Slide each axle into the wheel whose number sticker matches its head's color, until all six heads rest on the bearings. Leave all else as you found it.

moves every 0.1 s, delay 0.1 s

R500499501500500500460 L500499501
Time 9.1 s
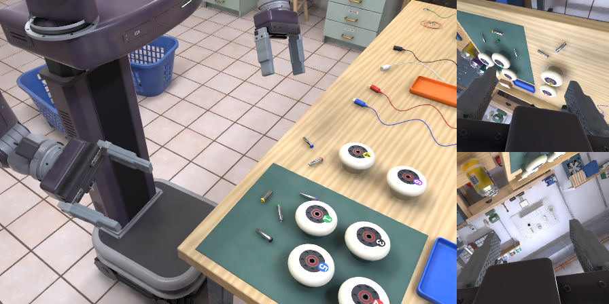C542 R463611347592517464540469586094e410533371 L533609431514576436575534557094e509499479

R500498501499498501460 L500499501500499501500
R501496502498496502460 L500499502500497502500
R506494504497490505500 L502499504500492504500
R513495508495482508500 L505498507500486506500
R522499513492474511460 L510497513500480510500
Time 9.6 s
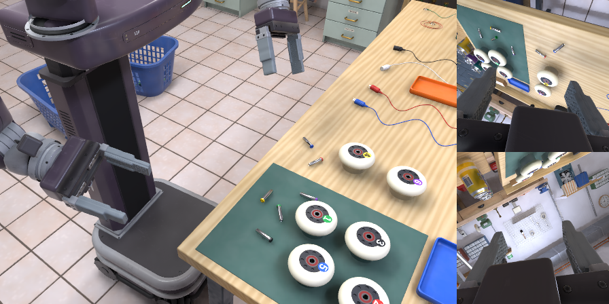C542 R465609348594521474531475591060e411530371 L533609432516577438568537564094e509498479

R529504517489469513470 L514498519499473513500
R536510521487468513500 L518499524499467514500
R541515524486469512500 L521499528498464514500
R544519526486471512500 L523500532497462514500
R546522527486473512500 L526501535496461513500
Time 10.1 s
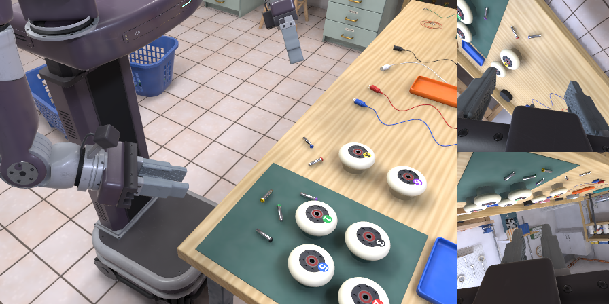C542 R484615357588543519480497598024e428525368 L543608444529581449512550586094e509495482

R546524527486475512500 L527501537495461511500
R545524526486476513500 L528501538494461509500
R541524525487477515500 L528500538493461508500
R537523522488479517500 L527500537491460507500
R530521517489482517500 L526501535490460505500
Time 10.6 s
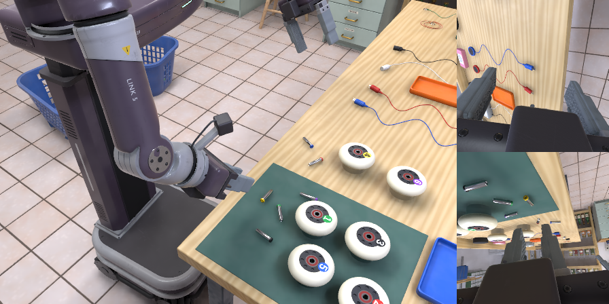C542 R509628371558570541437507577024e455526372 L558609463544583466443555561094e514494488

R523517512491487515500 L524501533490461504500
R514512508494492511500 L521500529489463502500
R506507504497496506500 L518500525489466501500
L513500520491473500500
R499500500499500500500 L509500514493480500500
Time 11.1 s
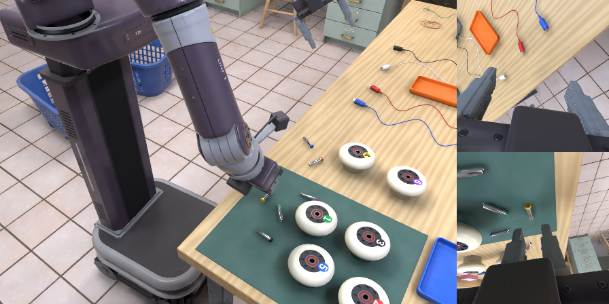C542 R519636375534585541423500564024e472529377 L570609477555581481418557504094e517496492

L505500509496487500500
R499499501500500500500 L502499504498493499500
hold
L499499500500499500500
hold
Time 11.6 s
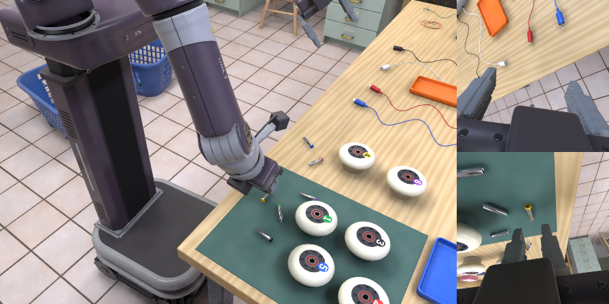C542 R519636375534585541423500564024e472528377 L572610481559580488420557481094e518497492

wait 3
L499499501
R498499501
L498498501
hold
hold
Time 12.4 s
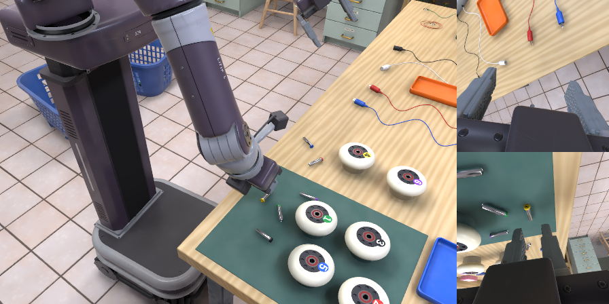C542 R518636375534585541423500564024e472528377 L572609482559580488420556481094e518497492

R500500500
R501506500
R502512499
R501514499
R500513500500501500500
R499510500
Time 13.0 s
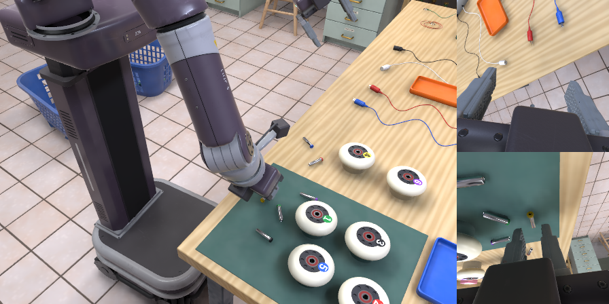C542 R519640375534585541423500564024e473533376 L572609481559580488420556481094e518497492

R499509501500500500500
R499507500
R499504500
R499501500
hold
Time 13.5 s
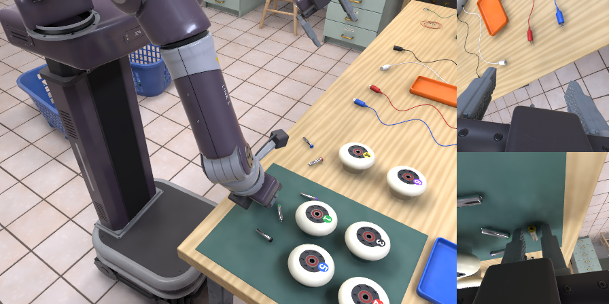C542 R519645375534585541423500564024e474537375 L572609481559580488420556481094e518497492

hold
R499500501500500500476
hold
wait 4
R499499500500501500500
R499497500501502500500
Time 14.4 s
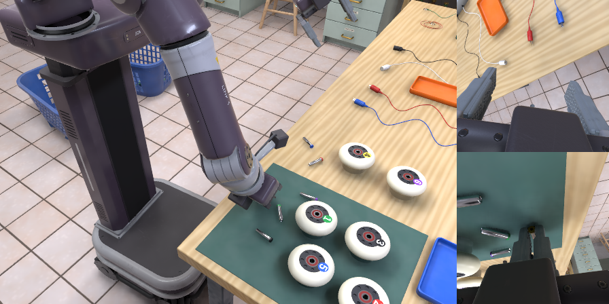C542 R519645375534585541423500564008e474537375 L572609482559580488420556481094e518497492

R500494501503505501500
R501492501506508502500
R503489502508513504500
R505487503510517505500
R507487504513520506500
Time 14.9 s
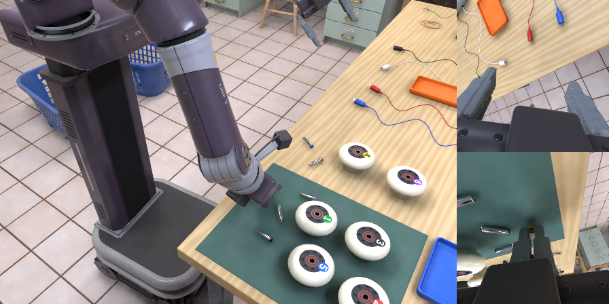C542 R520642375536583543433492573008e473535375 L572609481559580488420556481094e518497492

R509487505516523507500
R511487507518527509500
R514487507520530511500
R515488508521531513500
R516489509522532513500
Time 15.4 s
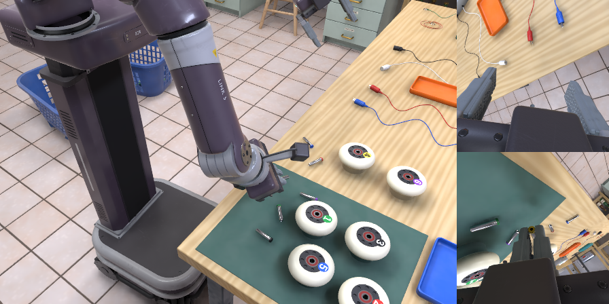C542 R525636378545576548470463588008e474533374 L572609481559580488420556481094e518497492

R517490509522532513500
R518490509522531514500
R519490510522530514500
R520490511522530514500
R521491511522531513500
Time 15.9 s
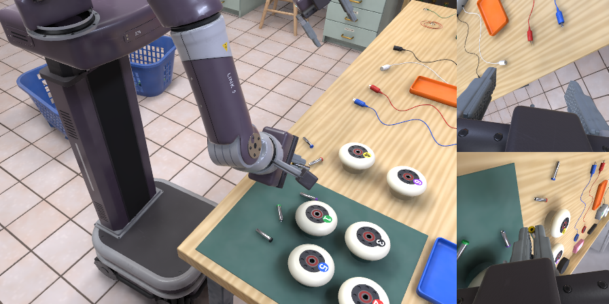C542 R536630383557567548537427558008e478531376 L572609481559580488420556481094e518497492

R521492510522531513500
R521493510522531512500
R521493511522531512500
R520494511522531511500
R520495510522531510500
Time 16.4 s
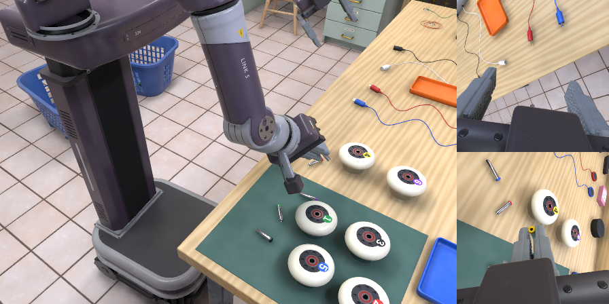C542 R549626388567563539571430491008e484528382 L572609482559580488420556481094e518497492

R519496510522532508500
R518496510522532507500
R517497509521533506500
R516498508521533505500
R514499508520532502500
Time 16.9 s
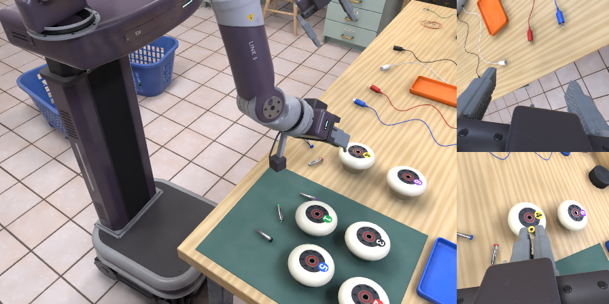C542 R560625393577560521553458426008e489527393 L572609482559580488420556481094e518497492

R513500507518531500500
R511501506515528499500
R510501506513524499500
R507502504510519498500
R504503503508516498500
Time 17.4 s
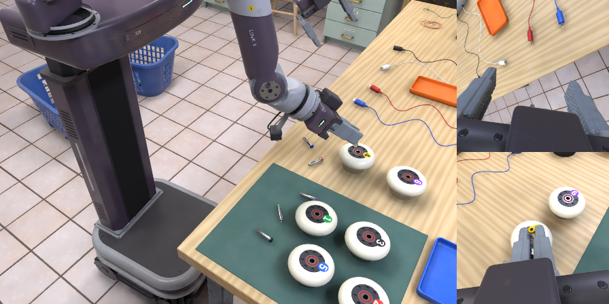C542 R567625397582557499508487401008e493529405 L572609482559580488420556481094e518497492

R502503502506512498500
R501502501503507498500
R500502500501503499500
hold
R499499500500501500500
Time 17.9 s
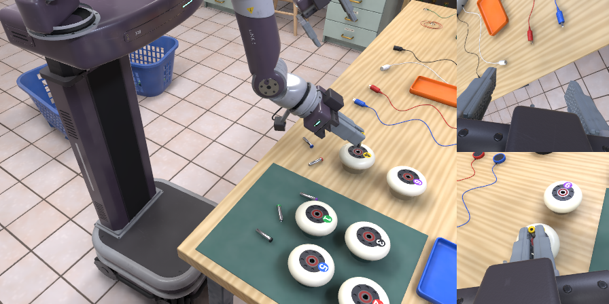C542 R569627398582555487485499401008e494532410 L572609482559580488420556481094e518497492

hold
L499499500
hold
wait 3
R498499499
hold
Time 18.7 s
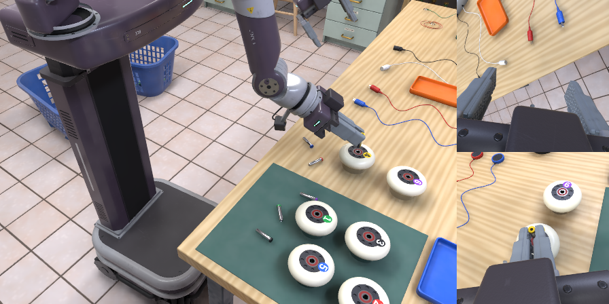C542 R570627398582555486484499401008e494532410 L572609482559580488420556481094e518497492

hold
hold
R500502500502502498500
R501504500504505497500
R500504500
R499503500
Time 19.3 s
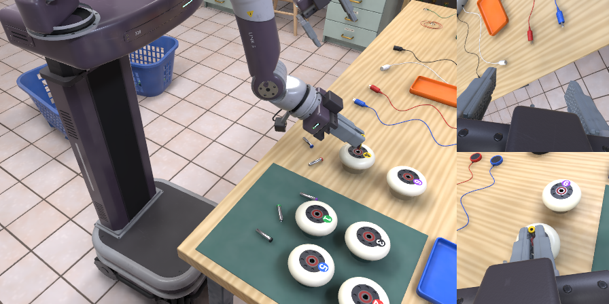C542 R570628398583554485481503402008e495534411 L572609482559580488420556481094e518497492

hold
hold
hold
R498500500
R498502500
R498503500
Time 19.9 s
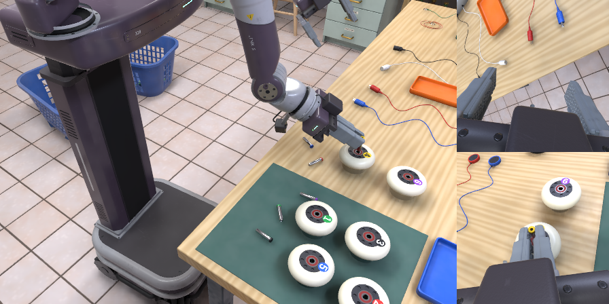C542 R570629398583554485480503402008e495535411 L572609482559580488420556481094e518497492

R499502500
R499502500
R499502500
hold
hold
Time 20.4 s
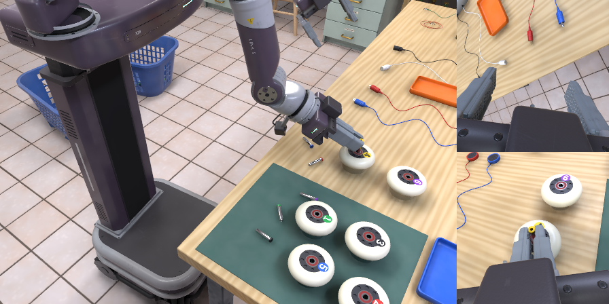C542 R570631398583554485480503402008e495537411 L572609482559580488420556481094e518497492

R498499499
hold
hold
R499501500500501500509
R499504500500501501500
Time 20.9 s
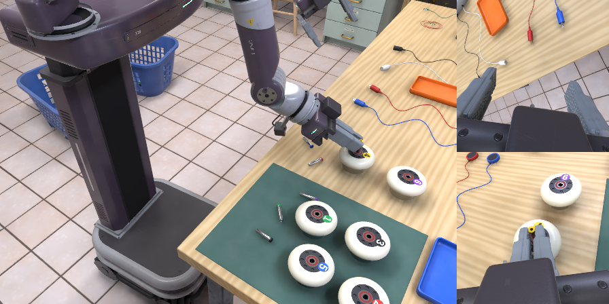C542 R570631398583554485480503402008e495537411 L572609482559580488420556481094e518497492

R499503500502500509500
R498501500504499518500
R497500500504499522509
R496501500504500522500
R497501501504500520500
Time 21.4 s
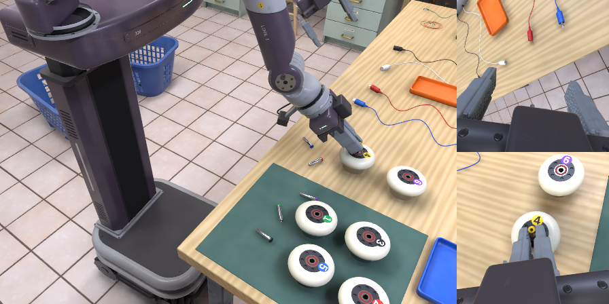C542 R569633398566574488479503402009e496532410 L572609482559580488420556481094e518497492

R498500500503499517500
R498500500503499516500
R498500501504499518500
R498501500504500521500
R497502500504500522500
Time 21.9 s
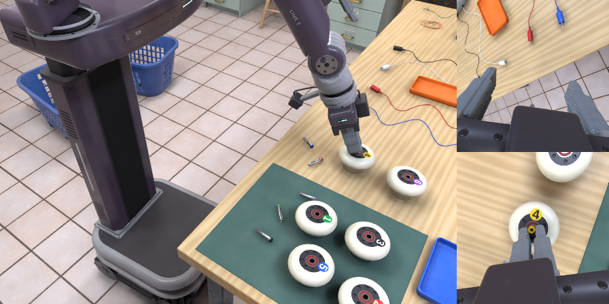C542 R569634398541591494479503402009e499530409 L572609482559580488420556481094e518497492

R497502500504499521500
R498501500503499515500
R498501500502500508500
R498501500501500503500
hold
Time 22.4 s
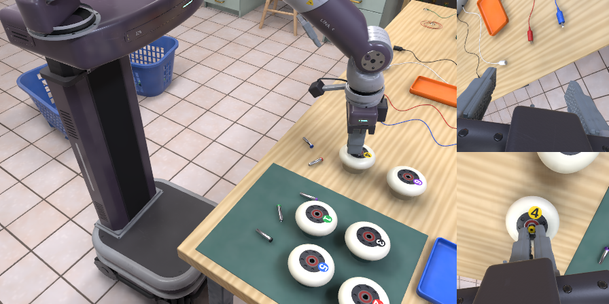C542 R568635398510599501479503402009e504542408 L572609482559580488420556481094e518497492

R498499500500500500500
hold
hold
R499499499500500500515
hold
hold
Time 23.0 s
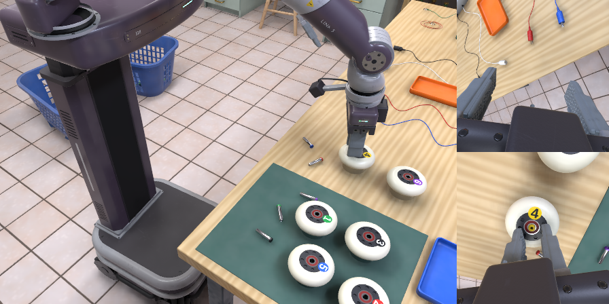C542 R568636398510600501479503402024e504543408 L572609482559580488420556481094e518497493

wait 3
R496488502501505501500
R492479505503512502500
R485480512506521505500
R477488518507529508500
R471499523507534510500
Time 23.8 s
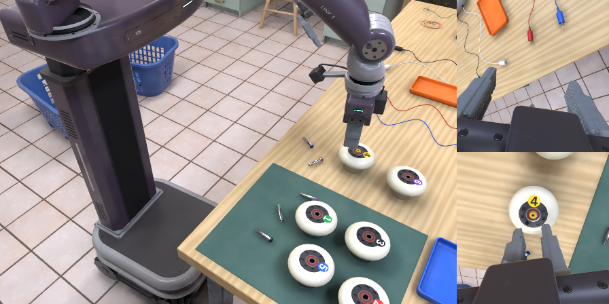C542 R565630401507600505462507408024e503536408 L572609482559580488420556481094e518497493

R468510525507535510500
R469518524506534511500
R473522521505531511500
R481521515504523509500
R490517508502514505500
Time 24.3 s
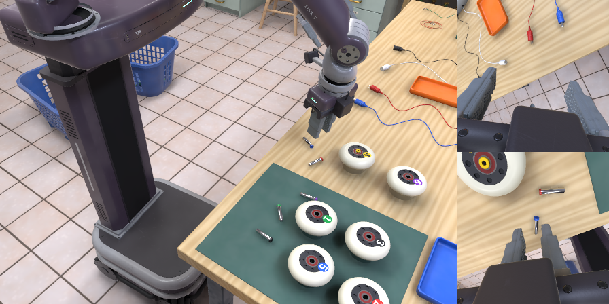C542 R551636414495599516414504449024e502534411 L572609482559580488420556481094e518497492

R495509503501506502500
hold
hold
hold
R500505501500500500500
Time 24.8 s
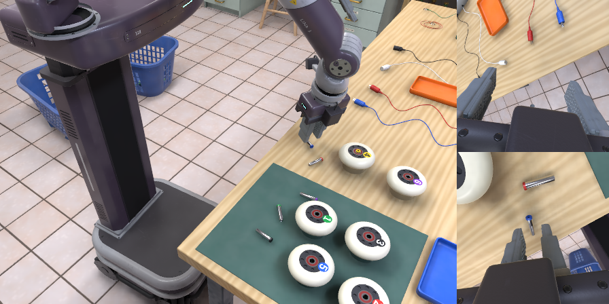C542 R548641416492598519408500460024e503537411 L572609482559580488420556481094e518497492

R500511502500501500500
R500512502500501500500
R500509501
R499506500
R498504499
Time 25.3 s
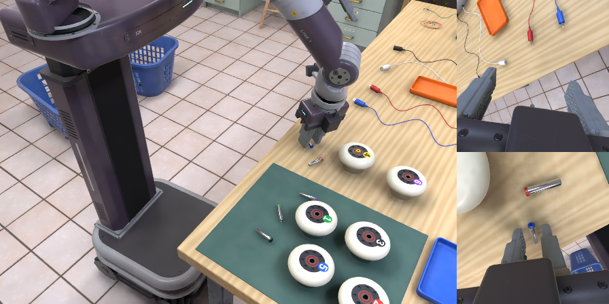C542 R549646417492598519408500461024e503542411 L572609482559580488420556481094e518497492

R499502499
hold
hold
hold
R499500500500500500476
hold
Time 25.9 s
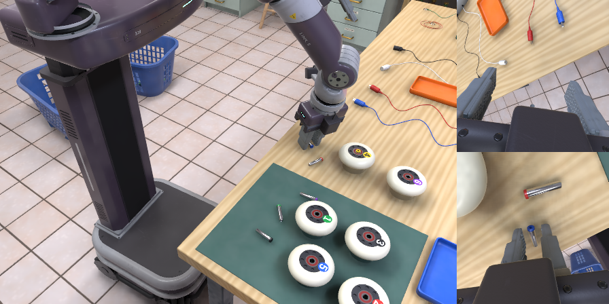C542 R549647416492598519408500461024e503543411 L572609482559580488420556481094e518497492

hold
hold
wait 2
R498497500500505500500
R498495500499512500500
R499493499498522500500
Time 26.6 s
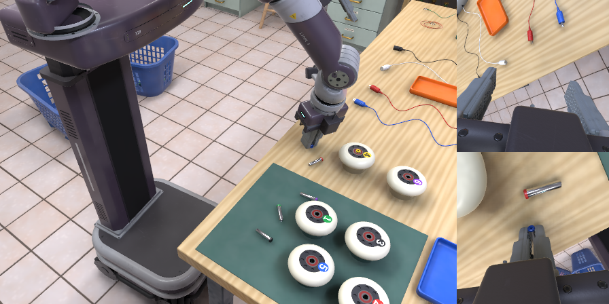C542 R549647417492598519407500464008e503543411 L572609482559580488420556481094e518497492

R498494499498530500500
R498496500499534499500
R498498500500535499500
R498500500501534500500
R498503500501532500500
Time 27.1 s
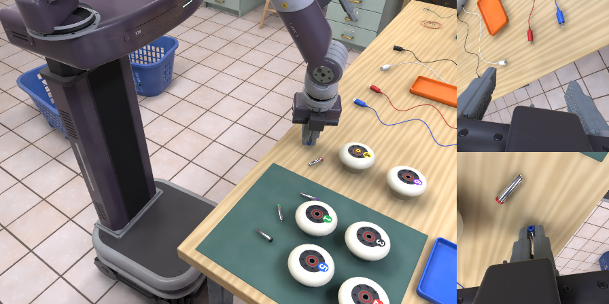C542 R548645417502598519401500512008e502535411 L572609482559580488420556481094e518497492

R499504499501523499500
R499504499501513499500
R498502500500506500500
hold
R499499500
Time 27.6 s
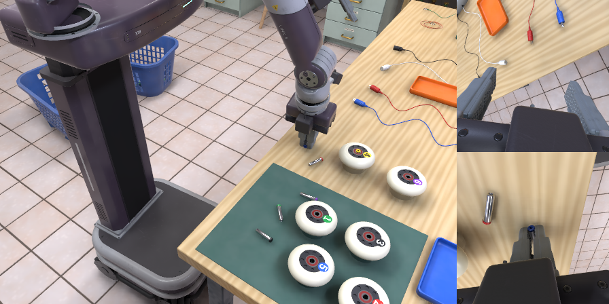C542 R548647416511598518415500553008e501535411 L572609482559580488420556481094e518497492

hold
R499499500500500500516
hold
hold
hold
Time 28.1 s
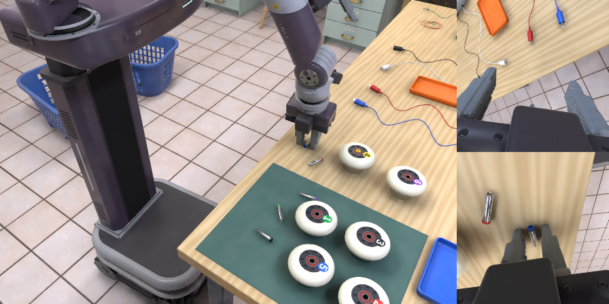C542 R548647417511598518415500553024e501535411 L572609482559580488420556481094e518497492

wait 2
R499498499502500498500
R499497499505500497500
R498496499509500495500
R499495499512500493500
R498495499513500492500
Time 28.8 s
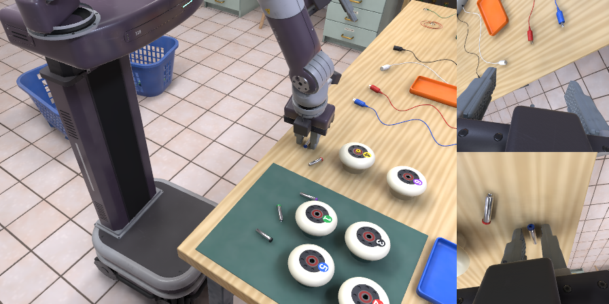C542 R548646416516595527415500553024e500534409 L572609482559580488420556481094e518497492

R499496499514500492500
R499498499514500492500
R499500499512500492500
R499501499509500494500
R498502499506500496500
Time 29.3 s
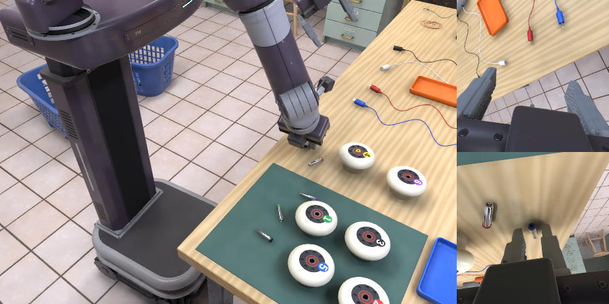C542 R548645416529584546415500553024e495538400 L572609482559580488420556481094e518497493

hold
R499500500
hold
hold
R499500500500500500476
hold
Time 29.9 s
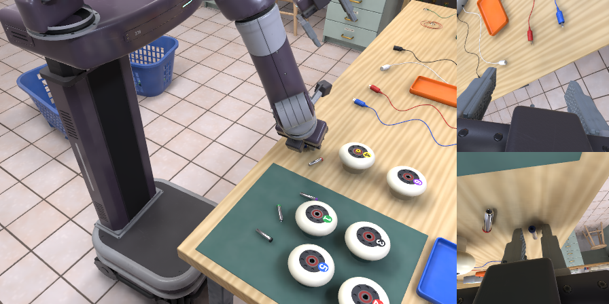C542 R548646416532581550415500553024e494541398 L572609482559580488420556481094e518497492

hold
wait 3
R499497500499499500500
R498493499497499499500
R498486496492497498500
R497482492487496497500
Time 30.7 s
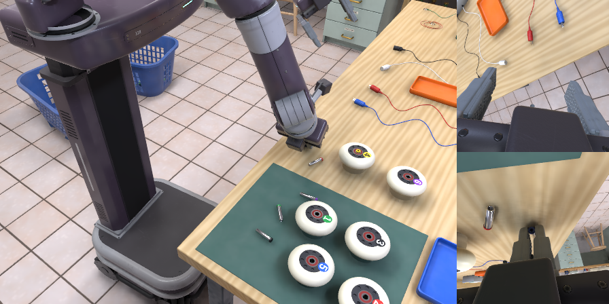C542 R548644415532581549415502552008e494539398 L572609482559580488420556481094e518497492

R497479485481493495500
R496478478475491495500
R495478471469490495500
R493480466465488496500
R493482460464487497500
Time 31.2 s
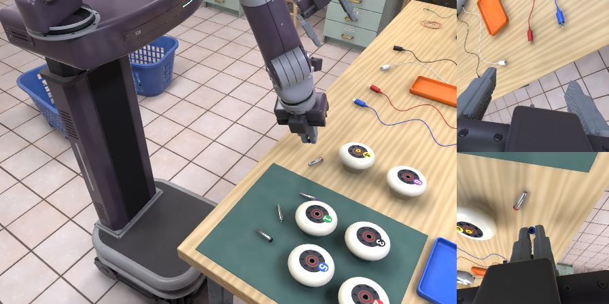C542 R546634406534592519410527534008e490523404 L572609482559580488420556481094e518497492

R494482456465487498500
R492485454467486499500
R489488451469486501500
R490489449471486501500
R490491448474486502500
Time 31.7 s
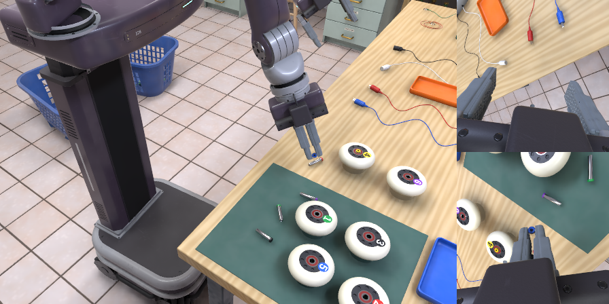C542 R542625382538588471407536489008e493511405 L573610482559580488420556481094e518497492

R490493449477485503500
R491494450479485503500
R492496452481484502500
R493499455483484502500
R493500459485484502500
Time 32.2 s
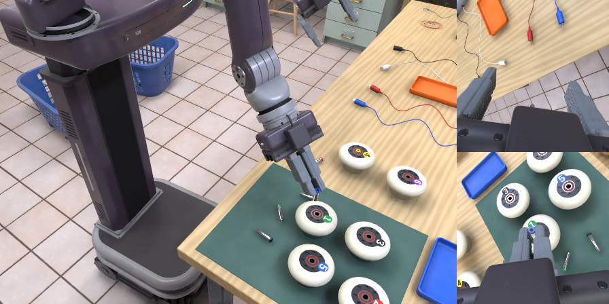C542 R538622357544575450413521455008e491514393 L572609482559580488420556481094e518497493

R493502463487484501500
R494504468490485500500
R496506475492487500500
R496507483494490500500
R497507490496493500500
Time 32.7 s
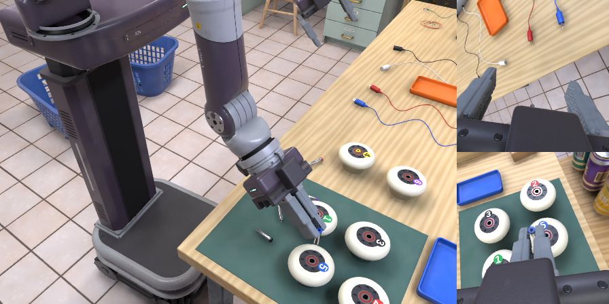C542 R534624336558563448432503427008e485521378 L572609481559580488420556481094e518497493

R498505495
R499503498
R499502500500499500500
R499500501
hold
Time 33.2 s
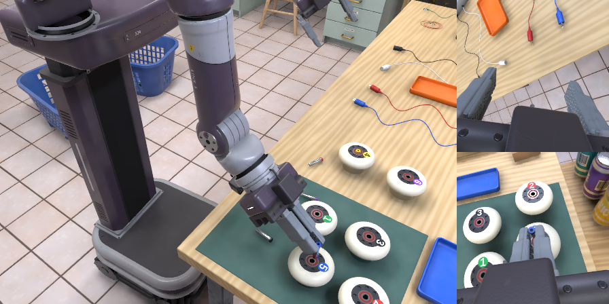C542 R534627333561562450437500423008e483525374 L572609482559580488420556481094e518497492

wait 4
R500499501
hold
R499499501
hold
hold
R498502500501504499500
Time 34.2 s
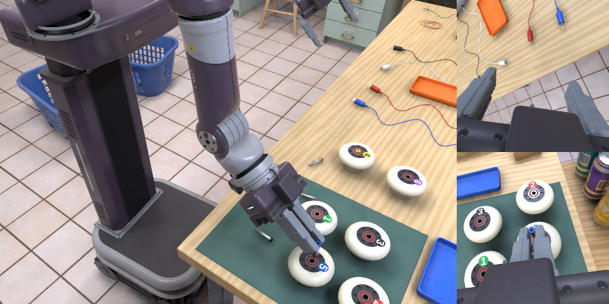C542 R534627333561562450437500422008e484525374 L572609482559580488420556481094e518497492

R496504500503508498500
R497503501
R498502501
R499501500
hold
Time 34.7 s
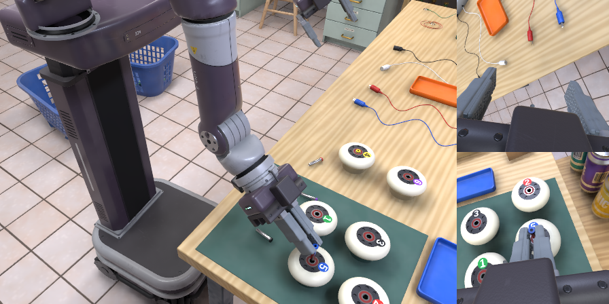C542 R533628333559562448432503427008e485526375 L572609482559580488420556481094e518497492

hold
hold
R499500501
R499502500
R499502500
R499502500
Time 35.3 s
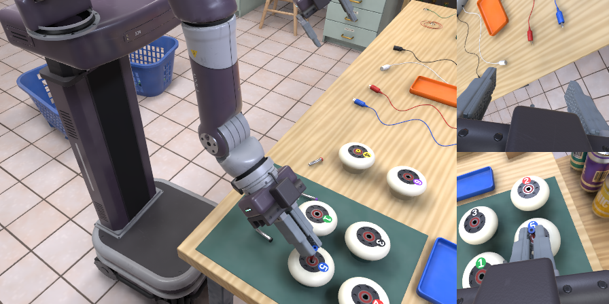C542 R533630333559562448432503427008e485527375 L572609482559580488420556481094e518497492

R499502500
R499502500
hold
hold
hold
R500502501500501500509
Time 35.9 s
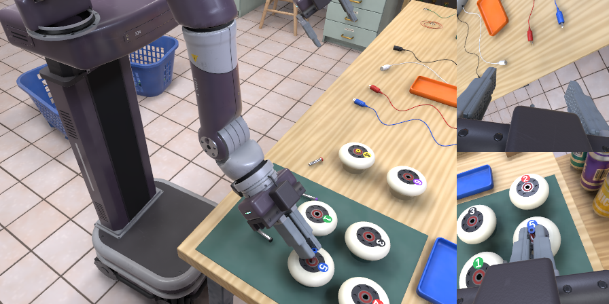C542 R533631333559562448432503427008e485529375 L572609482559580488420556481094e518497492

R500504501501501501500
R499504501506500507500
R498502501511499512500
R497501502514499515509
R497500502514499515500
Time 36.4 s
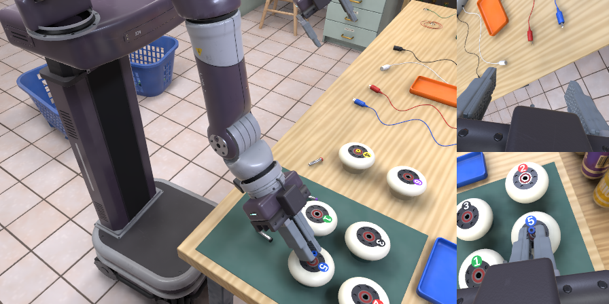C542 R533633333551574456431503427009e485527374 L572609482559580488420556481094e518497492

R498500501514499515500
R499501501514500515500
R498501502514500515500
R498501502514499515500
R498501501514499515500
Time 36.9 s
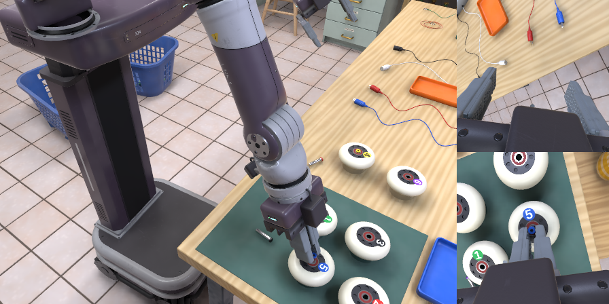C542 R532634334530593476431504428009e485524373 L572609482559580488420556481094e518497492

R498501501513499515500
R498501501511499512500
R498502501508500508500
R499501501504500504500
R499500501
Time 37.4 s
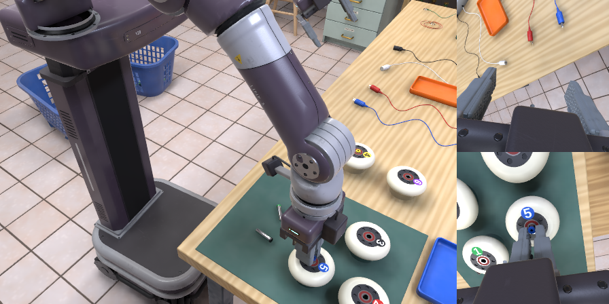C542 R532635334507600499431504428009e486534370 L572609481559580488420556481094e518497493

hold
hold
hold
R499499501500500500515
hold
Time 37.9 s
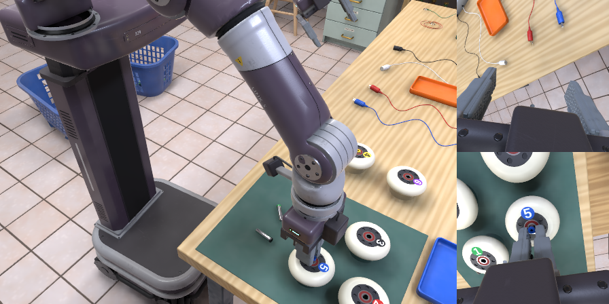C542 R532635334506600499431504427012e487535370 L572609482559580488420556481094e518497493

hold
hold
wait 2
R496487504501500502500
R491477509503500504500
R484482519505500507500
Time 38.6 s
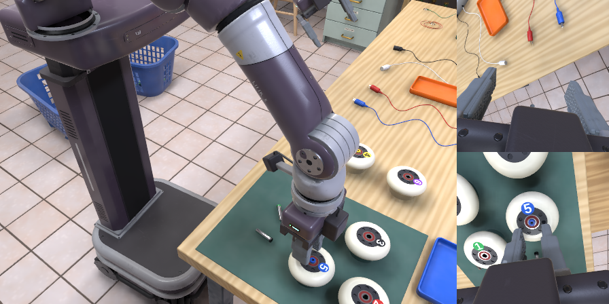C542 R531632335504600501431503428024e487534370 L572609481559580488420556481094e518497493

R476496528506500509500
R473512531507500510500
R474523530507500510500
R480526523505500508500
R488522514503500505500
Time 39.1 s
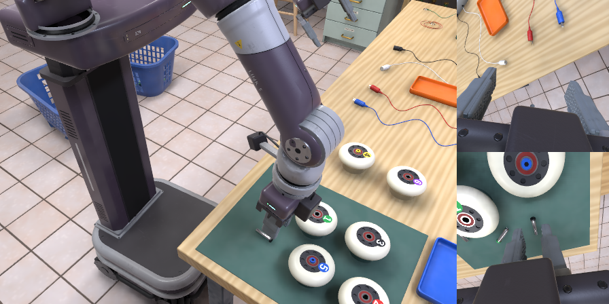C542 R519636350488599512431500428024e487530373 L572609482559580488420556481094e518497493

R494513506502500502500
hold
hold
R499498501
R499500501
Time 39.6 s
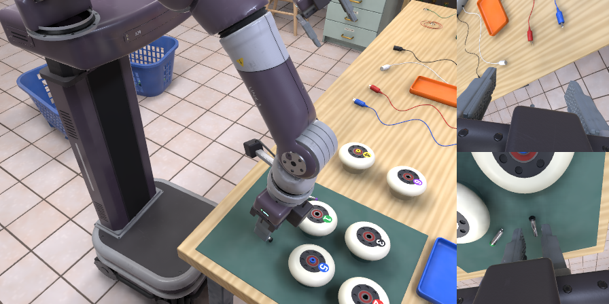C542 R517641352485598514431500428024e488535373 L572609482559580488420556481094e518497493

R498504500500502500500
R498508500500504500500
R498510500500504500500
R498509501
R499506500
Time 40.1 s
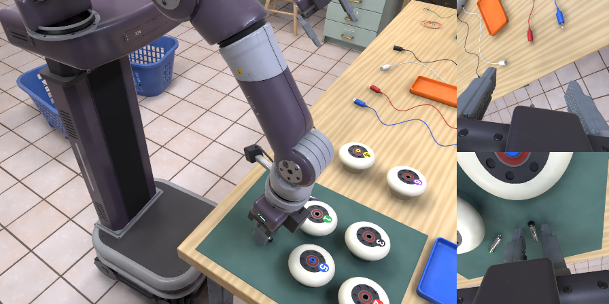C542 R517645352486598515427500431024e488537372 L572609482559580488420556481094e518497493

R499504500
hold
hold
R499500501500500500476
hold
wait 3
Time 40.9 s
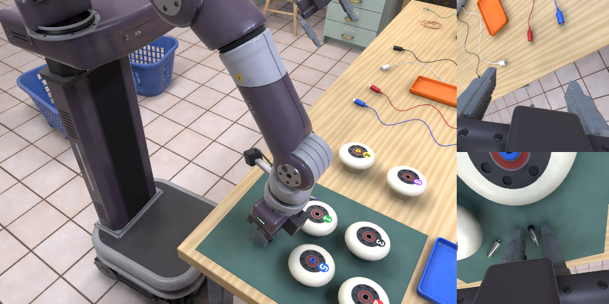C542 R517646352486598515427500431024e488539372 L572609482559580488420556481094e518497492

hold
hold
hold
R499499500500497500500
R499497500500492499500
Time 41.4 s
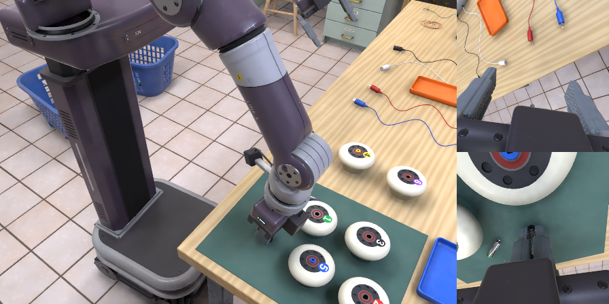C542 R517646352486598515428500431008e488539372 L572609482559580488420556481094e518497492

R499496501500484497500
R499495501499476497500
R499494501498469497500
R499495501499464497500
R499496501499462498500
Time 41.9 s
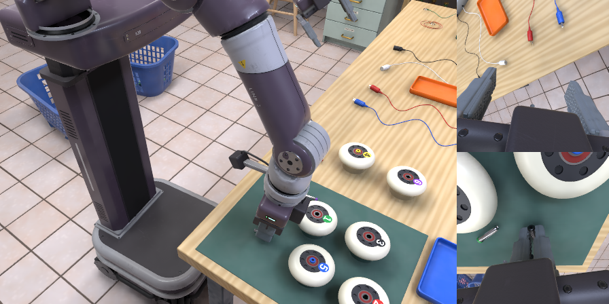C542 R517645352486599507463501407008e489535374 L572609482559580488420556481094e518497493

R499498501498462499500
R499499501498462500500
R499499501499462500500
R499500501499462501500
R499502501498463503500
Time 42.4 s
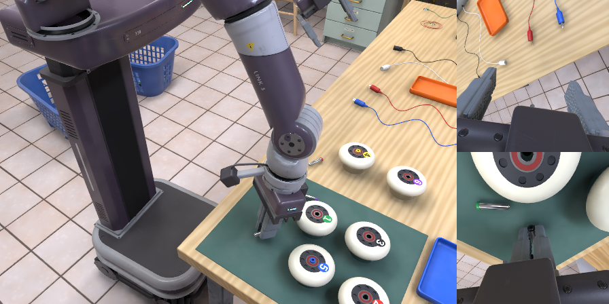C542 R517644352486599494535499406008e491531378 L572609482559580488420556481094e518497492

R499502500498468503500
R499503500499475503500
R499503501499484502500
R499502501499492501500
R499501500
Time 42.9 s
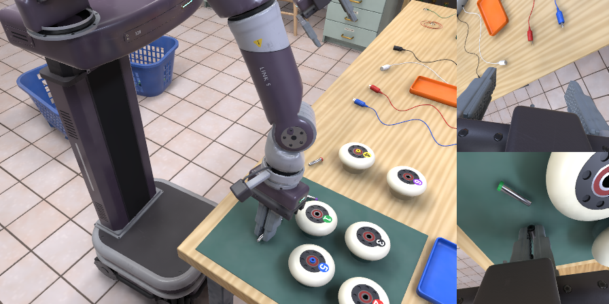C542 R517646353486598485574500433008e492532381 L572609482559580488420556481094e518497492

hold
R499499500
hold
R499499500500500500516
hold
hold
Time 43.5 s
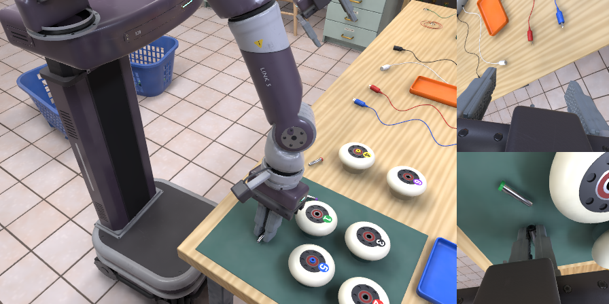C542 R517646353486598484575500434023e493532381 L572609482559580488420556481094e518497492

hold
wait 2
R499497500498500501500
R499495501495499504500
R500495501491499507500
R500496501489499509500
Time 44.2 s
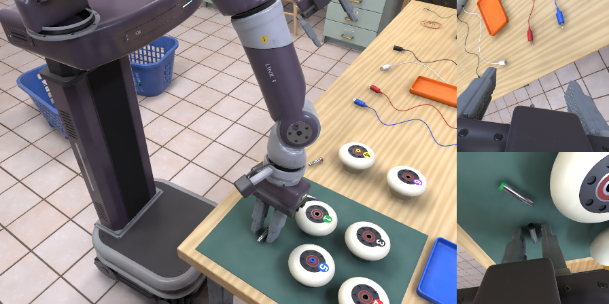C542 R517645353483597481575500434024e493532383 L572609481559580488420556481094e518497493

R501497501487499510500
R500499501487499510500
R500501501490500507500
R499502500494500505500
hold
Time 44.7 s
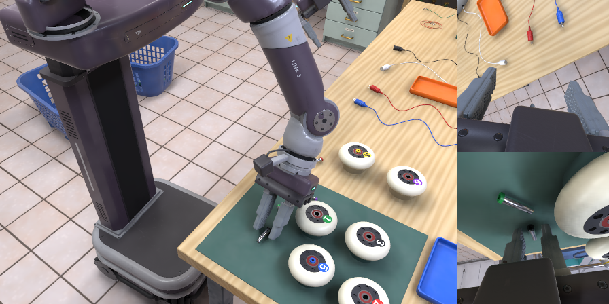C542 R517645353467586461576500435024e499539391 L572609482559580488420556481094e518497492

R499500500
hold
hold
R499499500499500500476
hold
hold
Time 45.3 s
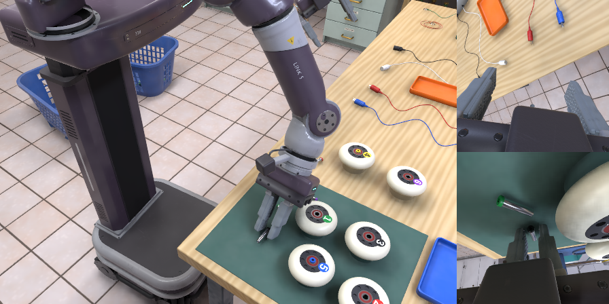C542 R517645353466585460576500435018e499541392 L572609482559580488420556481094e518497493

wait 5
R499500500
hold
hold
R499496500500501499500
R499491500499502497500
R502483499498506494500
R506476498498510491500
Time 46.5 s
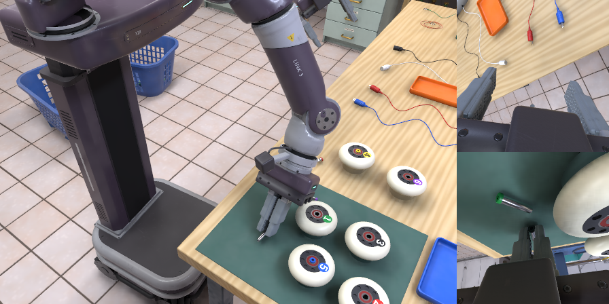C542 R518644353467585459575497434008e499539392 L572609482559580488420556481094e518497492

R511474498501514485500
R516474497505518479500
R520476496509522475500
R523479495513524473500
R526482495514524471500
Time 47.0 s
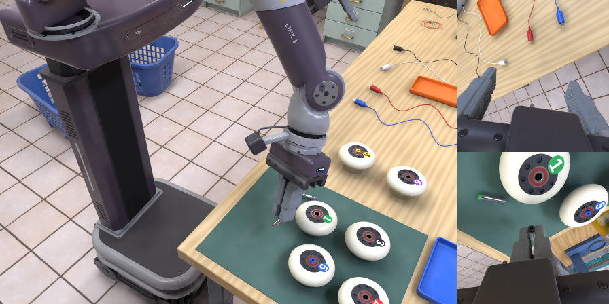C542 R524632352482593468554482418008e494523388 L572609482559580488420556481094e518497493

R529484494512523471500
R530486494505520471500
R531489494499519471500
R525492494496516474500
R520495496496512477500
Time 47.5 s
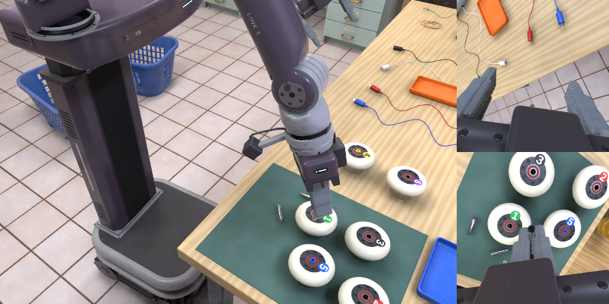C542 R541623348529594481500480402008e487515383 L572609481559580488420556481094e518497493

R518497498496510479500
R520498498497511476500
R522499496498513472500
R522502496500512472500
R519505497503511476500
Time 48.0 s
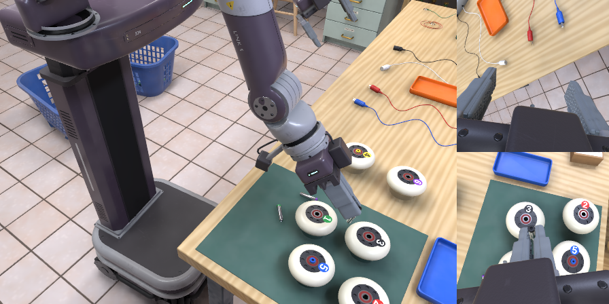C542 R551621346557575466472479406008e488520384 L572609482559580488420556481094e518497492

R514507498505509482500
R509509499506507488500
R505509500504504493500e500518501 Le502500500
R502506500502502497500
R499503501501501499500
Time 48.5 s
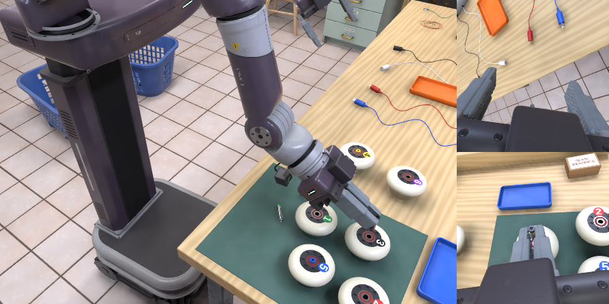C542 R560626344573555459451500413008e491532383 L572609482559580488420556481094e518497492

hold
R499500500
hold
hold
R498501501499499500500
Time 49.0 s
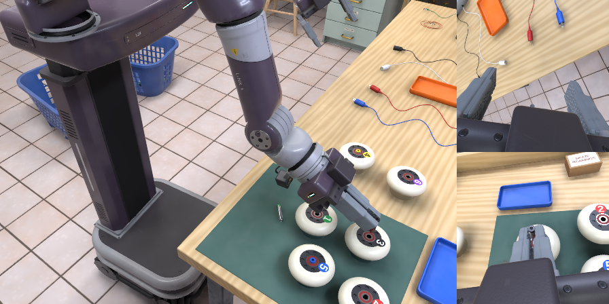C542 R560627344573554459450501413008e491534384 L572609482559580488420556481094e518497492

R498504501498498501500
R498505500
R499504500
hold
R499500500
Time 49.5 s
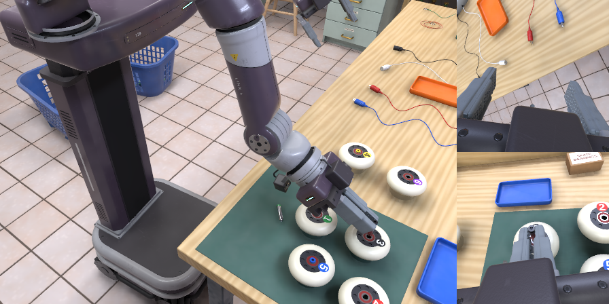C542 R560629344573554459452499412008e491536383 L572609482559580488420556481094e518497492

R499499500
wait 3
R499500501
R498502501
R498503500
R499502500
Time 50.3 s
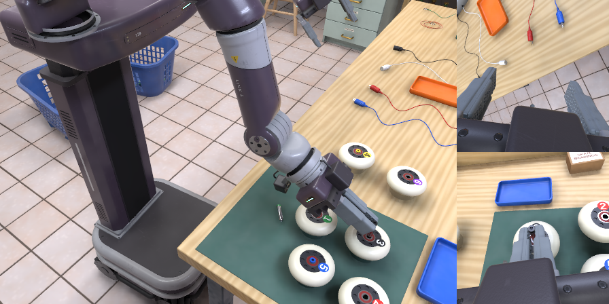C542 R560629344573554459452499412008e491536383 L572609482559580488420556481094e518497492

R500502500
R499502500
hold
hold
R499501500500500500509
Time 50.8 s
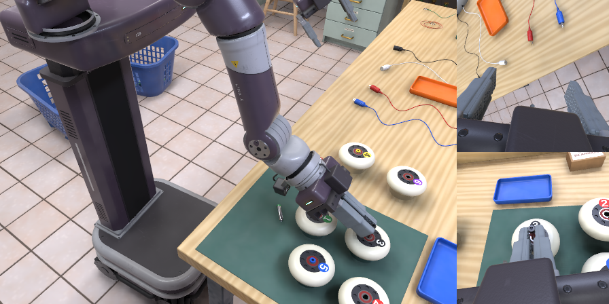C542 R560631344573554459452499412008e491538383 L572609482559580488420556481094e518497492

R499503501500500501500
R499503501504500508500
R498502501509500516500
R497501501511500520509
R496500501510500520500
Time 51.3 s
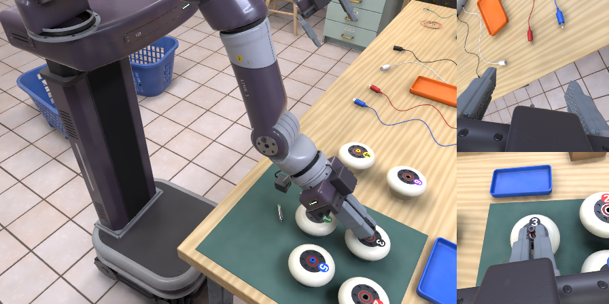C542 R559633344566565463452499412009e491535383 L572609482559580488420556481094e518497492

R497500501510500520500
R498501501510500520500e508500497 Le499500500
R498501501510500520500
R497502501510501519500
R497502502509501516500
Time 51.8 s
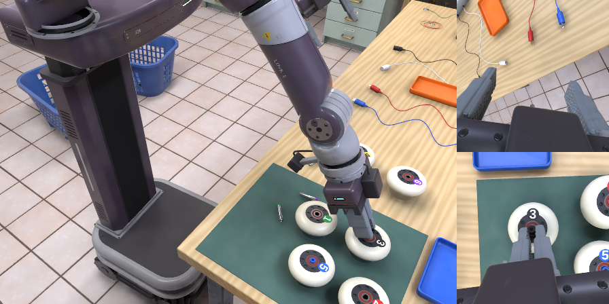C542 R559634344536591479452498412009e494533382 L572609482559580488420556481094e518497492

R498500501507500512500
R498500501504500508500
R498501501503500506500
hold
hold
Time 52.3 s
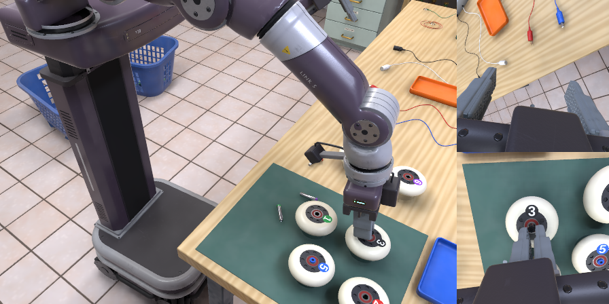C542 R558635345516598490452499412009e496546381 L572609482559580488420556481094e518497493

hold
R499499500500500500515
hold
hold
hold
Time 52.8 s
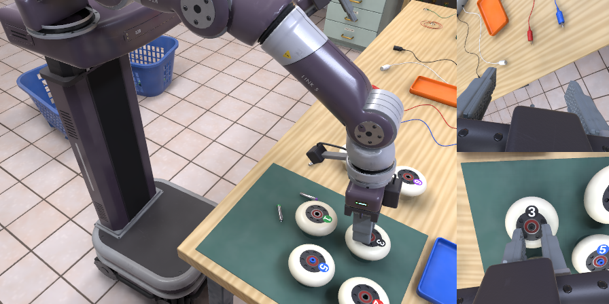C542 R558635345515598490452499412024e496547381 L572609482559580488420556481094e518497493

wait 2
R496487504501500501500
R493476509501501502500
R487472520503502504500
R480475532504502507500
R476486540505502508500
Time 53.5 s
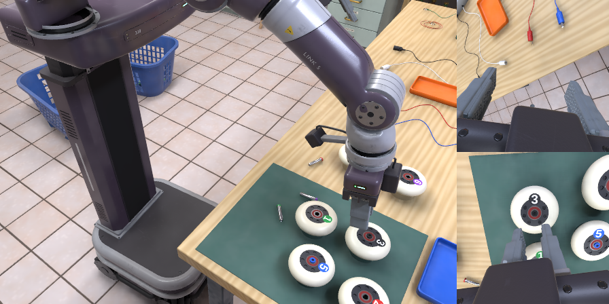C542 R555627349512599493451499413024e496536383 L572609481559580488420556481094e518497493

R473500544505502508500
R474517543505502508500
R477530537505502507500
R484537525504501505500
R491536513502501503500
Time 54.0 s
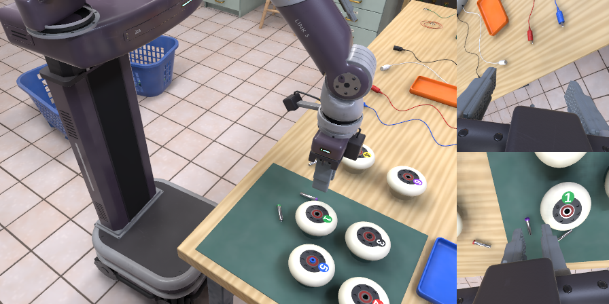C542 R544631371499600501448500415024e497527391 L572609482559580488420556481094e518497492

R495522505
R498507501
hold
hold
hold
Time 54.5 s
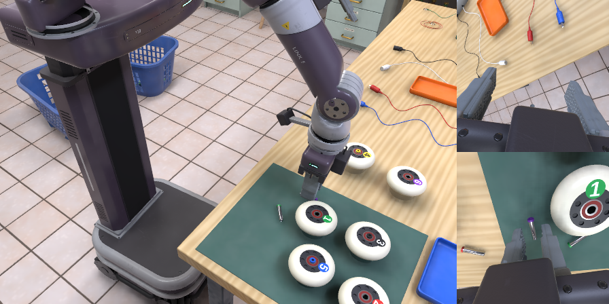C542 R542642374496600503447500415024e499535391 L572609482559580488420556481094e518497493

R499499500
R499501500
R499506500
R499509500500501501500
R499509500
R499507500
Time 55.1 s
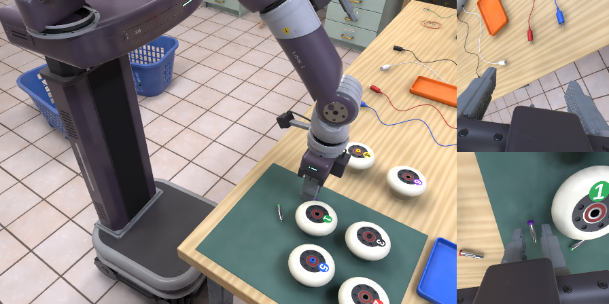C542 R542644374496600503447500415024e499538391 L572609482559580488420556481094e518497492

R499505500
R499503500500500499500
hold
hold
R499500501500500500476
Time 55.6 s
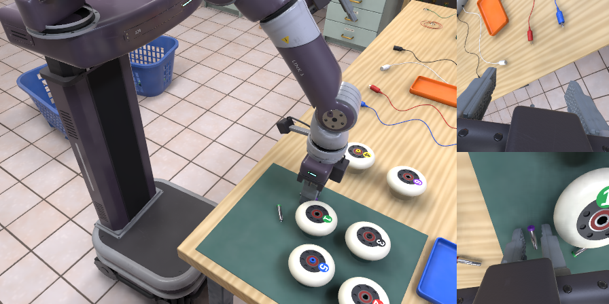C542 R542647374496600503446500416024e499540391 L572609482559580488420556481094e518497492

hold
hold
hold
hold
hold
R498499500500498500500
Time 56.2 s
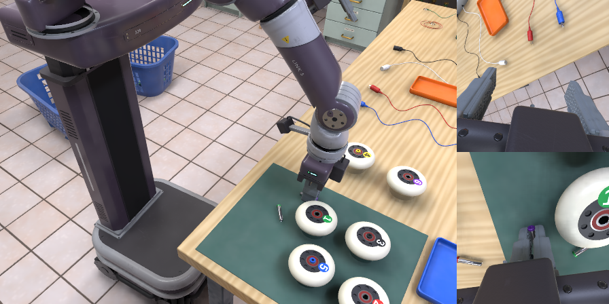C542 R542647375496600503446500416008e499540391 L572609482559580488420556481094e518497492

R498498500500495500500
R499497500501489499500
R499496500501482499500
R499496500500474499500
R499496500500468498500
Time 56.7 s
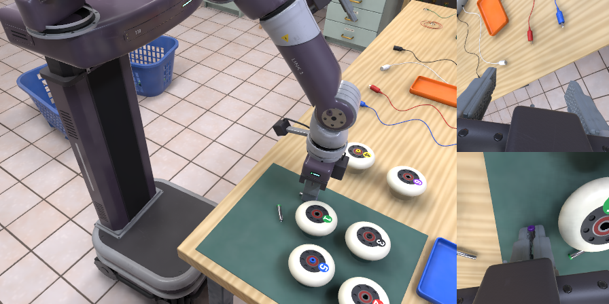C542 R542646374496600503461501408008e499539391 L572609482559580488420556481094e518497492

R499496500500464498500
R499496500500462499500
R498497501500461499500
R498498501500460499500
R498498501500460499500
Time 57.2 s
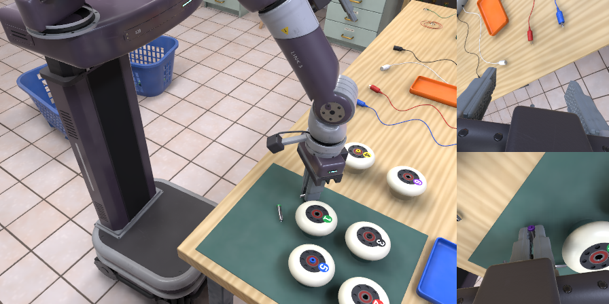C542 R542645375497600500528501404008e499536392 L572609482559580488420556481094e518497492

R499499501500461499500
R499499501499461500500
R498500501499460500500
R498500500499460500500
R499501500499461500500
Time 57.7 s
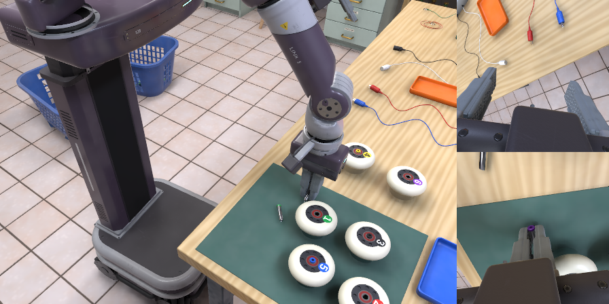C542 R541645375499600497587500450008e499535393 L572609482559580488420556481094e518497492

R499501501499464500500
R499502501499468500500
R499502500500475500500
R498503500500482500500
R498502500500490500500
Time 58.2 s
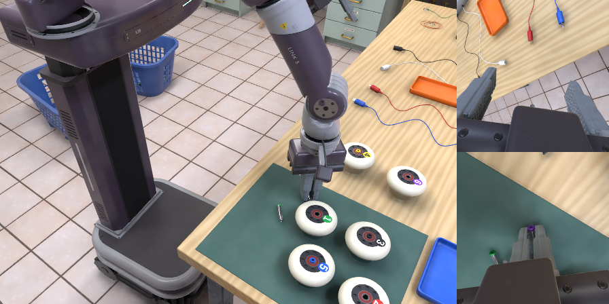C542 R541646375501600495599500511008e499535394 L572609482559580488420556481094e518497492

R499500500500495500500
hold
hold
hold
R499500500500500500516
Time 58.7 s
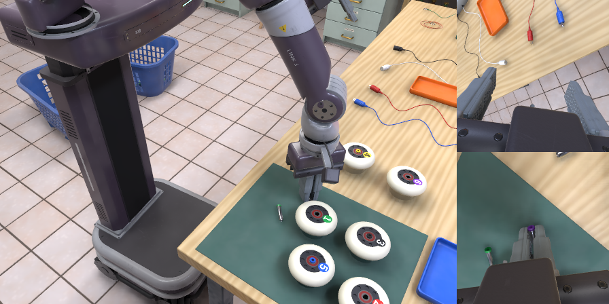C542 R541647375501600495598500522008e499536394 L572609482559580488420556481094e518497492

hold
hold
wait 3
R499498500498500499500
R499497500496500499500
R498495500492500498500
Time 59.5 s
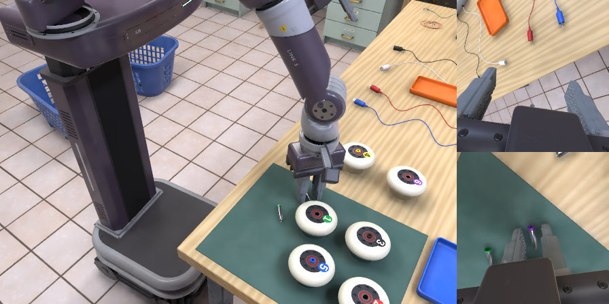C542 R541647375501600494598500522024e499536394 L572609482559580488420556481094e518497492

R498495500487500497500
R499495501485500497500
R499495501484500496500
R499496500484500496500
R499498500484500496500
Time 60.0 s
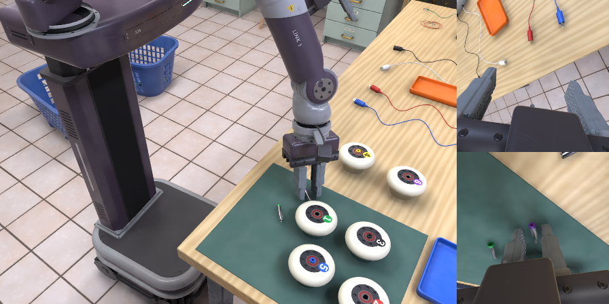C542 R541645375506596472598500522024e500532402 L572609482559580488420556481094e518497492

R499499500485499496500
R500500501487499496500
R499501501491500497500
R499501500495500499500
R499500499497500500500
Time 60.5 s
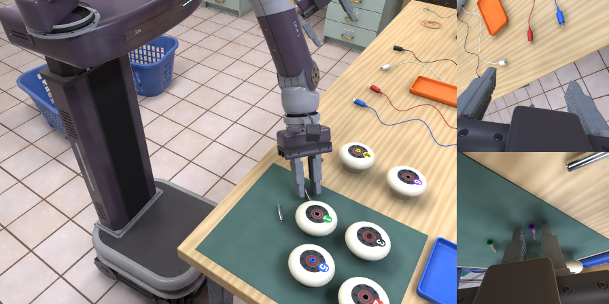C542 R541645376512586451597500522024e499536410 L572609482559580488420556481094e518497492

hold
hold
hold
R499499500500500500476
hold
hold
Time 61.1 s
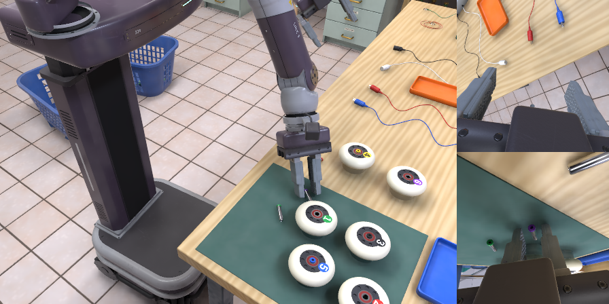C542 R541645376512585448598500522024e499537411 L572609482559580488420556481094e518497492

hold
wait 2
R499494500501501498500
R499488500503502497500
R500478500506504494500
R504469500509506489500
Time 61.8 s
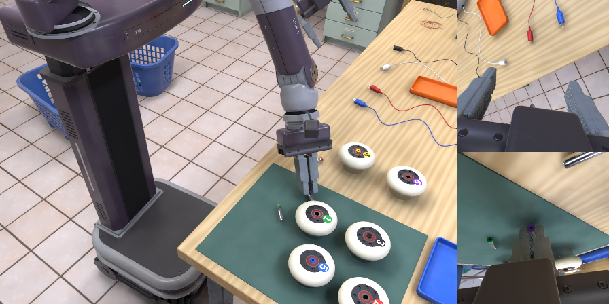C542 R541643376513585449598498521008e498534411 L572609482559580488420556481094e518497492

R508465501513509485500
R511465501518513481500
R515468501522516479500
R519470501525517478500
R523474502527518478500
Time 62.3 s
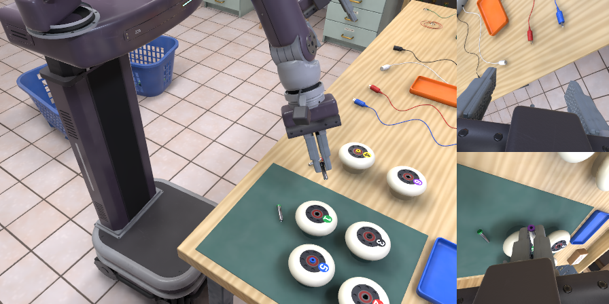C542 R547625376532589468594465496008e490517405 L572609482559580488420556481094e518497493

R525478502528519479500
R527482503527520482500
R529485503526520484500
R529489502524521485500
R530492502523521487500
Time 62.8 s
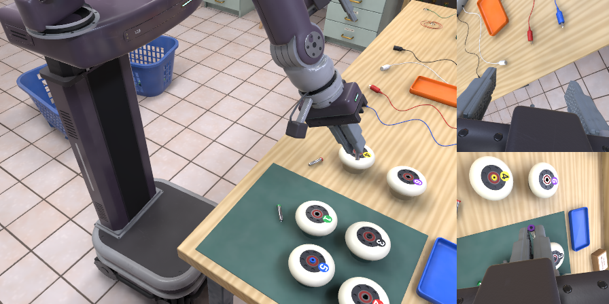C542 R561614377557582494566450444008e489512396 L572609482559580488420556481094e518497492

R529496503522521488500
R529499503522522489500
R527503502520522490500
R526506502518523490500
R523509503517523490500
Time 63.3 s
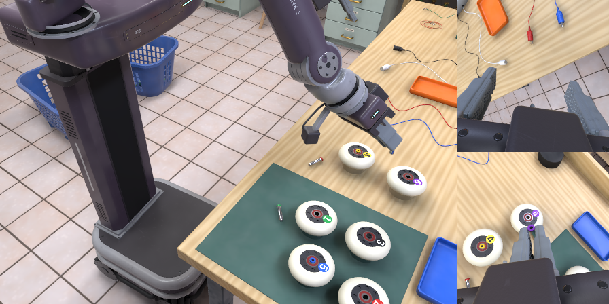C542 R577613378573569498526471408008e494520395 L572609482559580488420556481094e518497492

R520512502515522491500
R517516502512520492500
R514518501510518493500
R508519501507514494500
R504518501504510496500
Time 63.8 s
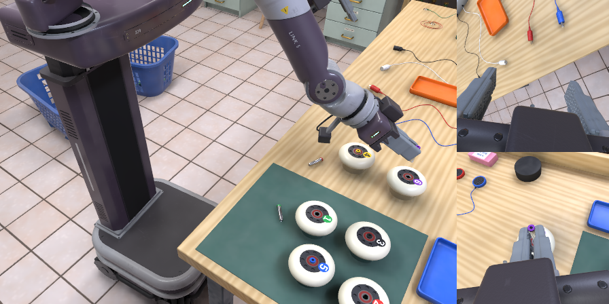C542 R588620379580559487488494401008e498535400 L572609482559580488420556481094e518497492

R501513501502505498500
R500507501501502499500
R499503501501501499500
hold
R498500500
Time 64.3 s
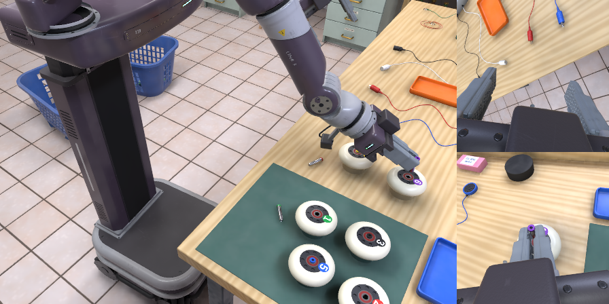C542 R590627379581555480475501403008e500542402 L572609482559580488420556481094e518497493

hold
hold
R498502499500501499500
R497505499
R497505499500501499500
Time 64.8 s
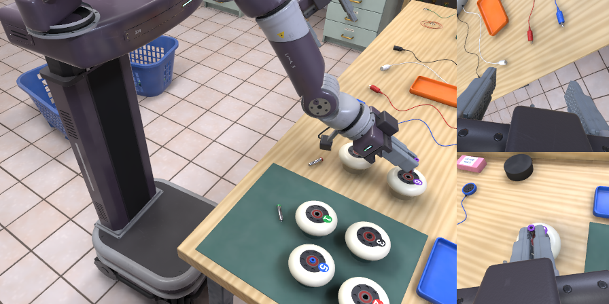C542 R590628379581555480475501403008e500543402 L572609482559580488420556481094e518497492

R498503499
hold
hold
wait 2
R499500500
R500501501
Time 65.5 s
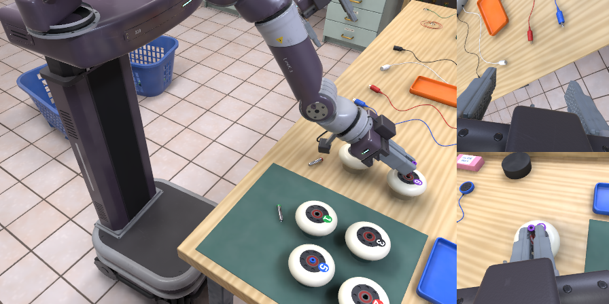C542 R589630379581555479474501403008e500545402 L572609482559580488420556481094e518497492

R500501501
R499502500
R498503500
R498503500
hold
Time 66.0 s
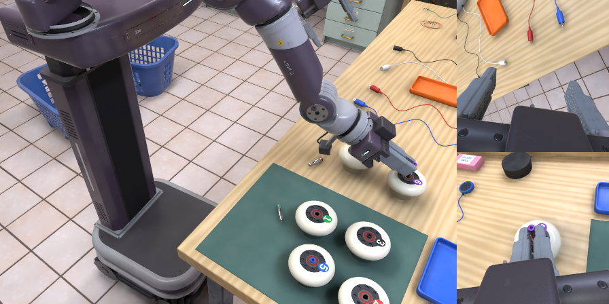C542 R590631379582554479474501403008e500546402 L572609482559580488420556481094e518497492

hold
R498500500
R498498500
R498499500
R498500500
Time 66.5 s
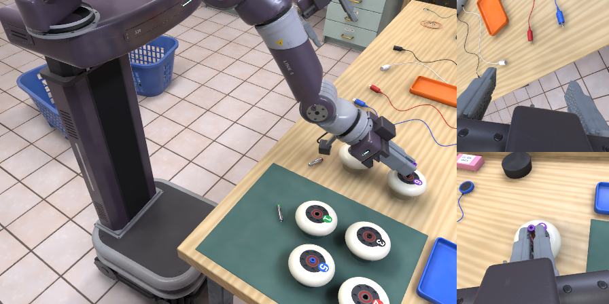C542 R590631379581554479474501403008e500546402 L573610482559580488420556481094e518497492

hold
R498500500
hold
R499500499
hold
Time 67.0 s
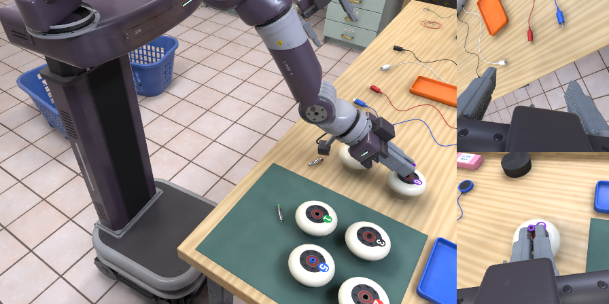C542 R589631379581554479474501403008e500546402 L572609482559580488420556481094e518497492

R500498500
hold
R500499501
R499499501
R498499501
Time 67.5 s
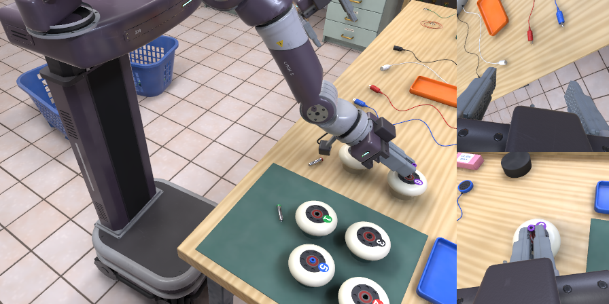C542 R590631379581555479474501403008e500547402 L572609482559580488420556481094e518497492

hold
R498500499
hold
hold
R499499500
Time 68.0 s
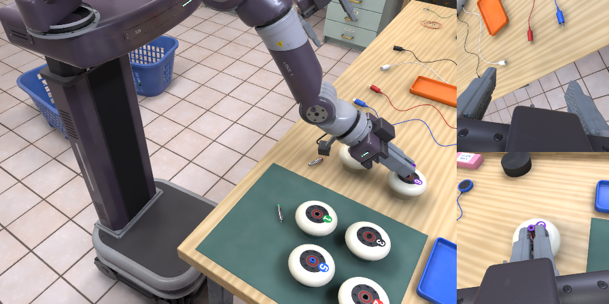C542 R590632379581555479474501403008e500547402 L572609482559580488420556481094e518497492

hold
R499499500500500500509
R499501500
R498503500500500501500
R498502500502500509500
R497501500504500517509
R497500500504500517500
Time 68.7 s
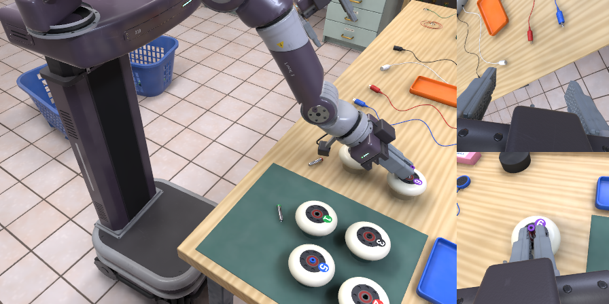C542 R590633379578559480474501403009e500546402 L572609482559580488420556481094e518497492

R498499500503500513500e505495498
R498499501503500510500e509494498 Le500500500
R498500502503500510500
R497501500503500514500
R498500499504500519500
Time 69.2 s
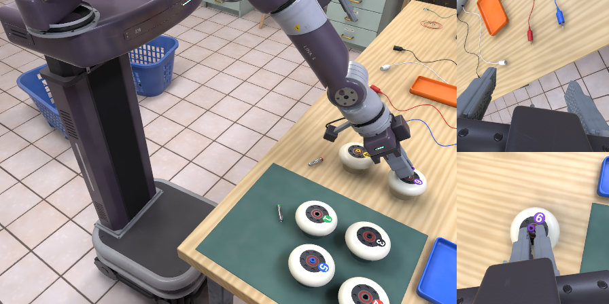C542 R589633379562577484474501403009e503543401 L572609482559580488420556481094e518497493

R498500500504500516500
R497501500502500509500
R497501500501500504500
hold
hold
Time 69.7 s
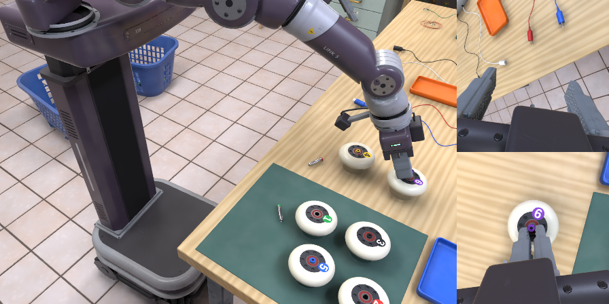C542 R588634379541591490474501403009e503554401 L572609482559580488420556481094e518497493

hold
hold
R499499500500500500515
hold
hold
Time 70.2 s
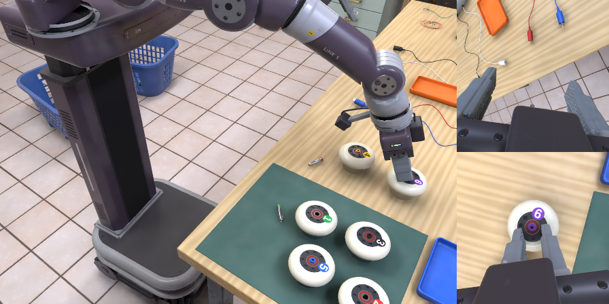C542 R588635379541591490474501403024e503554401 L572609482559580488420556481094e518497493

hold
hold
hold
R498498500
hold
hold
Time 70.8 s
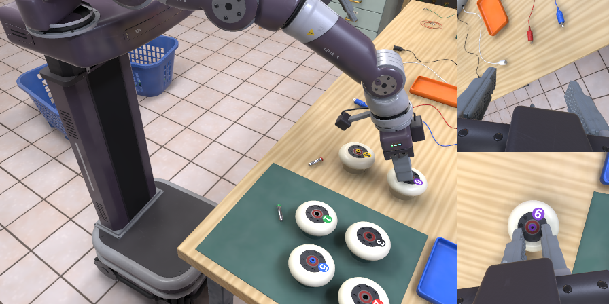C542 R588634379541591490474501403024e503554401 L572609482559580488420556481094e518497493

R495489501499498501500
R491480504498494504500
R480475510497488509500
R469475515496483513500
R459481520496479516500
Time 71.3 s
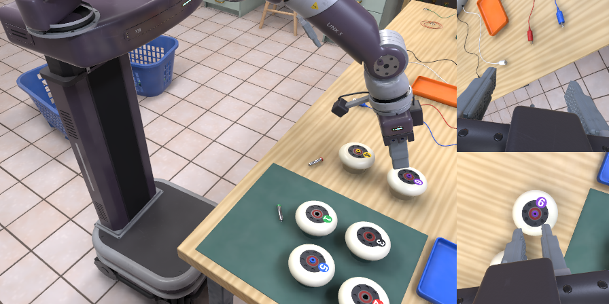C542 R583627382534594491487495401024e504543402 L572609482559580488420556481094e518497493

R452490524497477517500
R448501525498477518500
R449512525499477518500
R455524522500478516500
R463532518501480514500
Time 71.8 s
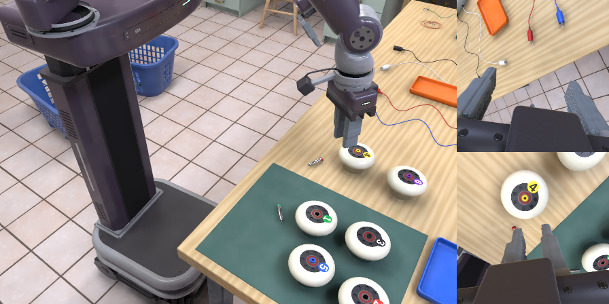C542 R558627396507600495530493405024e502525407 L572609482559580488420556481094e518497493

R475534511502486510500
R487530505501492506500
R494517501
R497505500
hold
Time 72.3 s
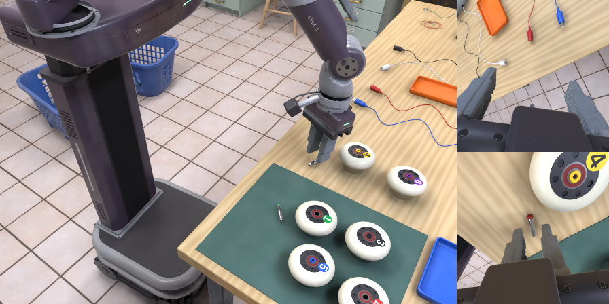C542 R550641400495600497548500412024e504535409 L573609482559580488420556481094e518497492

hold
R500504501
R501510502501501499500
R500511501
R499509500
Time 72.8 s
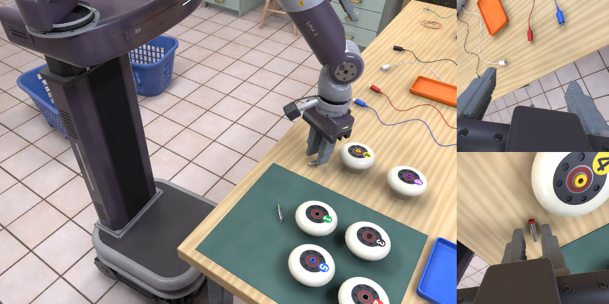C542 R550644401496600498547500412024e504538409 L572609482559580488420556481094e518497493

R498507500
R499504500
hold
hold
hold
R499499500500500500476
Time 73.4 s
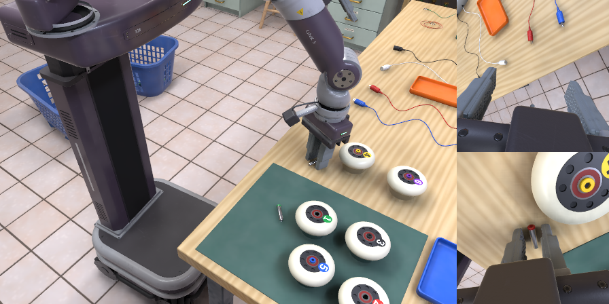C542 R550647401496600498547500412024e504541409 L572609482559580488420556481094e518497493

hold
hold
hold
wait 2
R498497499500495500500
R498494499500488500500
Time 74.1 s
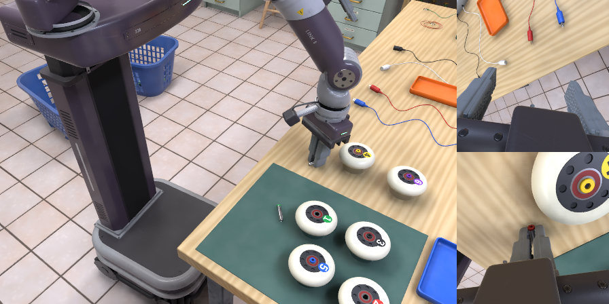C542 R550647401496600498547500412008e504541409 L572609482559580488420556481094e518497493

R499493500501479500500
R499494501501470499500
R498496500500466499500
R498498500500465500500
R499501500500466500500
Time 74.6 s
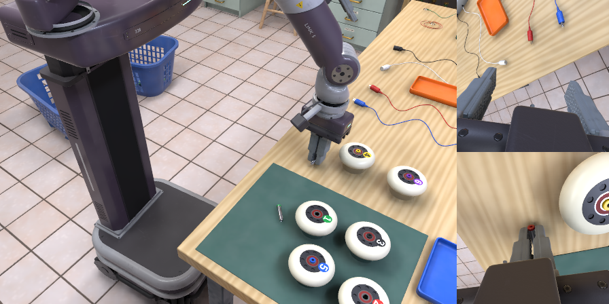C542 R550645401497600497576500435008e504537410 L572609482559580488420556481094e518497493

R498504500500468500500
R498504500500477500500
R499504500500487499500
R499502499500494499500
hold
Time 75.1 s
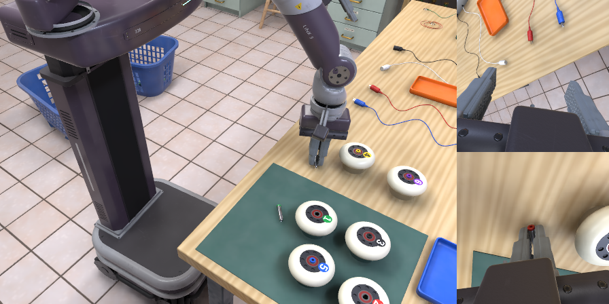C542 R550647401499600495599500484008e504538410 L572609482559580488420556481094e518497493

hold
R499499500500500500500
R499499500500500500516
hold
hold
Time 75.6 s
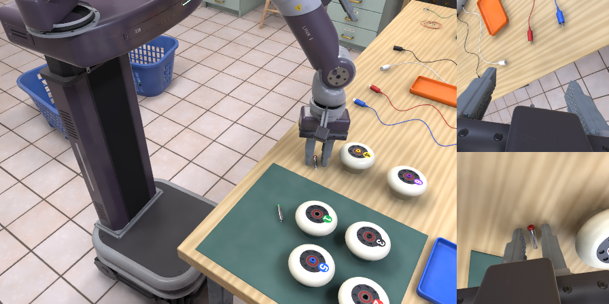C542 R550647401500600495599500487024e504538410 L572609482559580488420556481094e518497493

hold
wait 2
R499489500498500500500
R499480500497500500500
R499478500495500501500
R498482500493500501500
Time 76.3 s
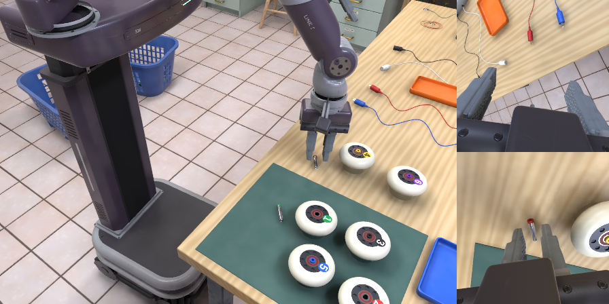C542 R550642401499600492599500487024e504535411 L572609482559580488420556481094e518497493

R499490500493500501500
R499498499493500501500
R499504499494500501500
R499507500496500500500
R498505500
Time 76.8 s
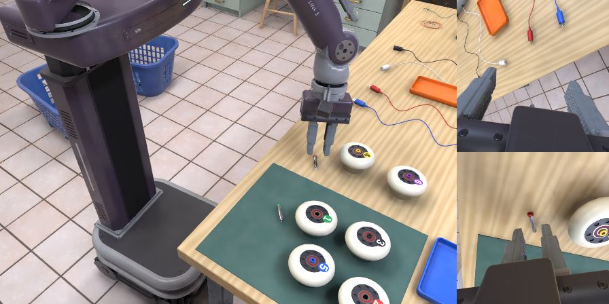C542 R550640401497598480599500487024e504533416 L572609482559580488420556481094e518497492

hold
hold
hold
R500505500
R500511500500499500500
R499511500
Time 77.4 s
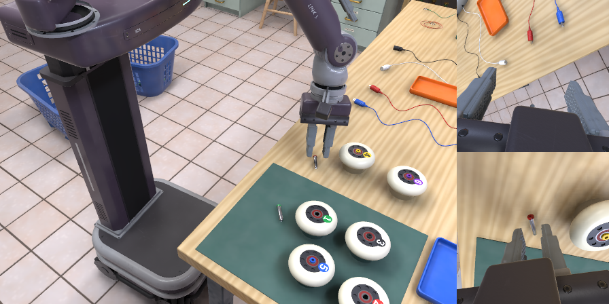C542 R550642401497598479599500487024e504535416 L572609482559580488420556481094e518497492

R499509500
R499507500
R499504500
hold
hold
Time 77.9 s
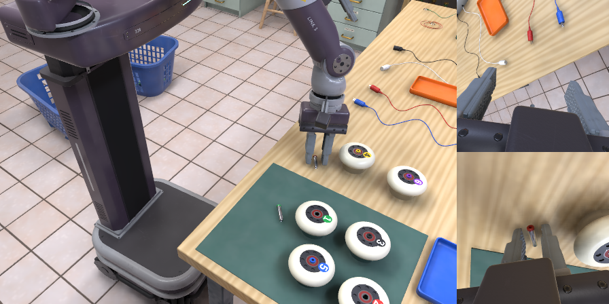C542 R550647401497598479599500488024e505540416 L572609482559580488420556481094e518497492

hold
hold
R499501500
hold
hold
hold
R499501499500500500476
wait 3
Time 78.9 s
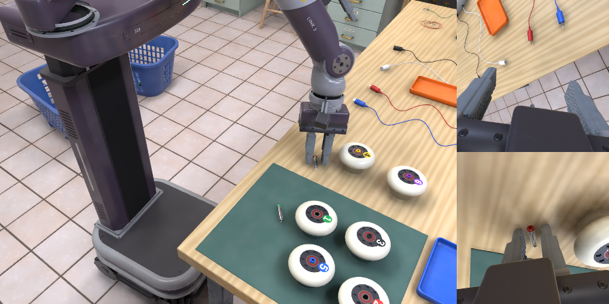C542 R550647401498598479599500488024e505540416 L572609482559580488420556481094e518497492

hold
hold
R498501500
hold
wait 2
R498498500500497501500
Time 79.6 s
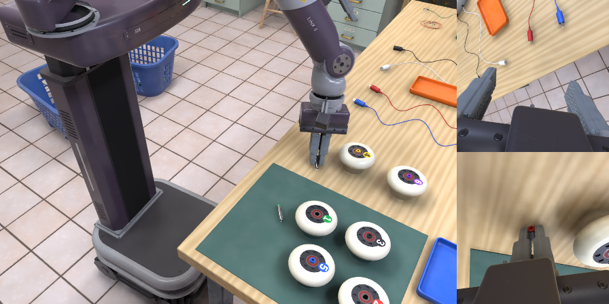C542 R550647401498598479599500488008e505540416 L572609482559580488420556481094e518497492

R498495500501494501500
R499493500501490500500
R498494499500487499500
R498498499500486499500
R499501500500486500500
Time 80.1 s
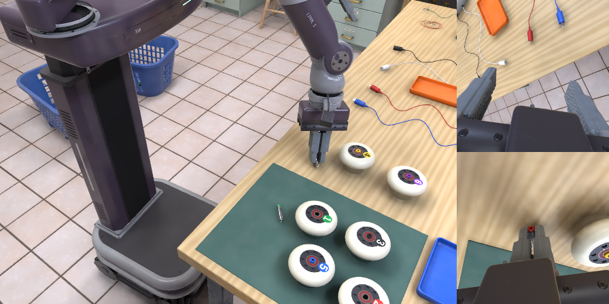C542 R550645401500598480600500502008e504537416 L572609482559580488420556481094e518497492

R498504500500489500500
R499505500500493500500
R499503499
hold
hold
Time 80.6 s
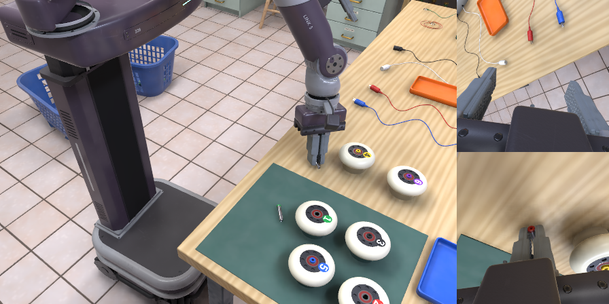C542 R550647401504598480598500519008e504537416 L572609482559580488420556481094e518497492

hold
R498500499500500500516
hold
hold
hold
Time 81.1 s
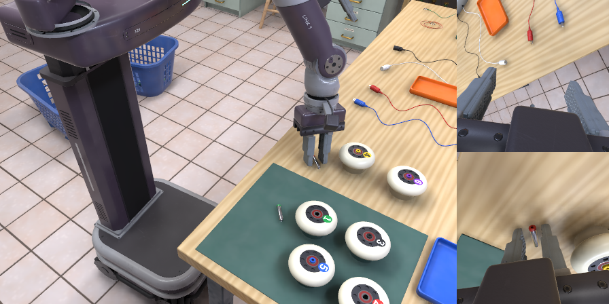C542 R550647401504598480598500519024e504537416 L572609482559580488420556481094e518497492

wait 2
R499498500497500499500
R500497500493500498500
R499495501489500497500
R499495501485500497500
R499496501483500496500
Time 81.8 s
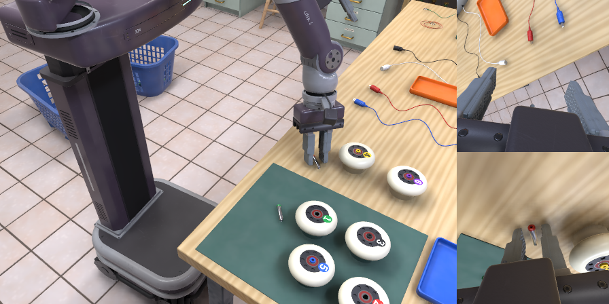C542 R550646401506596471598500519024e504536419 L573609482559580488420556481094e518497492

R499499501484500496500
R500501500488500497500
R500502500492500498500
R499501500
R498501500499500499500
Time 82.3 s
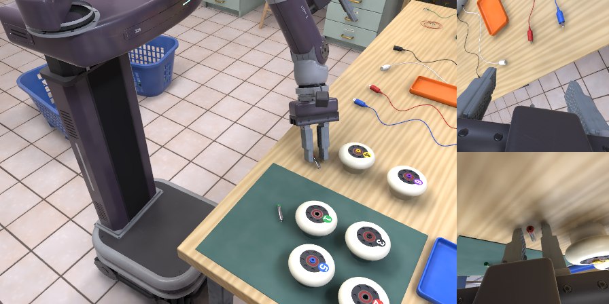C542 R551646402510585449598500519024e503541428 L572609482559580488420556481094e518497492

hold
hold
R498501499500500501476
hold
hold
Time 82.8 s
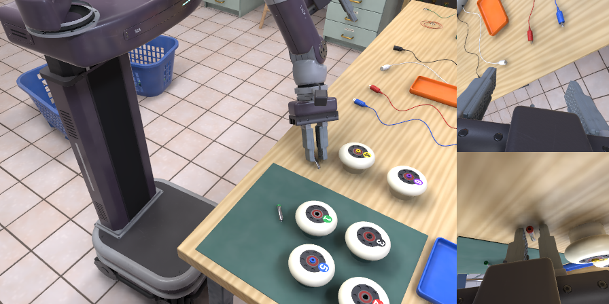C542 R551646402511584447598499519009e503542429 L572609482559580488420556481094e518497492

hold
hold
R498501500
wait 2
R498499499501501499500
R498495498501502498500
R499489496501506496500
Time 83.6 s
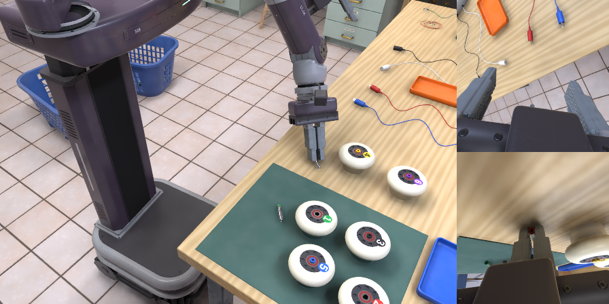C542 R550646402511584448598499518008e503541429 L572609482559580488420556481094e518497492

R499483494502510494500
R498480488505514491500
R499478481508518488500
R500479474513521485500
R499481469516524484500
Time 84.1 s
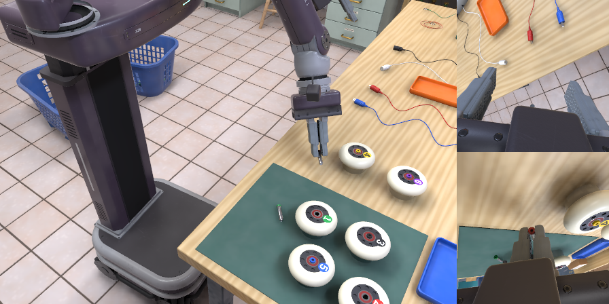C542 R550637396513587451599484496008e502532424 L572609482559580488420556481094e518497492

R499482465519526483500
R500483462521527483500
R500485459521527483500
R500486456520526483500
R500488455516526482500
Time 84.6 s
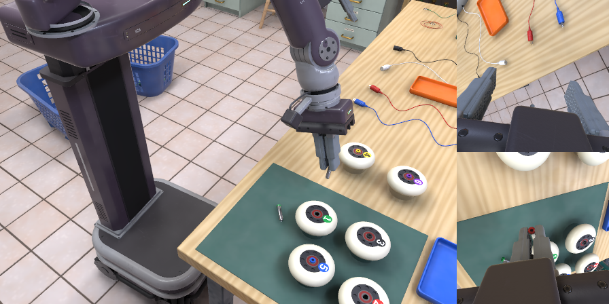C542 R550628377524594475574466443008e496519402 L572609482559580488420556481094e518497493

R501490455511526481500
R501492454507527480500
R500492452504528479500
R500494452503528479500
R500496453503528478500
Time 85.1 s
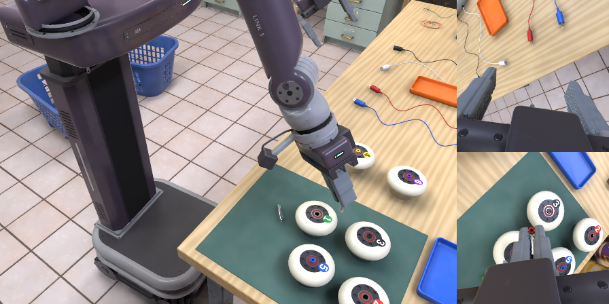C542 R551623351547585475522462410008e489517385 L572609482559580488420556481094e518497493

R500499457504527477500
R500499460505526476500
R500501465507524477500
R500503470509521479500
R501505475509518482500
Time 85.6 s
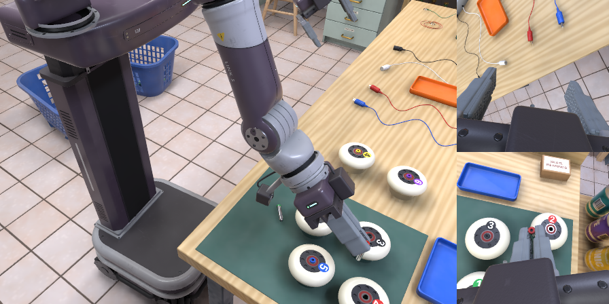C542 R550622329560566456466471410008e486526376 L572609481559580488420556481094e518497493

R501507480508514485500
R500507487507510489500
R500507494506507493500
R500505498504504496500
R500503500
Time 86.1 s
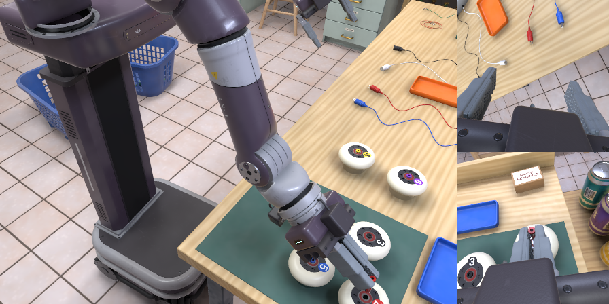C542 R550626317564556447437499422008e485535371 L572609481559580488420556481094e518497493

R500501501
R500500501500500500500
hold
R499499501
hold
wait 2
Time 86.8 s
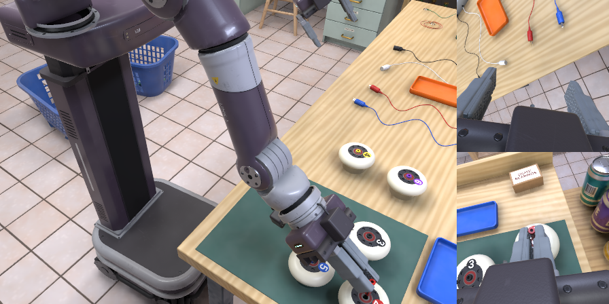C542 R550627317564556447436501423008e485537371 L572609482559580488420556481094e518497493

R500498502
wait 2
R499499500
hold
R499500500500500501500
R499502500500499502500
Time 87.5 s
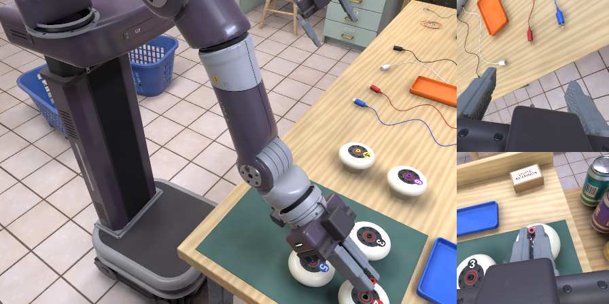C542 R551627317564556447436501423008e485536371 L572609482559580488420556481094e518497493

R499503500500499503500
R498503500
R499502500
hold
hold
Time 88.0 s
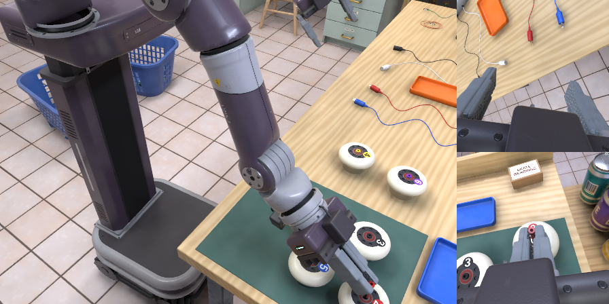C542 R551629317563558448437499423008e485537371 L572609482559580488420556481094e518497493

hold
R499500501
R499501501
R499501501
R499501501
R499502501
R499502500
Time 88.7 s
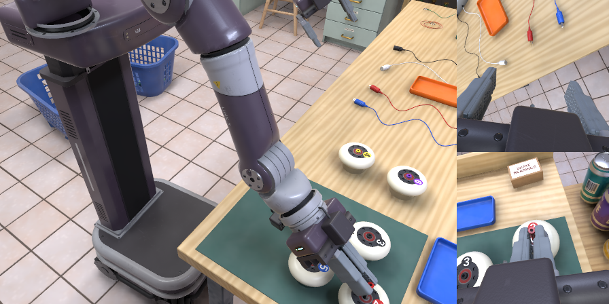C542 R550630317563558448437499423008e486538371 L572609482559580488420556481094e518497493

R499501500
hold
hold
R499502501500500500509
R499504501501499501500
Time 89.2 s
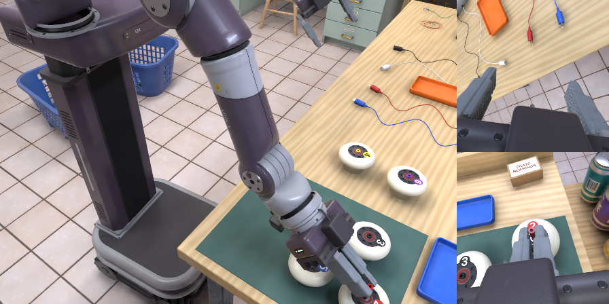C542 R551631317563558448437499423008e486539371 L572609482559580488420556481094e518497493

R498504501506499507500
R497503501511500513509
R498501501513501516500
R498500501514501518500
R498500502514500518500
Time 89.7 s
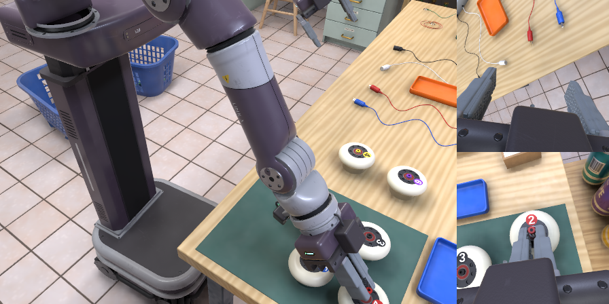C542 R550633317550577459437499423009e486537371 L572609482559580488420556481094e518497493

R498500502513500516500
R498500502510500513500
R498500501508500510500
R498500501505500507500
R499500501504500505500
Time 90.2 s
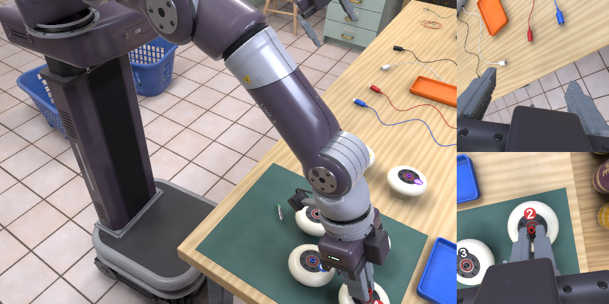C542 R549634318528593477437499422009e487544370 L572609481559580488420556481094e518497493

R499501501503500504500
R498502501503500504500
hold
hold
hold
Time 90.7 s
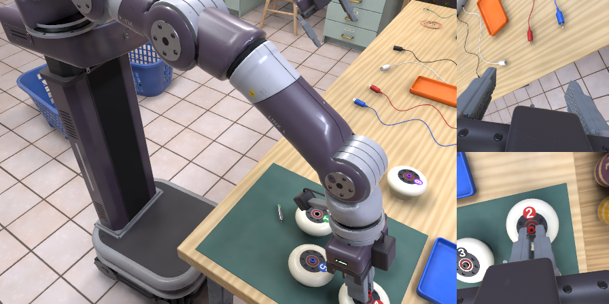C542 R549635318522596481437499422009e487553370 L572609481559580488420556481094e518497493

R499499501500500500515
hold
hold
hold
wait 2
R498495501499498500500
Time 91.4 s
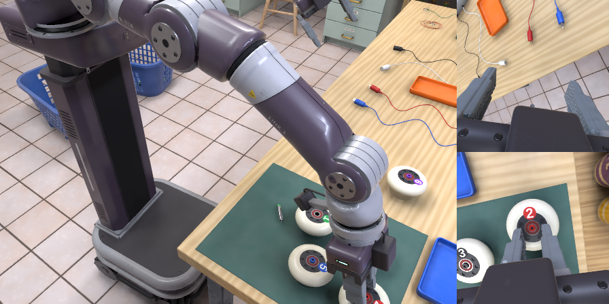C542 R549635318522596481437499422024e487554370 L572609482559580488420556481094e518497493

R498491502498495501500
R496487505496490503500
R494484509493484505500
R492481515490477507500
R489482520488472510500
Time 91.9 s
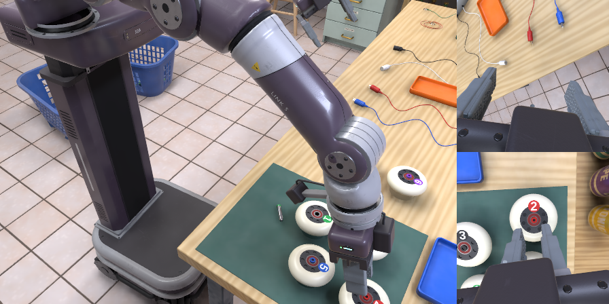C542 R548630319521595478450491414024e488543371 L572609481559580488420556481094e518497493

R486484524486468513500
R485487528486466514500
R484491531486465516500
R482494533486465517500
R481497534487466518500
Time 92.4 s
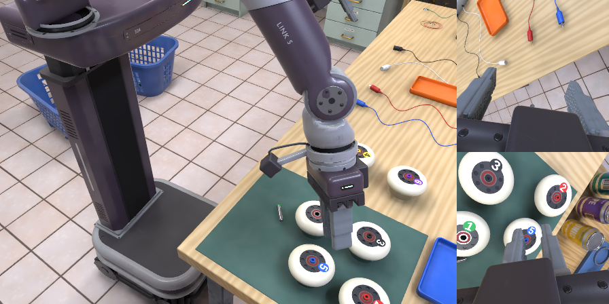C542 R542623333516592465512463408024e490522381 L572609482559580488420556481094e518497492

R481499535488467520500
R481503534488467521500
R481506533488467521500
R482510531489468522500
R484513529489469523500
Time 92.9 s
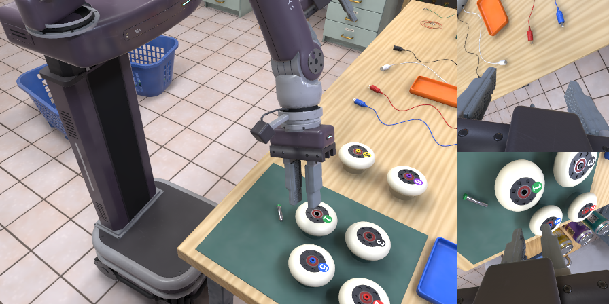C542 R533624352509587452576463446024e492516395 L572609482559580488420556481094e518497492

R486517525491472522500
R488520521492475519500
R490523515494481516500
R494522510496487512500
R497517505498492506500
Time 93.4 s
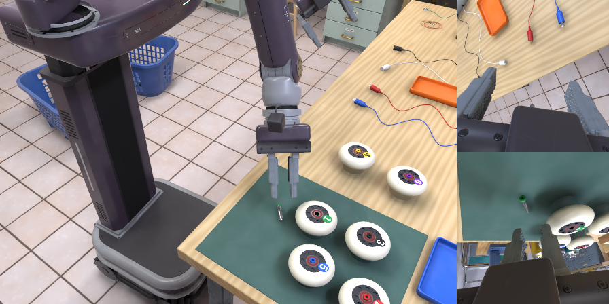C542 R526635366502581441600496498024e497524406 L572609482559580488420556481094e518497492

R497512502499496502500
R498505501500499501500
hold
hold
hold
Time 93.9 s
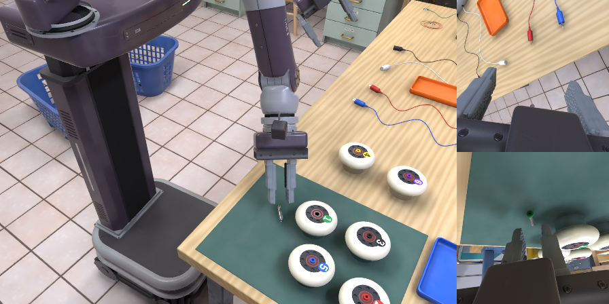C542 R526640367501580440600500503024e499530407 L572609482559580488420556481094e518497493

hold
hold
R499500499
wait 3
R499504500e506503499 Le499500500
R499510501
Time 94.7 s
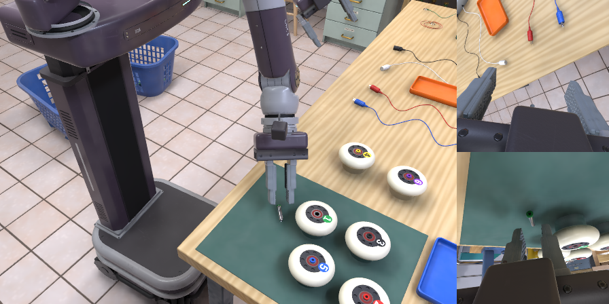C542 R526640366502580440600500503024e499530407 L572609482559580488420556481094e518497492

R499511501500500499500
R499509501
R499506500
R499504500
R499502500
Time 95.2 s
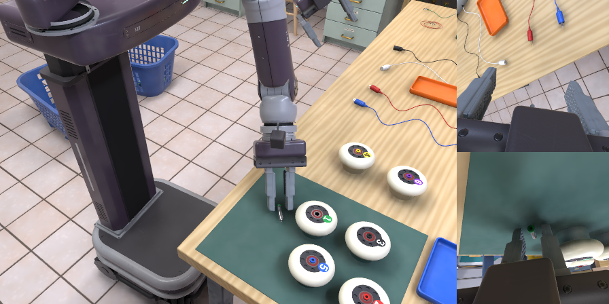C542 R526645367502580440600500503024e501534407 L572609482559580488420556481094e518497493

hold
hold
R499501500501500500476
hold
hold
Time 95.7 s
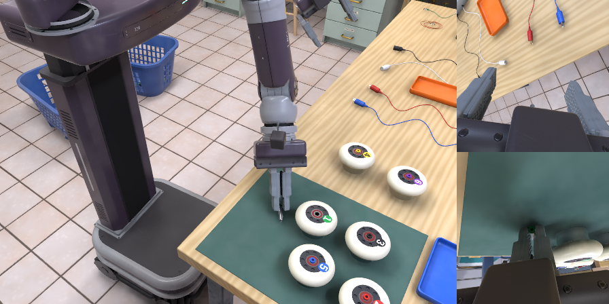C542 R526645367502580440600499503008e501534407 L572609482559580488420556481094e518497493

hold
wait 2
R498496499500501500500
R498490499500502498500
R499480499499506495500
R499473499499510491500
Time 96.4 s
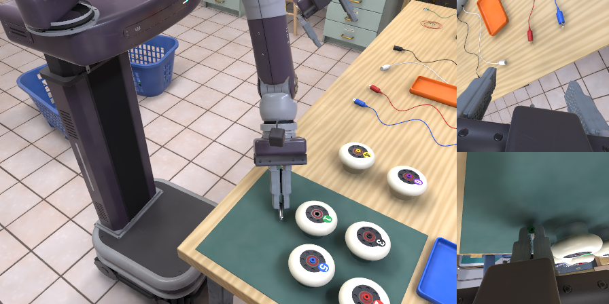C542 R526642367503580440600497500008e501533407 L573609482559580488420556481094e518497493

R501468499499515487500
R502465498499519484500
R503467497500523480500
R504470496500526476500
R505474495499528474500
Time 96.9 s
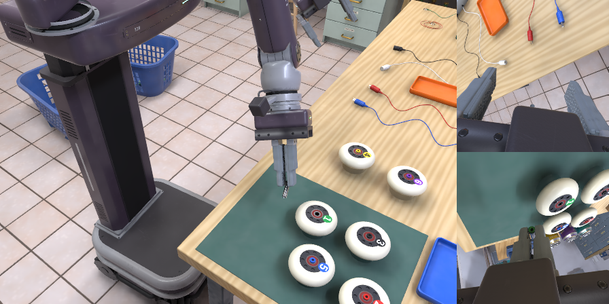C542 R527625366506578438589467467008e496519408 L572609482559580488420556481094e518497493

R506477495500528473500
R507481495501528473500
R507484495501528473500
R507487495501527472500
R507489495501526471500
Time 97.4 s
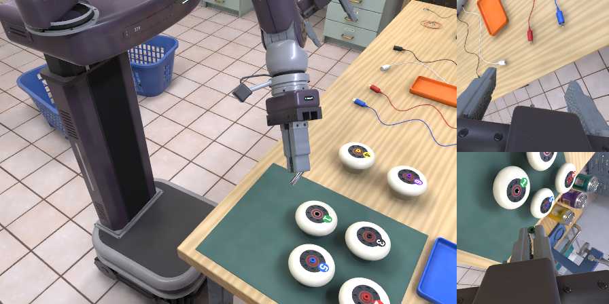C542 R531614363511573433534434433008e492512408 L572609482559580488420556481094e518497493

R507493495502526471500
R507496495503526471500
R507498494503526470500
R506501495504525470500
R506505496504525470500e502510499 Le499500500
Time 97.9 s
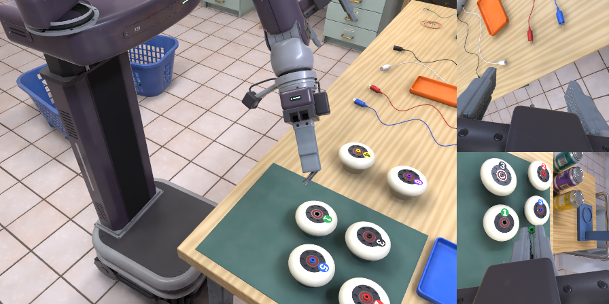C542 R536612360516569429461438432008e490514409 L572609482559580488420556481094e518497493

R506507496504524470500e504512499
R505510496504523471500 Le502500499
R504512496505521472500
R503515497504518475500
R502517498504514480500
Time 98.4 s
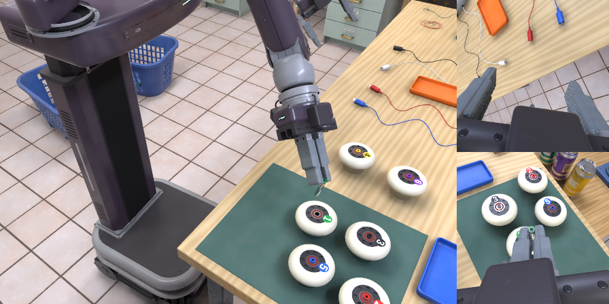C542 R539618357520564426412479457008e491522408 L572609482559580488420556481094e518497492

R501517499503510485500
R500515499502507490500
R499511500501504494500
R498507500
hold
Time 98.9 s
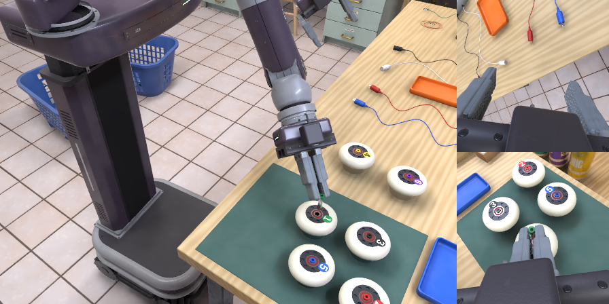C542 R540626357522562425404499471008e492531408 L572609482559580488420556481094e518497492

R499500500
hold
hold
R499502501500501501500
R499505502500501503500
R499505502
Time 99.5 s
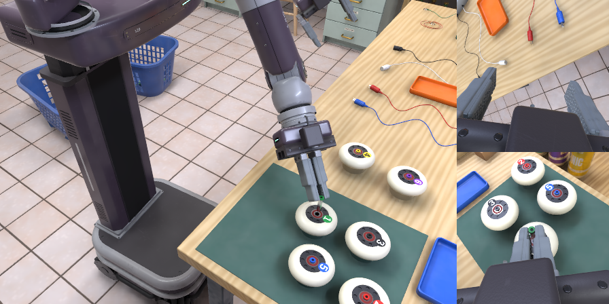C542 R540627357521563425404498472008e492532408 L572609482559580488420556481094e518497493

R500503501
R499501500
hold
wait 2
R498501500
R498502499
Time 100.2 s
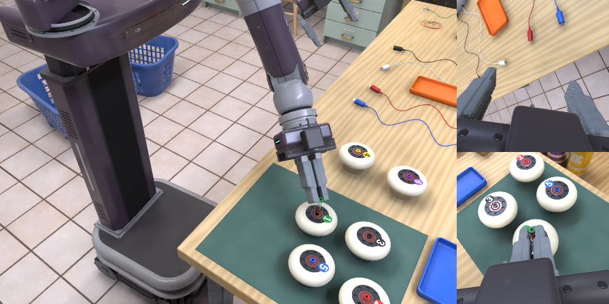C542 R540629358520563425404497472008e493534408 L572609482559580488420556481094e518497493

R499502499
R499502500
R499502500
R499502500
hold
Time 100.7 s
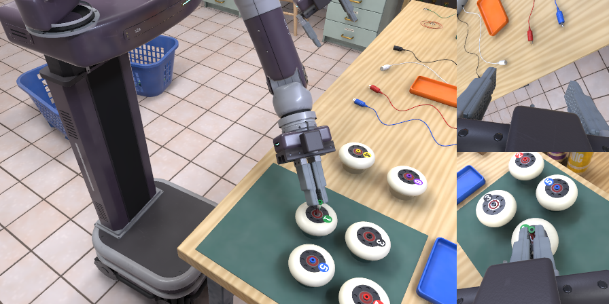C542 R540630357520563425404497472008e493535408 L572609482559580488420556481094e518497493

R498500500
hold
hold
R499502500500501500509
R499505500501501500500
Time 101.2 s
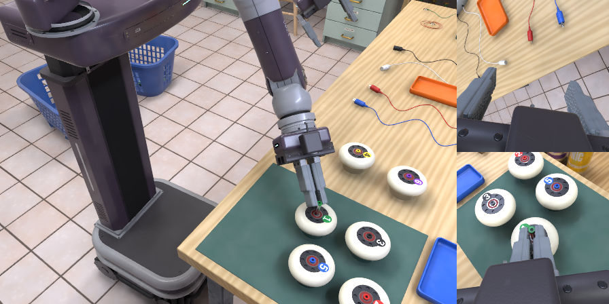C542 R540631357520563425404497472008e493536408 L572609482559580488420556481094e518497493

R499504501508500503500
R498503501516500505500
R498501501519501506509
R498501501520501506500
R499501502521501506500
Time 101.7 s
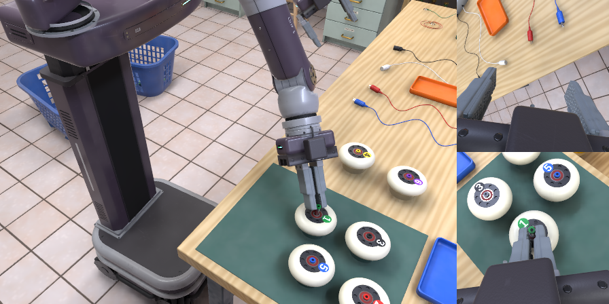C542 R540633358516574435404496472009e494532404 L572609482559580488420556481094e518497492

R499501501520501506500
R499501501518501505500
R499501501517501505500
R499501501518500505500
R499502501519500505500
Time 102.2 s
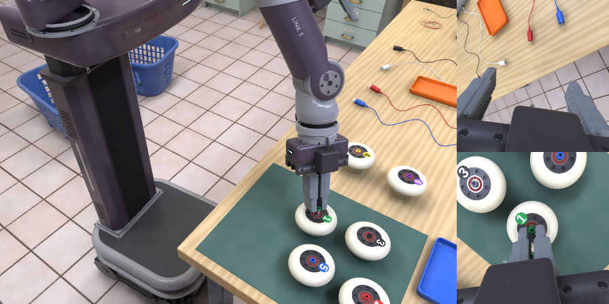C542 R540634358505594468404496473009e496526394 L572609482559580488420556481094e518497493

R499502501518501505500
R499502501515501504500
R499501501509500502500
hold
R499499501501500500500
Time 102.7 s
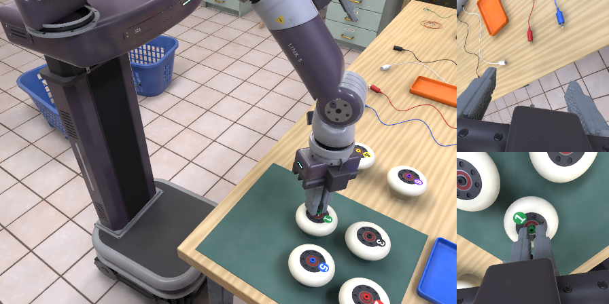C542 R540635359498600495404497472009e495531385 L572609481559580488420556481094e518497493

hold
hold
R499499500500500500515
hold
hold
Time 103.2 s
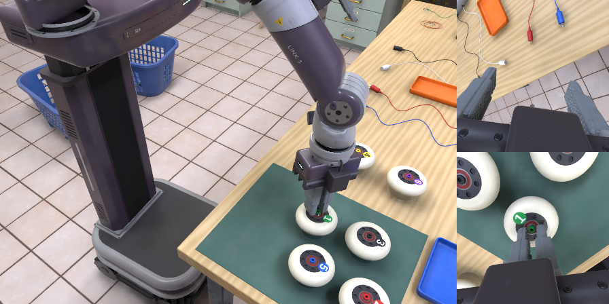C542 R540635359498600496404497472024e495532385 L572609482559580488420556481094e518497493

hold
hold
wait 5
R497488501499500498536
R495476502498500495500
R489464505496500491500
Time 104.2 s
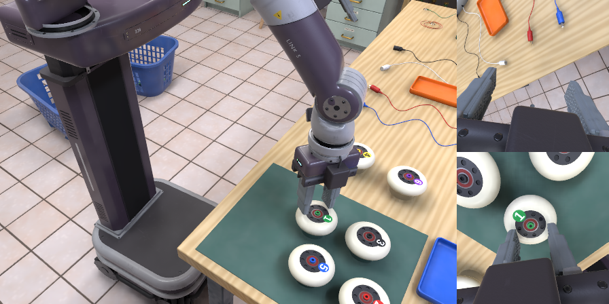C542 R540632359500600494404499472054e495529385 L572609481559580488420556481094e518497493

R481457509494499487500
R475455513493499484500
R471458515493499483500
R472465514494499484500
R474471513494499485500
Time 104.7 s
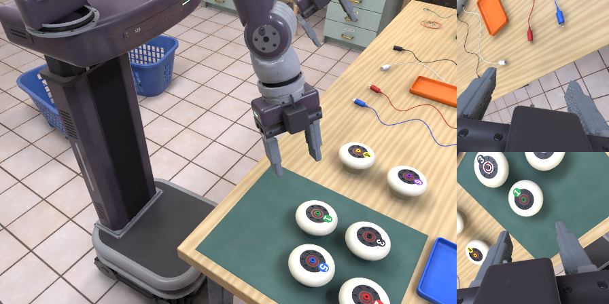C542 R528610365527594482407521469060e481500392 L572609482559580488420556481094e518497493

R476476513494500486500
R475479514494499485500
R480485513496499487500
R489493508498499493500e476504511
R496498502498500498500e495498502
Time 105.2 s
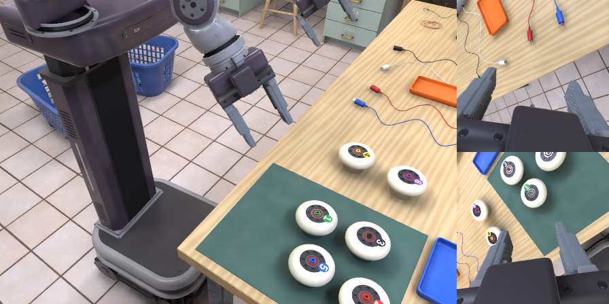C542 R518599371550583474415540465060e451499407 L572609482559580488420556481094e518497493

Re501497500
hold
R499499501500500500500
hold
hold
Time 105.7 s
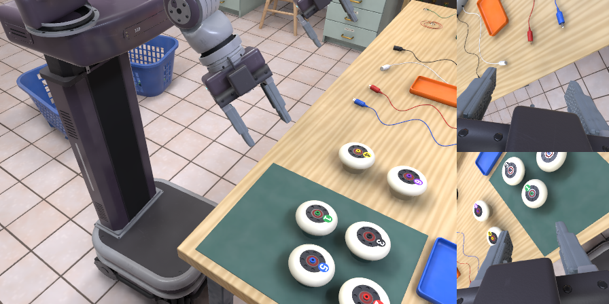C542 R517599371551582473416540465060e450498408 L572609481559580488420556481094e518497492

hold
hold
hold
hold
hold
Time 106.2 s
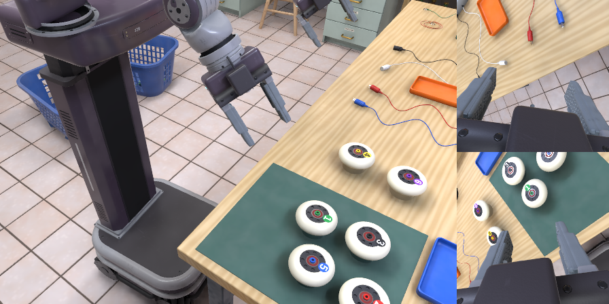C542 R517599371551582473416540465060e450498408 L572609482559580488420556481094e518497492

hold
hold
hold
hold
hold
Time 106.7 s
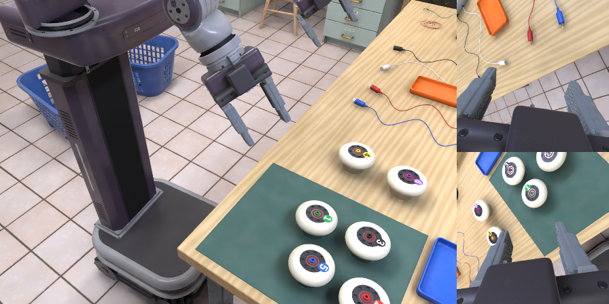C542 R517599371551582473416540465060e450498408 L572609482559580488420556481094e518497492

done
